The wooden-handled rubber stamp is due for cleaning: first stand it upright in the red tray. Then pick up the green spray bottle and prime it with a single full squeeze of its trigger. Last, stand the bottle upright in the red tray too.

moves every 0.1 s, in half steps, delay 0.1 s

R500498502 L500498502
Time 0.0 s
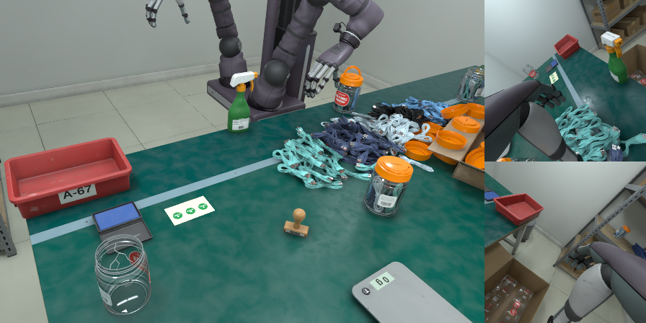C535 R438587598500600500416500445114t515476637i521609641m504609641r487610636l472611618e466556702 L572612526500600500584500555114t515524637i521391641m504391641r487390636l472389618e576557625

R500494502 L500494502
R500484502e500484500 L500482502e500484500
R500468502e500468502 L498466502e500468500
R500450504e500452500 L498448502e500452500
R498434504e500446498 L498434502e500446500
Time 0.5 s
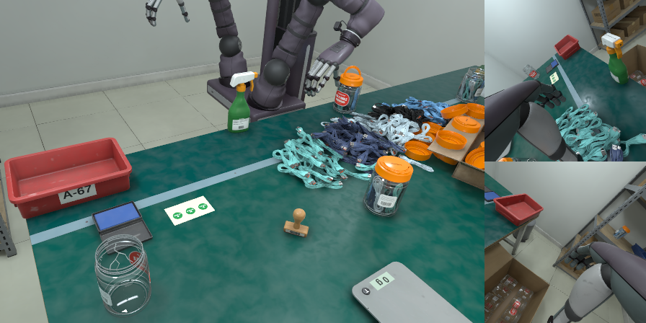C535 R438585598500600500416500445114t515476637i521609641m504609641r487610636l472611618e466554702 L572609526500600500584500555114t515524637i521391641m504391641r487390636l472389618e576556625

R498430504e500444498 L500432504e500444500
R498434502e500444498 L500434504e500444500
R500442502e500444500 L500440504e500444500
R500446502e500444500 L500444502e500444500
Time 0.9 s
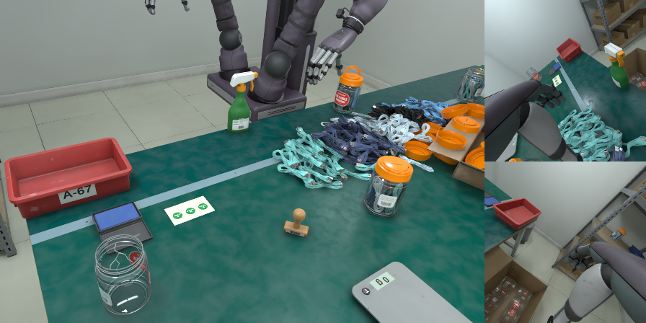C535 R438575598500600500416500445114t515476637i521609641m504609641r487610636l472611618e466546702 L572599526500600500584500554114t515524637i521391641m504391641r487390636l472389618e576547625

R500444502e500444500 L500444502e500444500
R500444504e500444500 L500444502e500444500
R500444504e500444500 L500442502e500444500
R500444504e500444502 L500442502e500444500
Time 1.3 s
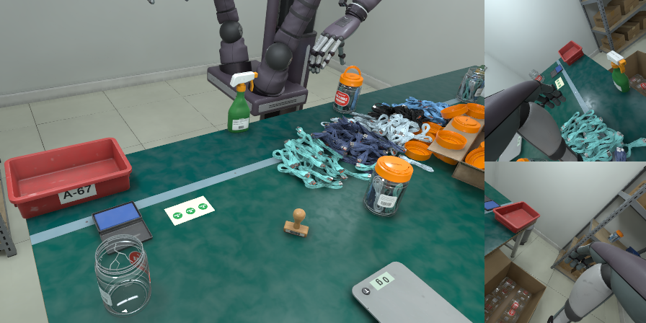C535 R438566598500600500416500445114t515476637i521609641m504609641r487610636l472611618e466537702 L572591526500600500584500555114t515524637i521391641m504391641r487390636l472389618e576538625

R498450502e500444502 L500448502e500444500
R498462502e500450504 L498462502e500450500
hold
hold
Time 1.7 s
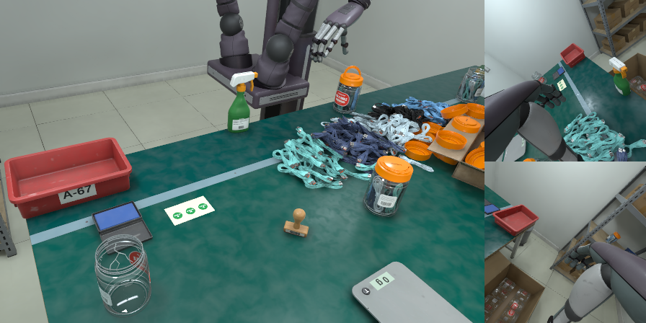C535 R438558598500600500416500445114t515476637i521609641m504609641r487610636l472611618e466528702 L572582526500600500584500555114t515524637i521391641m504391641r487390636l472389618e576529625

hold
hold
L497502492498496500500t500499500i500501500m500501500r500501500l500501500
L495510478498492502500i500501500m500501500r500503500l500502501
L491522452496484504500t500489504i500508501m500506500
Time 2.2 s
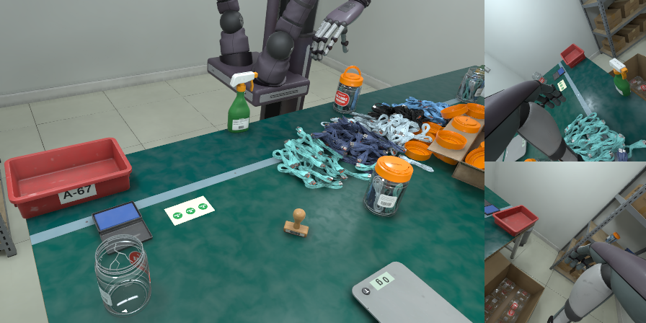C535 R437557598500600500416500445114t515476637i521609641m504609641r487610636l472611618e466526702 L572582526500600500584500555114t515524638i521391641m504391640r487390636l472390618e575527625

L486534431496478506500t500496502i500505500m500505500r500504500l500503502
L482544411495474508500
L480550401495470510500t500500499i500502500m500503500r500505500l501504501
L477552395493468510500t500493502i500503500
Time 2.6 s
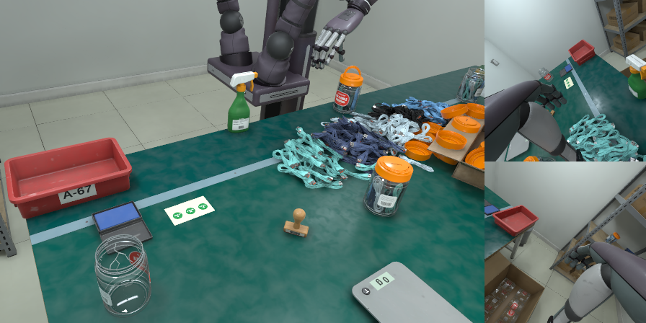C535 R437557598500600500416500445114t515476637i521609641m504609641r487610636l472611618e466526702 L570587516497600498578503563107t515518640i521397641m504396640r488395636l472393620e573527618

L477554395493466510500t500496500i500504500m500504500r500504500l500504500
L477554393493466510500t500494502m500502500r500503500
L477554393493466510500t500485503i500508501m500505500r500504500l500504500
L477554393493468510500t500501499i500503500
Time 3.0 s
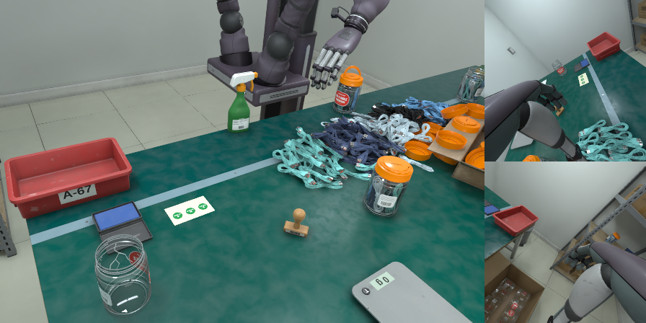C535 R437557598500600500416500445114t515476637i521609641m504609641r487610636l472611618e466526702 L566595499492600495565510576098t515514640i521401641m504400640r488400636l472398621e568528606

L477556393491468509500i500503499m500505500r500505500l500504500
L477556393491466509500t500507497i500501499
L477554393491466509500t500498499i500504500m500505500r500505500l500504500
L475554393493466510500t500495500
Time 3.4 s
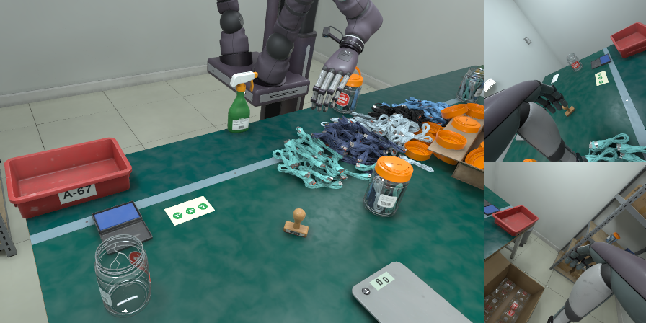C535 R437557598500600500416500445114t515476637i521609641m504609641r487610636l472611618e466526703 L562604481488599489550515585092t515513640i521406640m504405640r488405636l473403621e561531592

L477554393493466510500t500495500i500505500m500505500r500504500l500504500
L477554393493466510500t500496500i500503500r500503500
L475554393491466511500t500493501i500504500r500505500l500505500
L475554393491468511500t500480501i500510499m500506499
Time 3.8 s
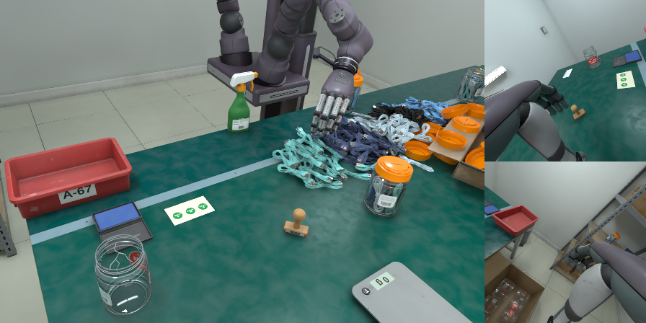C535 R437557598500600500416500445114t515476637i521609641m504609641r487610636l472611618e466526703 L558613463485598484532520593080t515507640i521411641m504411640r488410636l473407621e554538578

L475554395493468510500t500497500i500505500m500505500r500505500l500504500
L475554393493468510500t500501499r500503500l500503500
L475554395493466510500t500500499i500504500m500502500r500504500l500504500
L476552399491468511500t500499499i500501500m500502500
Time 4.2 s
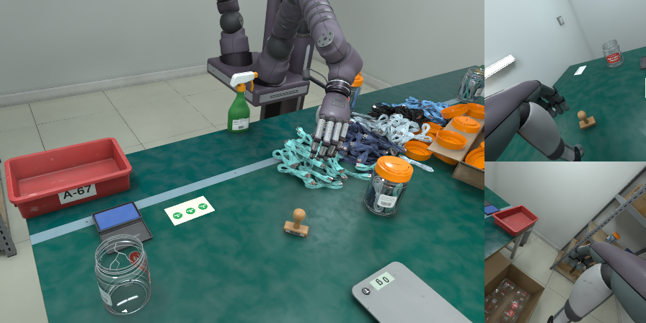C535 R437557598500600500416500445114t515476637i521609641m504609641r487610636l472611618e466526703 L554622446483596478514525596066t515498640i521417641m504416640r488416636l473413621e548548565

L478548405493470510500t500492500i500506500m500504500r500502500l500502500
L481538423493476508500t500501500i500499500m500502500r500501500l500501500
L486528443494482506500t500494500i500504500m500502500
L492514468t500503500i500498500m500500501
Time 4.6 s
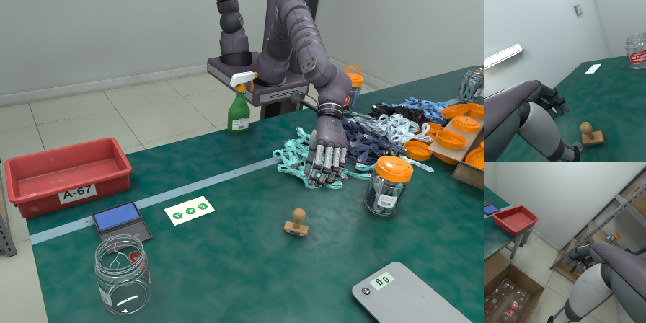C535 R437557598500600500416500445114t515476637i521609641m504609641r487610636l472611618e466526703 L550631430482594472497528596057t515493640i521422640m504420640r488418636l473416621e540562554

Li500498500m500499500
L500498498498498500500m500499500
hold
hold
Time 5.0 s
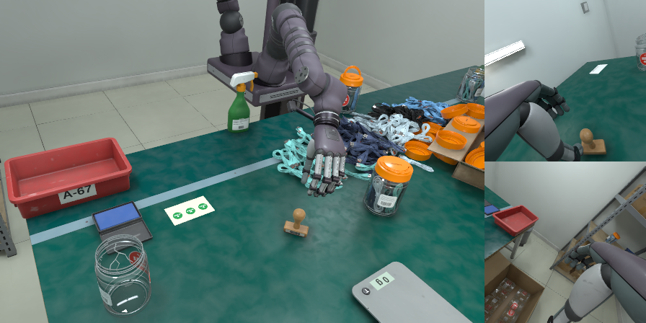C535 R437557598500600500416500445114t515476637i521609641m504609641r487610636l472611618e466526703 L549633425482593470492529595061t515496640i521420640m504419641r488418636l473416621e539566552

hold
hold
hold
L502494504
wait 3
L498506500t500499500r500502500l500502500
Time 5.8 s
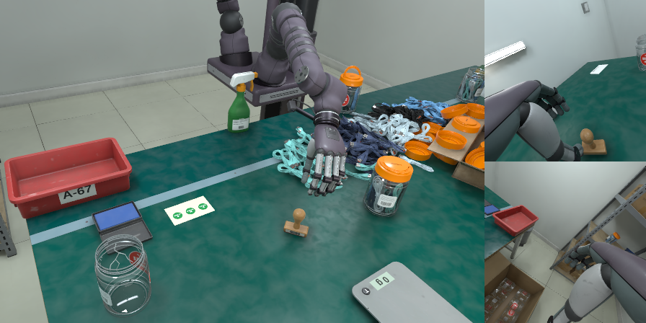C535 R437557598500600500416500445114t515476637i521609641m504609641r487610636l472611618e466526703 L550633425482593469492530595062t515496640i521420640m504419641r488418636l473416621e539566552

L496518496r500504500l500504500
L492534493t500495500i500502500m500501500
L489546489i500505500m500505500r500504500l500504500
L487554487
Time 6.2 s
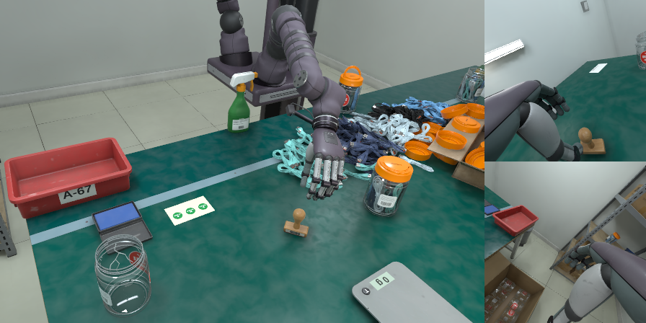C535 R437557598500600500416500445114t515476637i521609641m504609641r487610636l472611618e466526703 L549636424482593469492529595058t515493640i521421640m504420641r488422636l473420621e538568551

L487556487i500505500m500505500r500504500l500504500
L489556487500498500500t500499500m500504500
L487554487t500499500i500504500m500504500r500503500l500503500
L489548489t500498500i500502500
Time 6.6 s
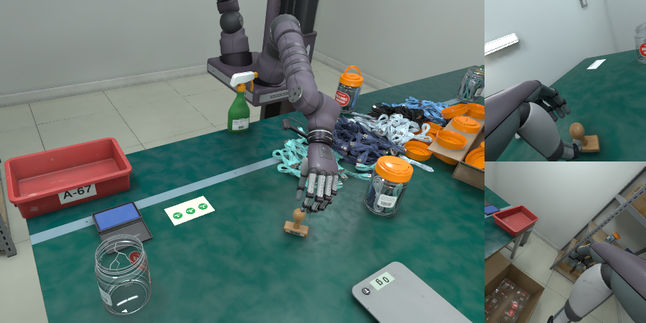C535 R437557598500600500416500445114t515476637i521609641m504609641r487610636l472611618e466526703 L547645422482594470491529595049t515491640i521427640m504427640r488426636l473424621e538574548

L491540491500500500500t500500499m499500500
L496524496t500495500i500503500m500501500
Lt500499500i500501500
Lt500495500i500503500m500502500
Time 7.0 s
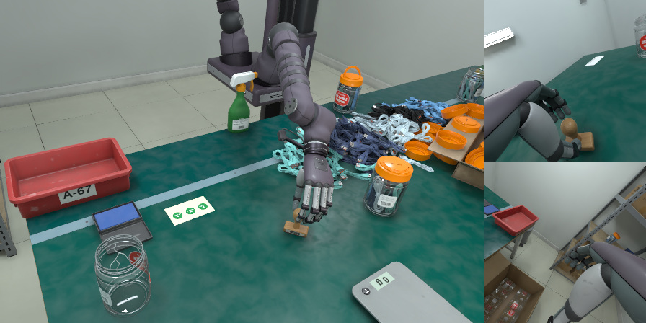C535 R437557598500600500416500445114t515476637i521609641m504609641r487610636l472611618e466526703 L545652420482594470491529595043t515488640i521430640m504428640r488428636l473425621e537579546

Lt500499500i500504500m500504500r500505500l500505500
L500498502t500496500i500505500m500505500
Lt500496500i500505500m500505500r500505500l500505500
Lt500496500i500505500m500505500r500505500l500505500
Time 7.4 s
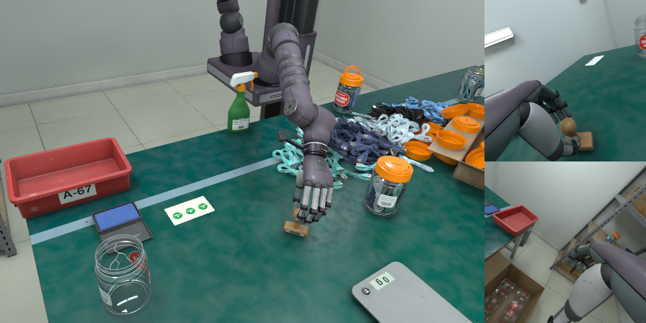C535 R437557598500600500416500445114t515476637i521609641m504609641r487610636l472611618e466526703 L545652420482594470491529595035t515484640i521435640m504433640r488432636l473430621e537580546

Lt500496500i500505500m500505500r500505500l500505500
Lt499496500i500505500m500505500r500505500l500505500
Lt499496500i500505500m500505500r500505500l500505500
Lt499500500i500501500m500501500r500506500l500506500
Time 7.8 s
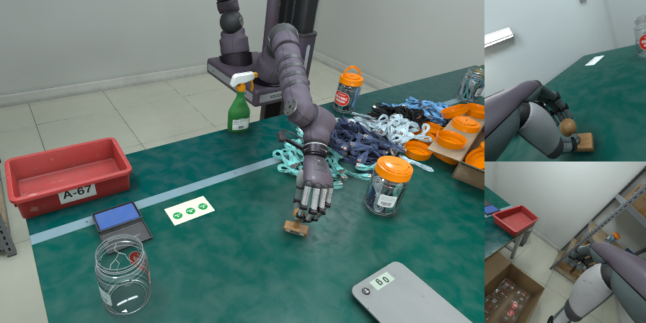C535 R437557598500600500416500445114t515476637i521609641m504609641r487610636l472611618e466526703 L545652420482594470491529595025t515480640i521440641m504439641r488439636l473436621e537580545

Lt501495499i500502499m500501499r500505500l500505500
Lt501489498i500504498m500502499
Lt501486497i500506497m500503498
Lm500504498
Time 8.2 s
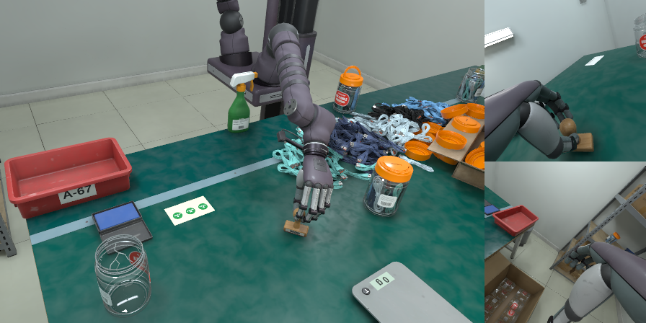C535 R437557598500600500416500445114t515476637i521609641m504609641r487610636l472611618e466526703 L545652420482594470491529595023t515479639i521441640m504439641r488444636l473442621e537580545

Lt501489498i499507498m500505498r500502500l500502500
Lt500492499i499506499m500505499
hold
hold
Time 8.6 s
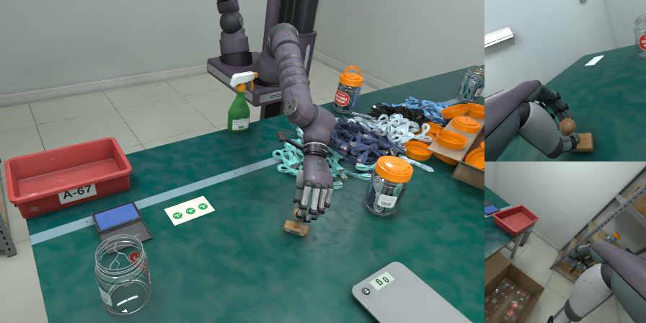C535 R437557598500600500416500445114t515476637i521609641m504609641r487610636l472611618e466526703 L545652420482594470491529595023t515479640i521441641m504439641r488446636l473444621e537580545

hold
L500482502
L500462502
L500430502
L496402504
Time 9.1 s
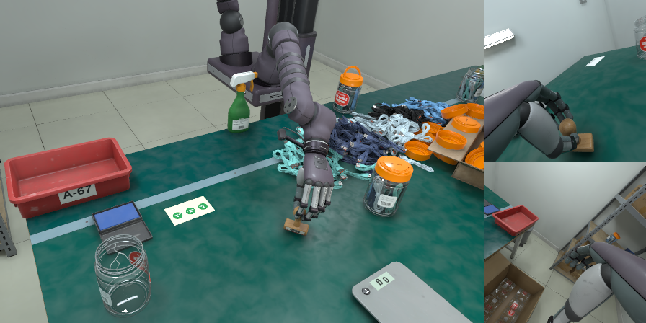C535 R437557598500600500416500445114t515476637i521609641m504609641r487610636l472611618e466526703 L545649420482594470491529595023t515479640i521442641m504439641r488446636l473444621e537579546

L485380509500502500500
L465372514
L431388524500506500500
L400416534500508500500
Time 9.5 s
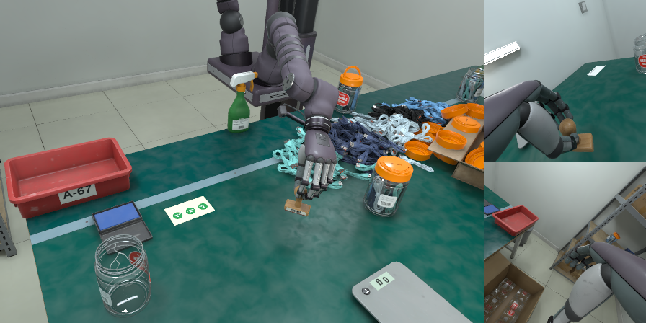C535 R437557598500600500416500445114t515476637i521609641m504609641r487610636l472611618e466526703 L542632421482594470492529595023t515479640i521442641m504439641r488446636l473444621e535572549

L378452542500510500500
L367476545500510500500e428464541
L363492547500510500500
L359498547500510500500
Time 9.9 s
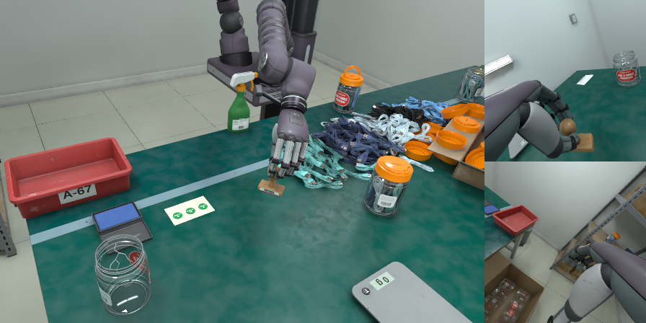C535 R437557598500600500416500445114t515476637i521609641m504609641r487610636l472611618e466526703 L523624427480594471497529596023t515479640i521442641m504439641r488446636l473444621e526564555

L359500547500512500500
R502498504 L359500547500512500500
L359502547500512500500
L359500547500512500500
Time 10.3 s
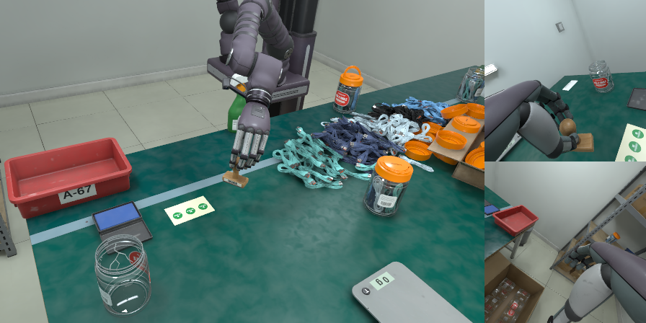C535 R437557598500600500416500445114t515476637i521609641m504609641r487610636l472611618e466526703 L501624434478594472503529596023t515479640i521442641m504439641r488446636l473444621e515560562

L359500547500512500500
L359500547500512500500
L359502547500510500500
L359502547500510500500
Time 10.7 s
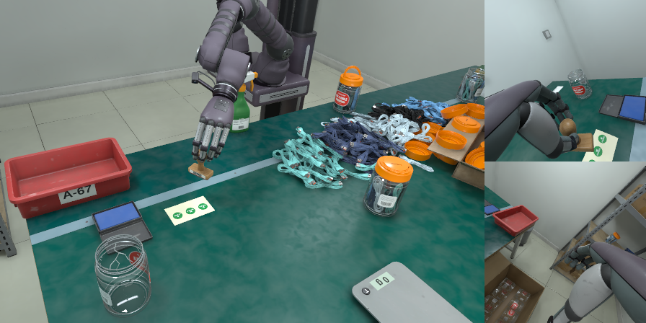C535 R437557598500600500416500445114t515476637i521609641m504609641r487610636l472611618e466526703 L478625441477594474509529595023t515479640i521442641m504439641r488446636l473444621e505560568

L359500547500510500500
L359500547500512500500
L359500547500512500500
L359500547500512500500
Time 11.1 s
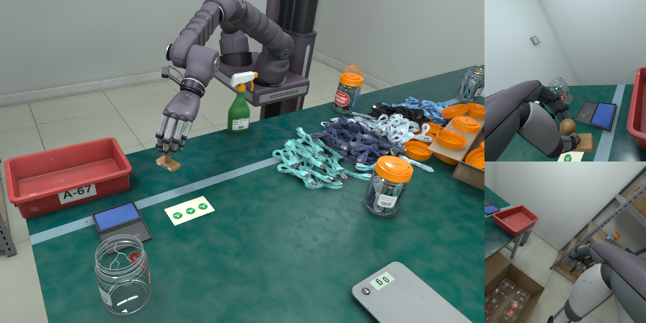C535 R437557598500600500416500445114t515476637i521609641m504609641r487610636l472611618e466526703 L455626448475594475514529595023t515479640i521442641m504439641r488446636l473444621e494564573

L359500547500512500500
L359500547498512500500
L359502547498512500500
L361502547498510500500
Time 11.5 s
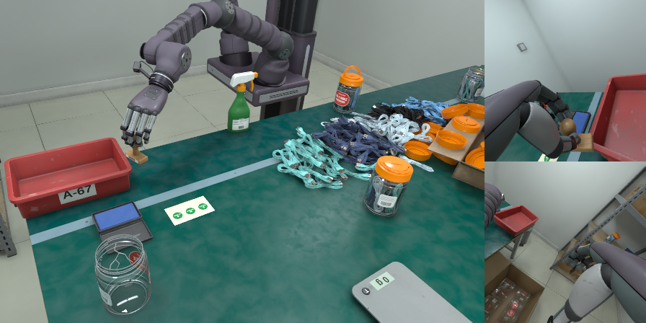C535 R437557598500600500416500445114t515476637i521609641m504609641r487610636l472611618e466526703 L433626455474594477521529594023t515479640i521442641m504439641r488446636l473444621e485571577

L367502545500510502500
L378500542500510502500
L404500534
L431500524500506500500
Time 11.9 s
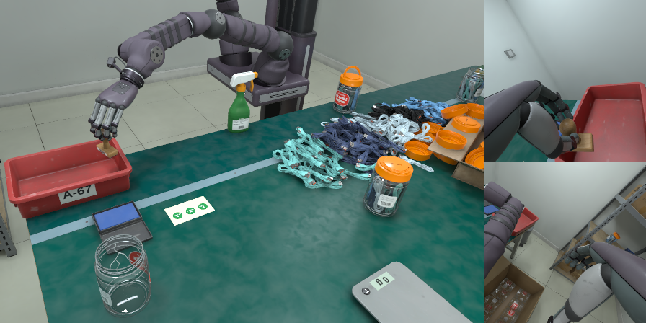C535 R437557598500600500416500445114t515476637i521609641m504609641r487610636l472611618e466526703 L411627462473594478526529592023t515479640i521442641m504439641r488446636l473444621e478581579

L461500514
L481498509
hold
hold
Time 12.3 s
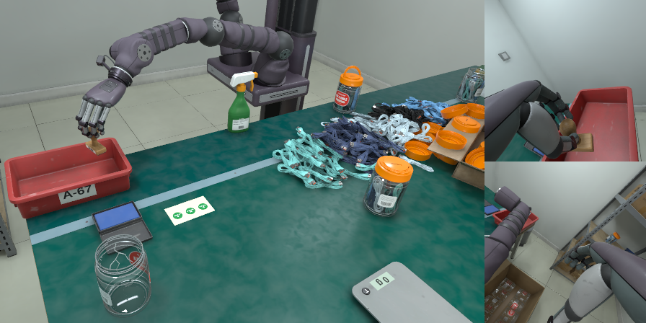C535 R437557598500600500416500445114t515476637i521609641m504609641r487610636l472611618e466526703 L404627464473594479528529592023t515479640i521442641m504439641r488446636l473444621e477587577

hold
L502496502
L502502502
L502512502
L502534502
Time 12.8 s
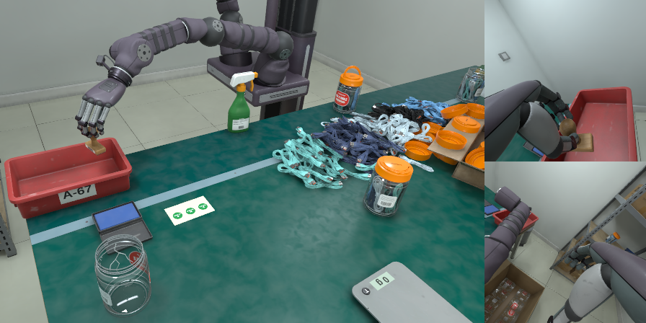C535 R437557598500600500416500445114t515476637i521609641m504609641r487610636l472611618e466526703 L404627464472594479528529592023t515479640i521442641m504439641r488446636l473444621e476587577

L502556502e488528503
L502576502
L502588500
L502586502
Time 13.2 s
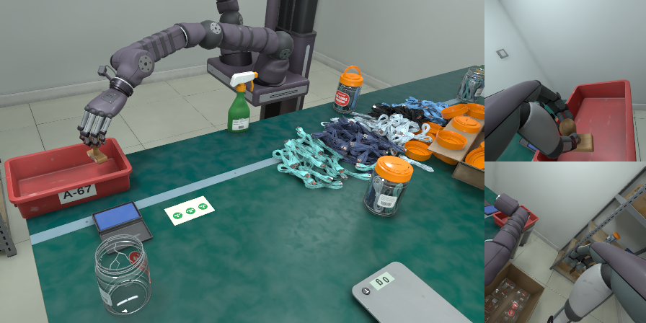C535 R437557598500600500416500445114t515476637i521609641m504609641r487610636l472611618e466526703 L404637464472594479528529592023t515479640i521442641m504439641r488446636l473444621e475590578

L502574502
L502554502
L502538502
L502522502
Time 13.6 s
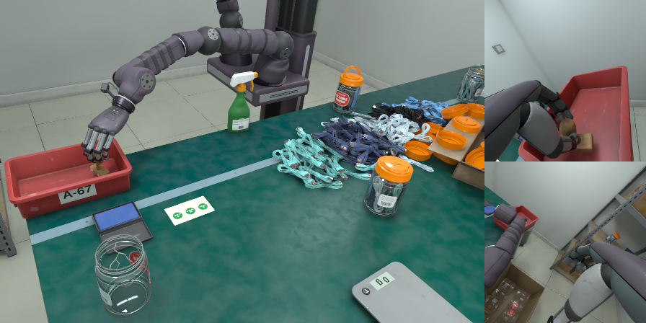C535 R437557598500600500416500445114t515476637i521609641m504609641r487610636l472611618e466526703 L404648464472594479527529592023t515479640i521442641m504439641r488446636l473444621e474595578

hold
hold
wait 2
L500498502t501495499i500502499m500502499
Lt501500500i500501500m500501500
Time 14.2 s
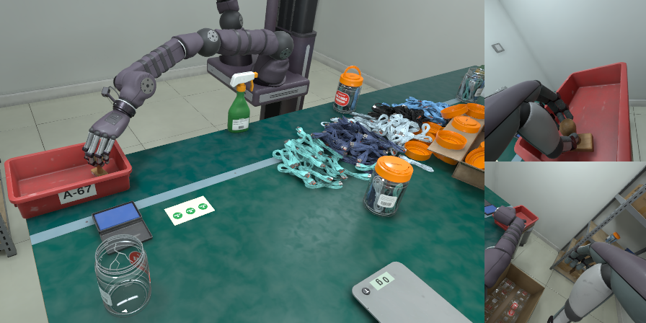C535 R437557598500600500416500445114t515476637i521609641m504609641r487610636l472611618e466526703 L404651464472594479527529592023t515479640i521442641m504439641r488446636l473444621e473597578

Lt500502500i500498500m500498500r500498500l500498500
Lt499504500i500496500m500495500r500495500l500495500
Lt499509500i500487500m500489500r501490500l500485500
Li500488500m500490500r500484500
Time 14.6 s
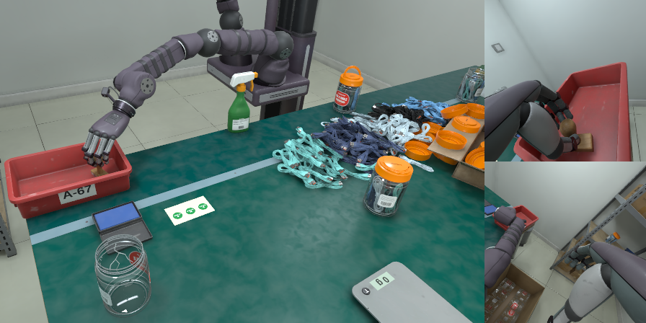C535 R437557598500600500416500445114t515476637i521609641m504609641r487610636l472611618e466526703 L404651464472594479528529592028t515481640i521439641m504437641r488444636l473441621e473597578

Lt500505500r500488500l500490500
Lt500501500r499492500l500494500
hold
hold
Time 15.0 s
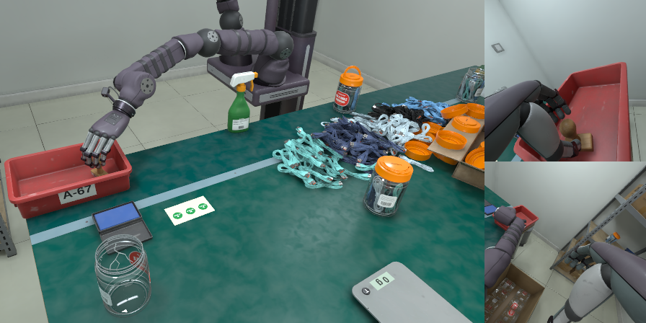C535 R437557598500600500416500445114t515476637i521609641m504609641r487610636l472611618e466526703 L404651464472594479528529592047t515489640i521427641m503427641r488428636l473426621e473597578

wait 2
L504482506t500502500i500498500m501498500r500498500l500498500
L508464507t500504500i500496500m501496500r500495500l500495500
L515432513r500496500
L519408515t500504500i500496500m500496500r500496500l500496500
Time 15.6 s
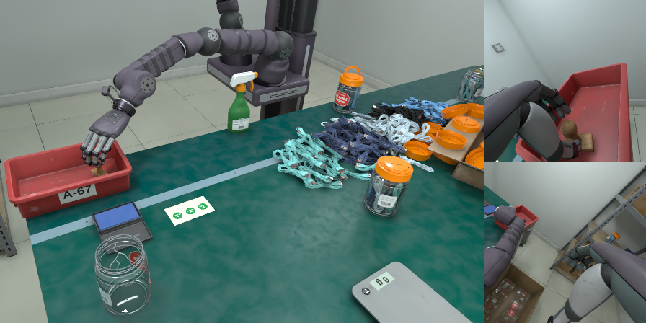C535 R437557598500600500416500445114t515476637i521609641m504609641r487610636l472611618e466526703 L405649464472594479528529592051t515491640i521425641m504425641r487425636l473422621e473596578

L521380515500500502500
L523368515502502502500t500503500i500497500m500497500r500497500l500497500
L547374517508508505500
L578392523517514511500t500503500i500497500m500498500r500497500l500497500
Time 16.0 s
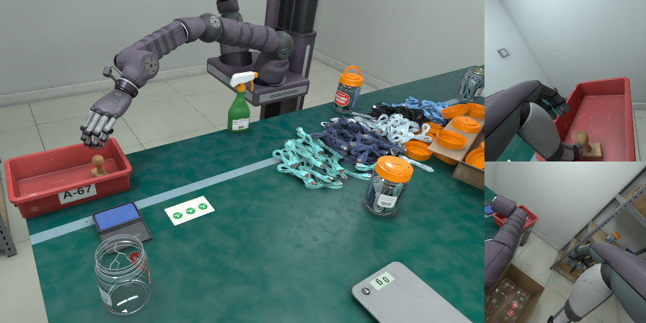C535 R437557598500600500416500445114t515476637i521609641m504609641r487610636l472611618e466526703 L407633466471593479527529592059t515495640i521421641m504421641r487421636l473418621e475583582

L610420531523522517500i500498500e601356488
L629442538527526520500t501502500i500498500m500498500r500498500l500498500
L635458542531530522500
L637464543532530524500t500502500i500498500m500498500r500498500l500498500
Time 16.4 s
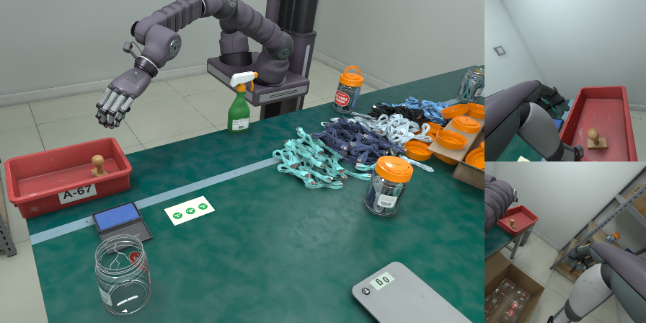C535 R438557598500600500416500445114t515476637i521609641m504609641r487610636l472611618e466526703 L422619470463593491534522591064t515498640i521418641m504419641r487418636l473415621e488562581

L637464543534532524500
L639464543532530524500t500502500i500498500m500498500r500498500l500498500
L639464543532532524500
L641464543532530524500t500502500i500498500m500498500r500498500l500498500
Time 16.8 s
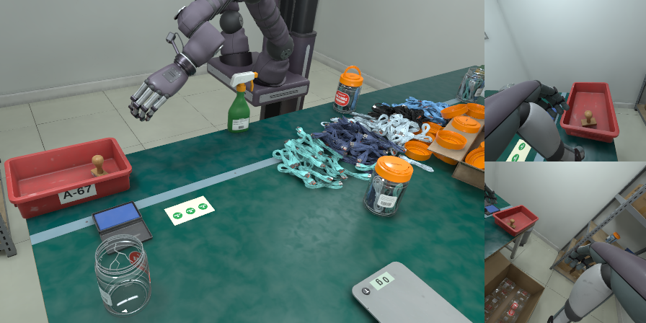C535 R438557598500600500416500445114t515476637i521609641m504609641r487610636l472611618e466526703 L442613478452587514547512588068t515500640i521416641m504417641r487416636l473413621e513548575

L641466541534530524500
L641468541534530524500t500502500i500498500m500498500r500498500l500498500
L639472543534532524500e564516466
L639476547534532524500t500502500i500498500m500497500r500498500l500498500
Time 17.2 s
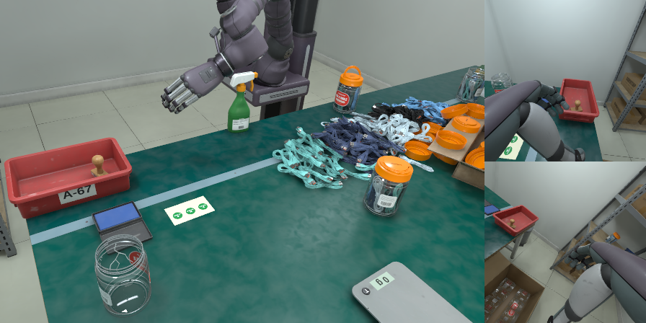C535 R438557598500600500416500445114t515476637i521609641m504609641r487610636l472611618e466526703 L464608486446576536560504580073t515502640i521414641m504415641r487414636l473411621e529545570

L636486554534532524500i500498500r500498500
L632498562534530524500t500502500i500497500m500497500r500497500l500498499
L627514572533530522500
L619528581533530522500t500502500i500498500m500498500r500498500l500497500
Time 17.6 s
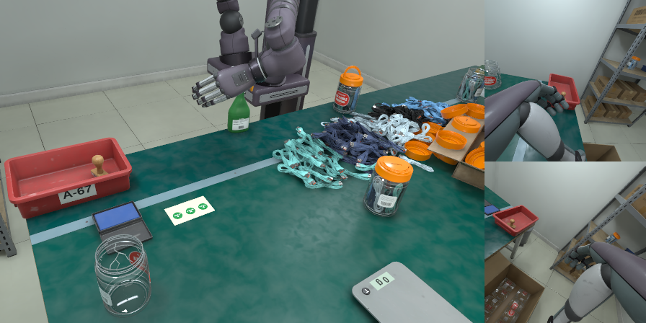C535 R438557598500600500416500445114t515476637i521609641m504609641r487610636l472611618e466526703 L485604495445560558572500569078t515505640i521412641m504411641r487411636l473409621e539548566

L608542589533530522500l500498500
L598556594531528520500t500502500i500497500m500498500r500498500l500498500
L586568599529526518500t500502500
L577576601527524518500t500502500m500498500r500497500l500498500
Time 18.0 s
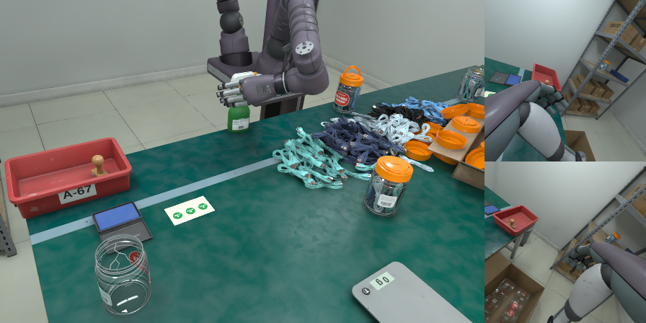C535 R438557598500600500416500445114t515476637i521609641m504609641r487610636l472611618e466526703 L502608509449543575582499557082t515507640i521409641m504409641r487409636l473406621e545551563

L566578600525522516500
L556574593523520515500t500501500i500499500m500498500
L543560575519516511500e515526481
L532544556512512507500e519520485
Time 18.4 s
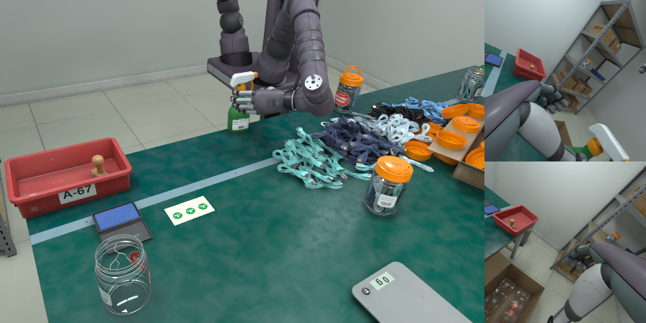C535 R438557598500600500416500445114t515476637i521609641m504609641r487610636l472611618e466526703 L513619525455527585589501546087t515509640i521408641m504407641r487406636l473404620e548554559

L520526533e517514491
L511512517
hold
hold
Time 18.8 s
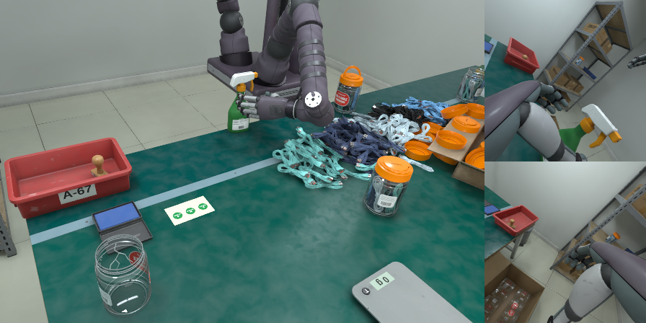C535 R438557598500600500416500445114t515476637i521609641m504609641r487610636l472611618e466526703 L518625532459521589591501542088t515509640i521407641m504406641r487406636l473404621e551557558

hold
L495498514
L488500527502502498500r500501500l500501500
L475502550t500495501i499502500m500501500
L468506566t500496500i500503500m500504500r500503500l500503500
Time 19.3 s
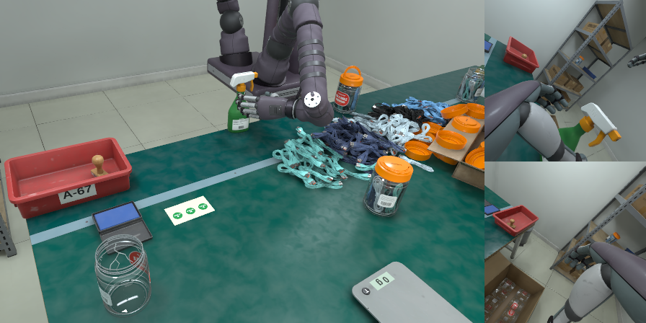C535 R438557598500600500416500445114t515476637i521609641m504609641r487610636l472611618e466526703 L517625533459521589591501542088t515509640i521407641m504406641r487406636l473404621e551556558

L466508570t500498500i500502500m500501500r500503500
L470508566t500499500i500503500m500504500r500504500l500503500
L475508556i500502500m500501500l500502500
L481508545t500494501i500504500m500502500
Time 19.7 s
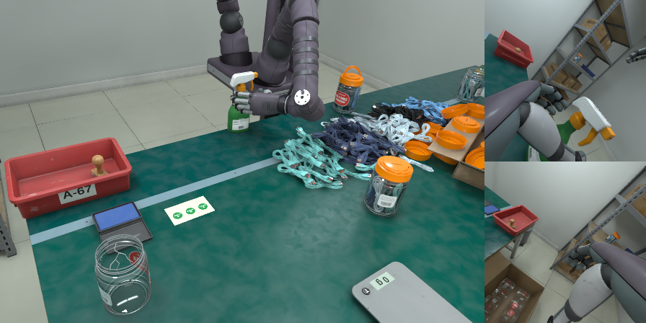C535 R437557598500600500416500445114t515476637i521609641m504609641r487610636l472611618e466526703 L512626543460520589591500541081t515506640i521410641m504409641r487410636l473407620e550551562

L488504531t500501500i500501500
Lt500498500i500502500m500502500
Lt500503499m500501500
Lt500497500i500503500m500501500r500506500l500506500
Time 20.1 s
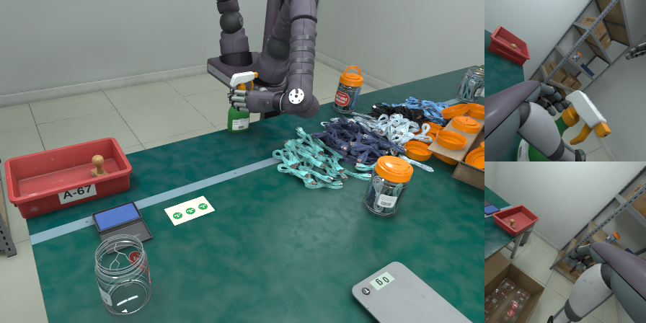C535 R438557598500600500416500445114t515476637i521609641m504609641r487610636l472611618e466526702 L510627549460520589591500541077t515504640i521413641m504411641r487411636l473408620e550549564

Lt500494500i500510500m500511500r500511500l500511500
Lt500490500i500512500m500512500r500512500l500512500
Lt500491500i500505500m500511500r500505500l500505500
Lt500492499r500504500l500504500
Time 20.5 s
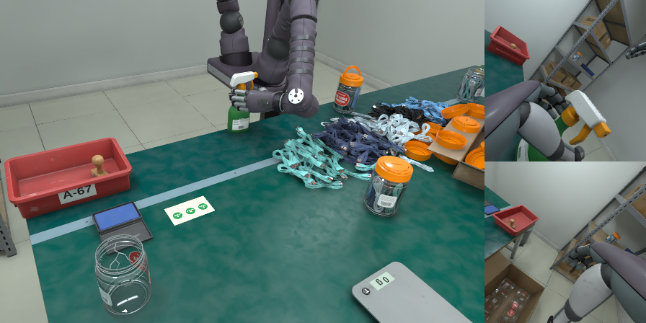C535 R437557598500600500416500445114t515476637i521609641m504609641r487610636l472611618e466526703 L510628549460520589591500541061t515498640i521422641m504421641r487422636l473419620e550549564

Lt500502499i500503499m500499499r500504500l500504500
Lt500499500i500507499m500501499
Lt501494501i500507499r500501500
Lt501492500r500501500
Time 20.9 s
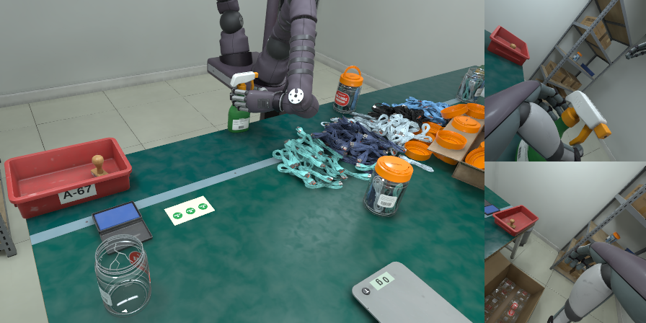C535 R437557598500600500416500445114t515476637i521609641m504609641r487610636l472611618e466526703 L509627549460521589591500541058t515497640i521424640m504424640r487425636l473424620e550549564

Lt501488499i499508499m500505499l500505500
Li499510499m500506499
Ll500504500
Lr500502499
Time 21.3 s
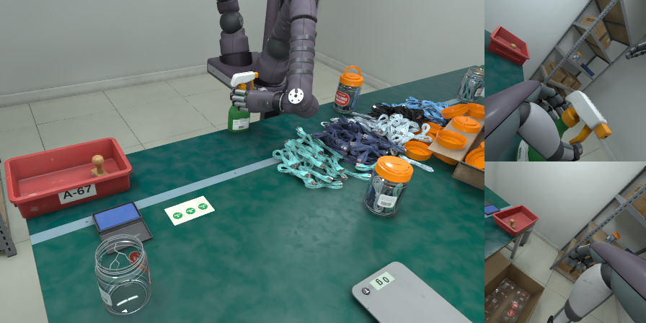C535 R437557598500600500416500445114t515476637i521609641m504609641r487610636l472611618e466526703 L510628549460521589591500541053t515493640i521425641m504426640r487425636l473429621e550549564

Lr500502499
hold
Lt502494500i500507499m500503500
Lt502496500i500505499m500502500
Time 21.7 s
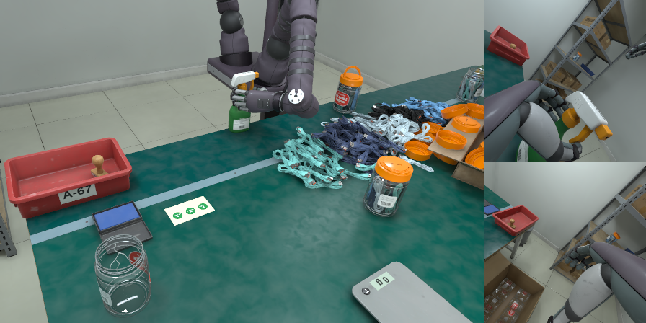C535 R438557598500600500416500445114t515476637i521609641m504609641r487610636l472611618e466526703 L510628549460520589591500541051t514493640i521426641m504427640r487427635l473430621e550549564

L500490502t501498500m500501500
L500478502t501498499i500504499
L500454502t500498499i500504499r500500501
L500426502i500504499m500501499
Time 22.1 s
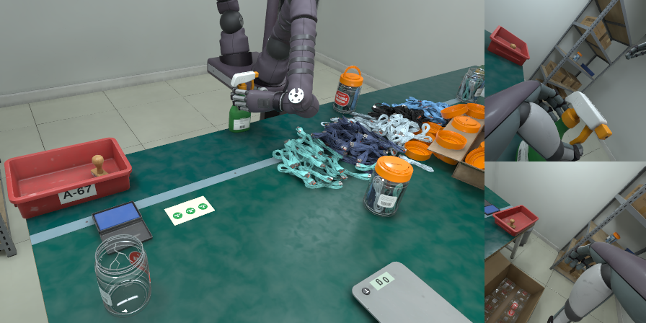C535 R437557598500600500416500445114t515476637i521609641m504609641r487610636l472611618e466526703 L510627549460521589591500541055t514496640i521425641m504426641r487427635l473430621e550549565

L496400498t502493500i500506499
L488378493500496500500t502488499i500509498m500504499r500502499
L468376476500490500500
L443390457500482500500
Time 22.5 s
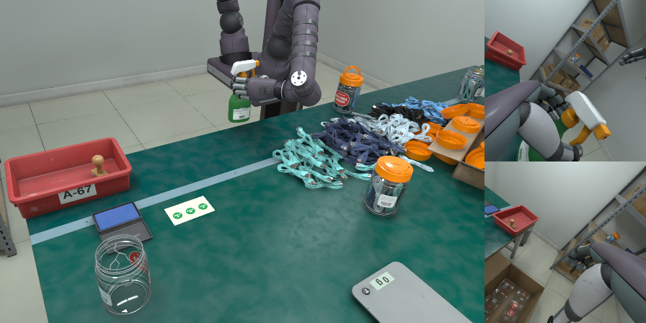C535 R437557598500600500416500445114t515476637i521609641m504609641r487610636l472611618e466526703 L509614548460521589591499541054t514495640i521425641m504426640r487427636l473430621e552542572

L420420439500474502500t502492500
L405452428500468502500t502495500i500507499
L397476420500464502500t502496500i500506500m500502500
L393490419500462502500t502497500i500505500m500501500
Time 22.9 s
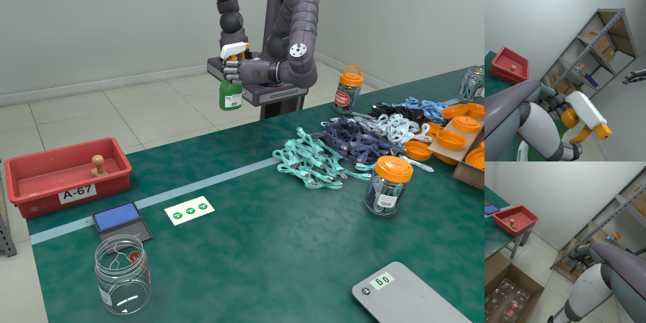C535 R437557598500600500416500445114t515476637i521609641m504609641r487610636l472611618e466526702 L498600540450521584586499551052t514494640i520426641m504427640r487428635l473430621e553538578

L391496419500462500500t502498499i501505499
L391498417498462500500i501505499r500500501
L391498417498462500500t501498500i501504499
L389498417498462500500t501493500i500506499
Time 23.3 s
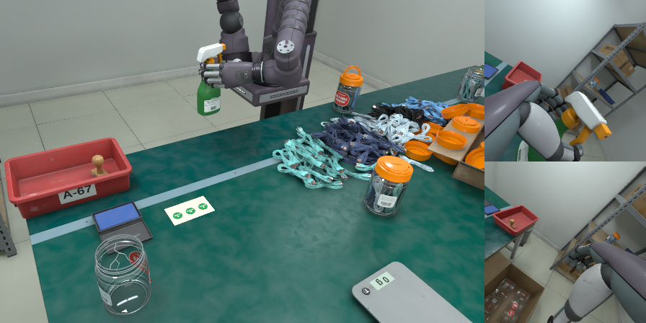C535 R437557598500600500416500445114t515476637i521609641m504609641r487610636l472611618e466526703 L480599526434520573574499567055t515496640i521425641m504426641r487427636l473430621e550540575

L389500419500462500500t501488499i500508498m500503499r500502499
L389498419500462500500t502487499
L389500419498462500500t502490499
L389498417498460500500t503494499
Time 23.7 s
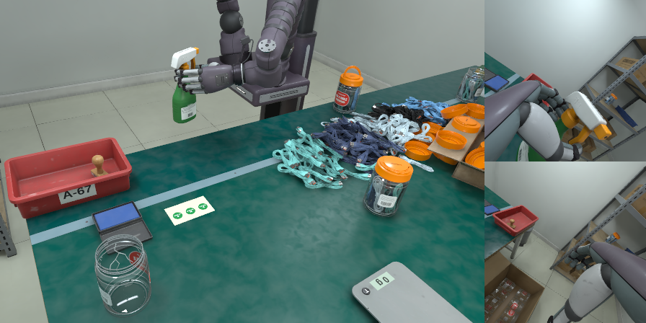C535 R437557598500600500416500445114t515476637i521609641m504609641r487610636l472611618e466526703 L461599512421521558560499580052t514494640i520426641m504427641r487428636l473430621e544542572

L387498419498460500500t502496499i501506499
L387498419498460500500t502498500i501505500
L387498419498462500500t502499500m500501500r500500501
L387498419498462500500t502497500i500505499
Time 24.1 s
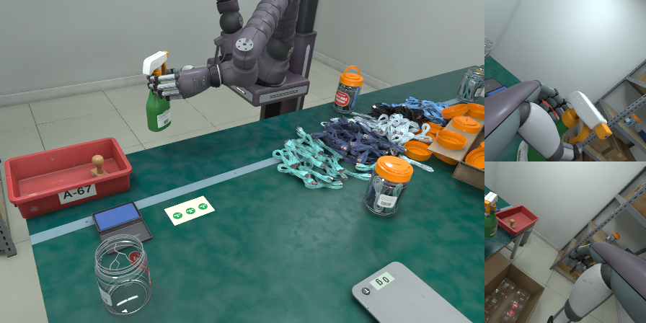C535 R437557598500600500416500445114t515476637i521609641m504609641r487610636l472611618e466526703 L443599497411521541542499591053t515494640i521425641m504427640r487428635l473430621e537546568

L387498419500462500500e426540477
L387498421500462500500t501497499r500501499
L387498419500460500500i501505499
L385498421498460500500
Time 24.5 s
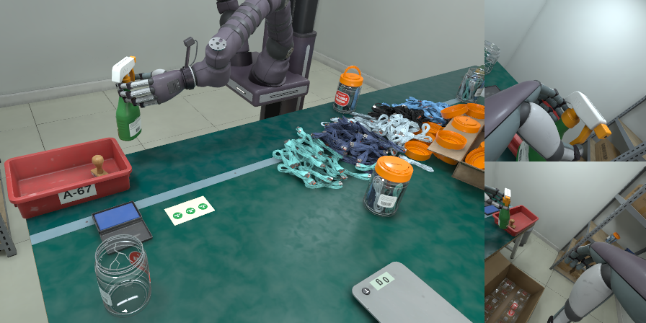C535 R437557598500600500416500445114t515476637i521609641m504609641r487610636l472611618e466526703 L425600483405521523523499597056t515496640i520425641m504426641r487427636l473430621e527552564

L385498419498460500500t501491500i500507499m500503499
L385500421498462500500t502488499i500508498
L397498428498466500500
L414498439498470500500i500508498m500504499
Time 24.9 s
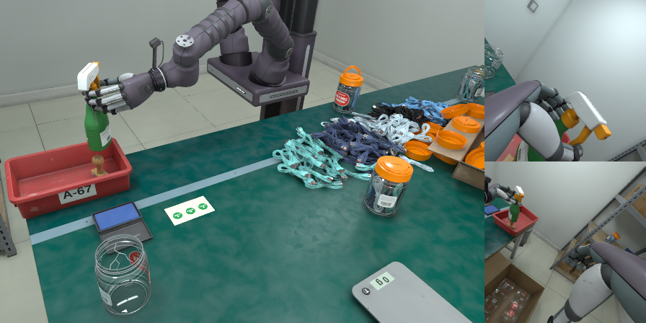C535 R437557598500600500416500445114t515476637i521609641m504609641r487610636l472611618e466526703 L406600469402521503503499600054t514495640i521425641m504426641r487427636l473430621e512562562

L431494452498474500500t502494500i500507499m500503499
L444490463496480500500t502496500i500506499
L452488475496484500500t502498499i501505499m500502499
L465486488t502498499
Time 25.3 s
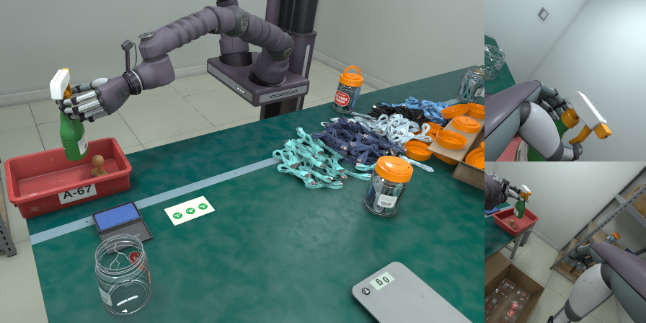C535 R437557598500600500416500445114t515476637i521609641m504609641r487610636l472611618e466526703 L394601458403521490489499599053t514494640i520425641m504427640r487428635l473430621e494575565

Lt502497500
L492490502t502492500i500507499
Lt502488499i500508498m501503499
Li500508499
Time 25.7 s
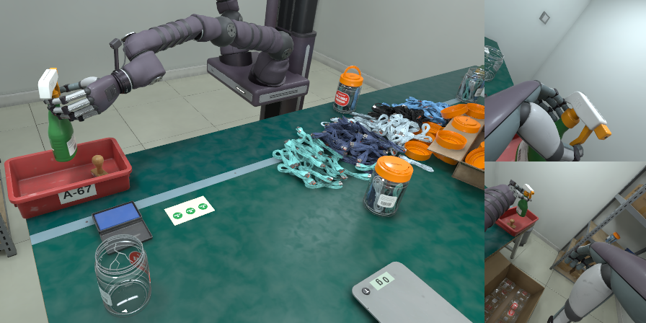C535 R437557598500600500416500445114t515476637i521609641m504609641r487610636l472611618e466526703 L390600456403521486485500599055t514496640i521425641m504426640r487427635l473430621e487584567

L502496504t502491499
Lt502494500i500507499
Lt502496500i500506499
Lt502491499i500509498m500504499
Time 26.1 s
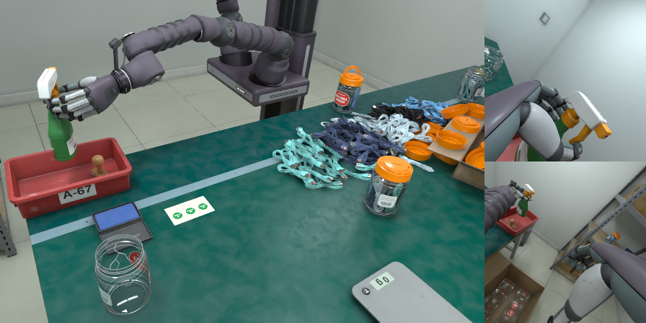C535 R437557598500600500416500445114t515476637i521609641m504609641r487610636l472611618e466526703 L389600456403521485485500599052t515493640i521425641m504427640r487428635l473430621e486584567

Lt502480498i500514497m500506499r500502500
Lt503470495i500518495m500508498r500503500
Lr501503500
Lt504473495i500520495m500511498r501503500l500505500
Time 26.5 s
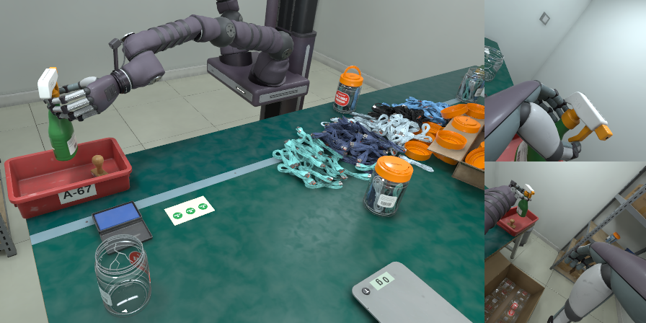C535 R437557598500600500416500445114t515476637i521609641m504609641r487610636l472611618e466526703 L389600456403521485485500599044t514488640i521428641m504430640r487429635l473430621e486584567

Li499522494m500512497r500503500l500506500
Lt505475495l500505500
Li499520494m500510497r500503500
hold
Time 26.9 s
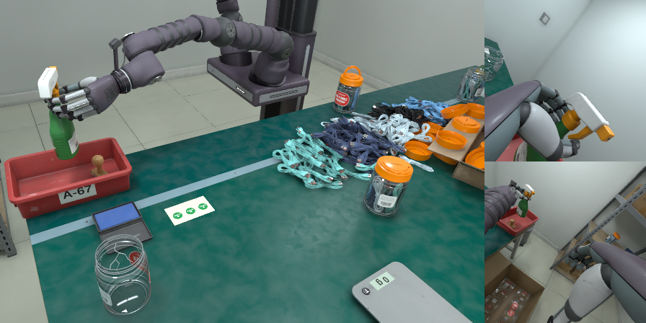C535 R437557598500600500416500445114t515476637i521609641m504609641r487610636l472611618e466526703 L390600456403521485485500599039t514486640i520431640m504433640r487432635l473435621e486584567

hold
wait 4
L504506504498500502500
L504518502496500502500
L506536500494500502500
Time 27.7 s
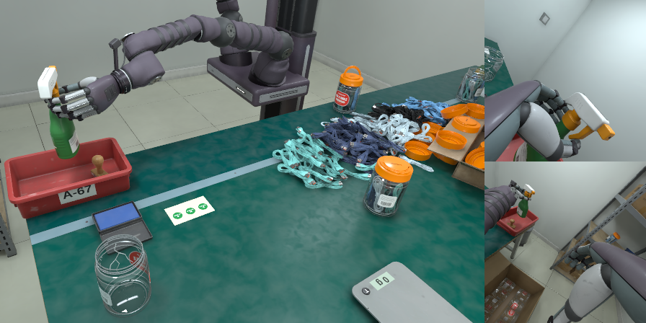C535 R437557598500600500416500445114t515476637i521609641m504609641r487610636l472611618e466526703 L389600456403521485485500599039t515487640i520431640m504433640r488434636l473436621e486584567

L506548498492500503500t503473494i500519495m500508498r500502499
L506556498492500503500
L506554498
L506550502494500502500
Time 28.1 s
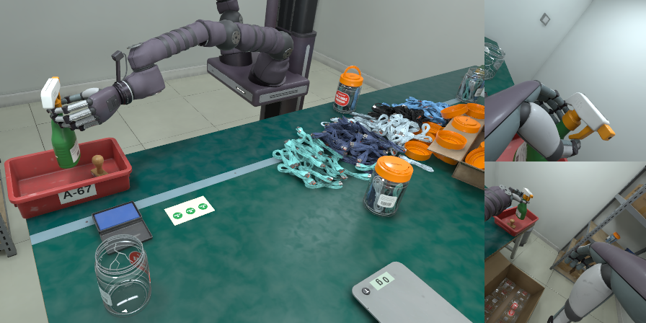C535 R437557598500600500416500445114t515476637i521609641m504609641r487610636l472611618e466526703 L390608455403519484484503599039t515487640i521431641m504433640r488434635l473436621e492586562

Re498502498 L504550504e538542462
L504558504e526542468
L504556504e513532479
L506554502496500502500
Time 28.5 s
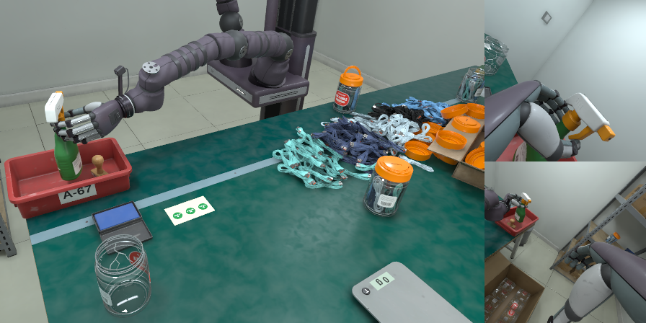C535 R437557598500600500416500445114t515476637i521609641m504609641r487610636l472611618e466527703 L390617455403518484485504599039t514487640i521432641m504434640r488434635l473436621e498591556

L504538502
hold
L502504506
hold
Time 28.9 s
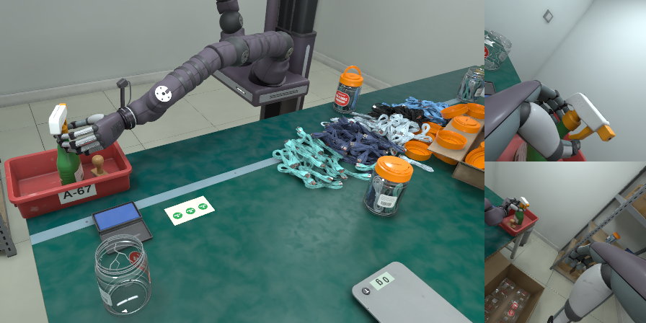C535 R437557598500600500416500445114t515476637i521609641m504609641r487610636l472611618e466526703 L390625454403518484484506599039t514487640i521432641m504434640r488434635l473436621e498596554

hold
hold
hold
L500496506
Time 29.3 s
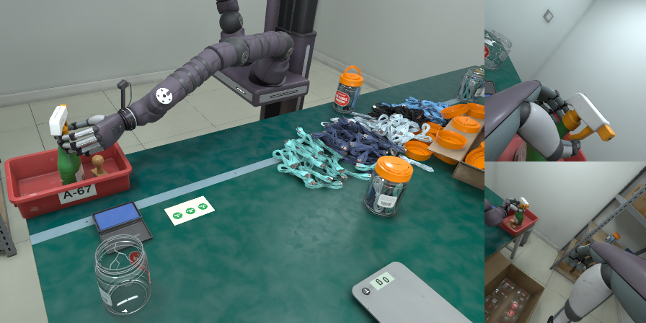C535 R437557598500600500416500445114t515476637i521609641m504609641r487610636l472611618e466526703 L390625454403517484484506599039t514487640i521432641m504434640r488434635l473436621e499596554

L500502506
L500506506
L500510504
L500510504
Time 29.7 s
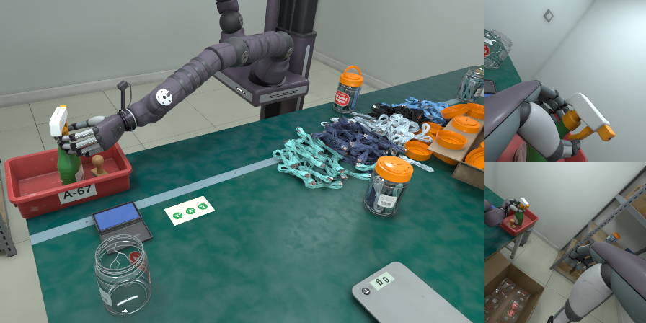C535 R437557598500600500416500445114t515476637i521609641m504609641r487610636l472611618e466526703 L390626454403517484484506599039t514487640i521432641m504434640r488434635l473436621e498596554

L500510504
L500512506
L502494504
L502494504t503472494i499519494m500508497r499500500
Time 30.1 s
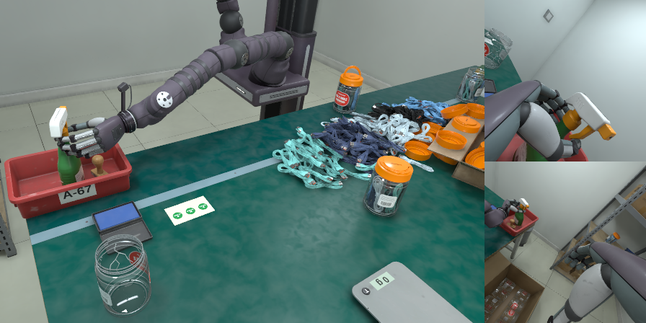C535 R438557598500600500416500445114t515476637i521609641m504609641r487610636l472611618e466526703 L390627454403517484485506599039t516487640i521431641m504434640r488434635l473436621e498598554

hold
hold
hold
hold
L501498510t502480497i500513496m500506498
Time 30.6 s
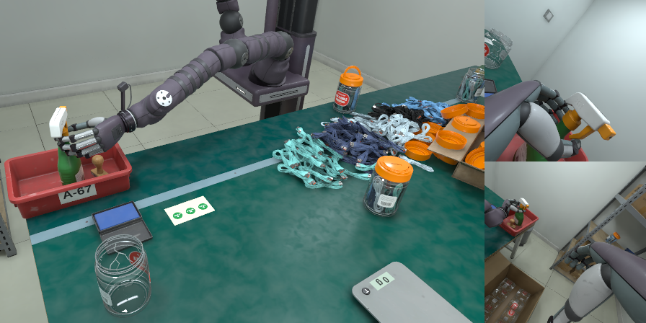C535 R437557598500600500416500445114t515476637i521609641m504609641r487610636l472611618e466526703 L390627454403517484485506599039t515487640i521431641m504434640r487434635l473436621e498598554

L501498512t501494499i500504499m500502499
L499498516t500501500i500499500m500499500r500499500l500499500
L499498514t500503500i500497500m500497500r500496500l500496500
L499498514t500501500i500496500m500495500r500494500l500493500
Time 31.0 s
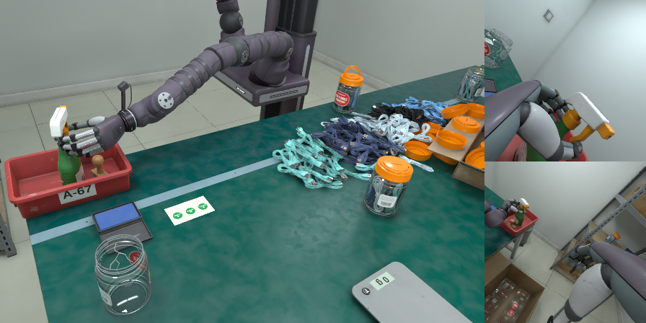C535 R438557598500600500416500445114t515476637i521609641m504609641r487610636l472611618e466526703 L390627456403517484484506599049t516493640i521428641m504431641r487432635l473435621e498596554

Li500498499m500496499r500495500l500489500
Lt498509499i500488499m500486499r501489501l500481500
Lt498521499i500475498m500477500r501478501l500472500
Lt499522498i501473497m500476499r501477500l500478500
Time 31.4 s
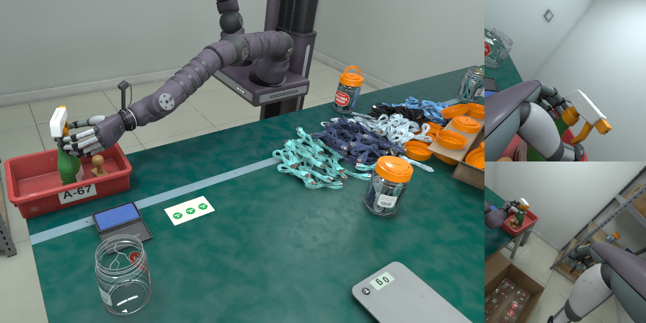C535 R437557598500600500416500445114t515476637i521609641m504609641r487610636l472611618e466526703 L390627457403517484484506599068t515500640i521416641m504418640r487420636l473417621e498594555

Lt500510499i500487499m500488500r500485499
L502498504t501500500i500501501m500498500r500495499l500497500
Lt500497501i500506502l500499500
hold
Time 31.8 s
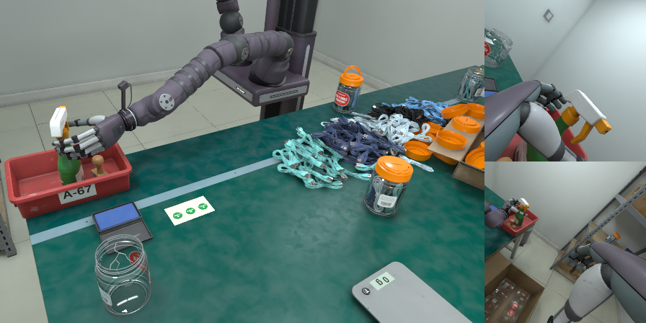C535 R437557598500600500416500445114t515476637i521609641m504609641r487610636l472611618e466526703 L390627457403517484484506599100t515515639i521399640m504401640r488401636l473399621e498594555

Li500502500
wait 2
L514494507t500501500i500499500r500499500l500499500
L531492508t500503500i500497500m500498500r500497500l500497500
L557484512
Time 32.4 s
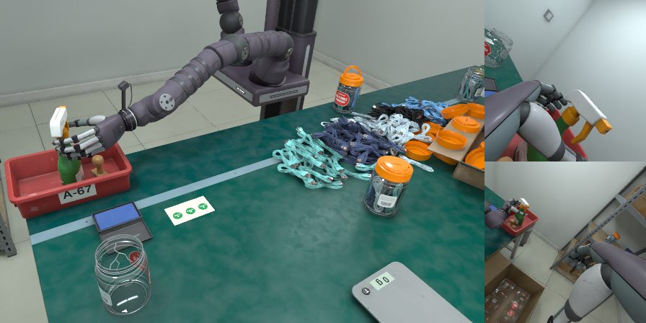C535 R437557598500600500416500445114t515476637i521609641m504609641r487610636l472611618e466526703 L390627457403517484484506599097t515514640i521402641m504401640r488401635l473399621e498594555

L579478517t500502500i500498500m500497500l500498500
L597464520i500499500
L608452523
L610444523
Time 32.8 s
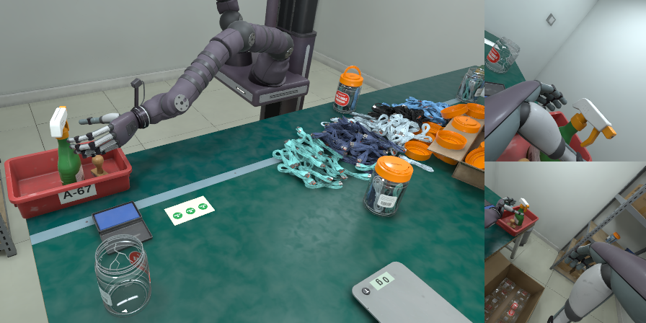C535 R438557598500600500416500445114t515476637i521609641m504609641r487610636l472611618e466526703 L401624458403517483484506599104t515518640i521399641m504399640r488398636l472395621e504581556

L602444522
L581452519
L559464514
L535478510
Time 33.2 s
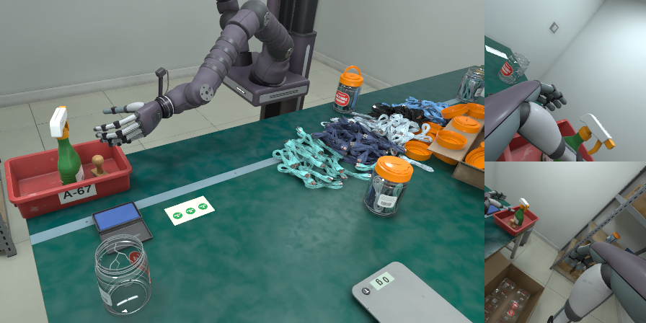C535 R438557598500600500416500445114t515476637i521609641m504609641r487610636l472611618e466526703 L417616461403517483484506599104t515518640i521399641m504398640r488398635l472395621e514565559

hold
hold
hold
hold
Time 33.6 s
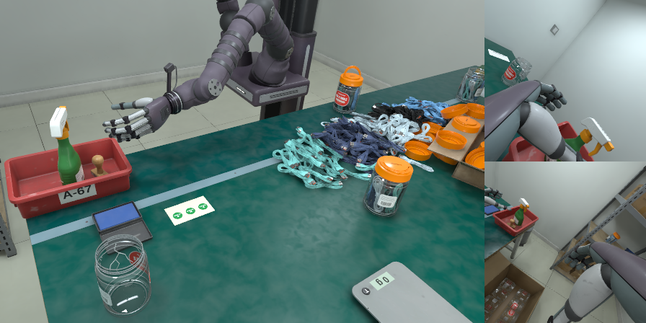C535 R437557598500600500416500445114t515476637i521609641m504609641r487610636l472611618e466526703 L421614462403517484484506599104t515518640i521399641m504398640r488398635l472395621e517562560

hold
hold
L500496500
hold
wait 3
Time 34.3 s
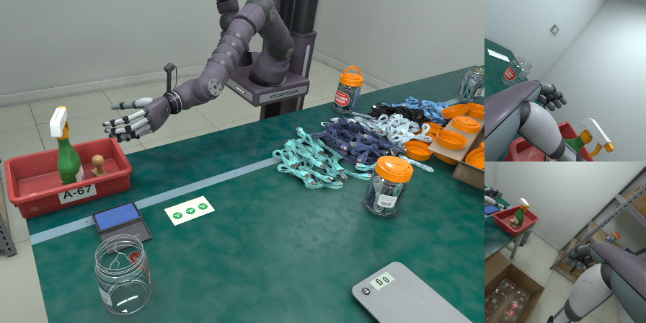C535 R438557598500600500416500445114t515476637i521609641m504609641r487610636l472611618e466526703 L421614462403517484484506599104t515518640i521399641m504398640r488398635l472395621e517562559

hold
hold
hold
hold
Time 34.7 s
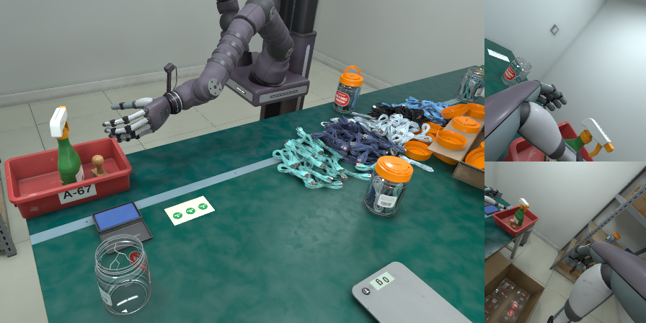C535 R437557598500600500416500445114t515476637i521609641m504609641r487610636l472611618e466526703 L421614462403517484484506599104t515518640i521399641m504398640r488398635l472395621e517562559

hold
hold
hold
hold
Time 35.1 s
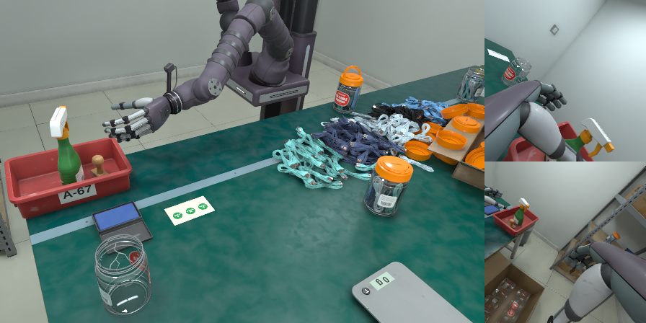C535 R437557598500600500416500445114t515476637i521609641m504609641r487610636l472611618e466526703 L421614462403517484484506599104t515518640i521399641m504398640r488398635l472395621e517562559

done
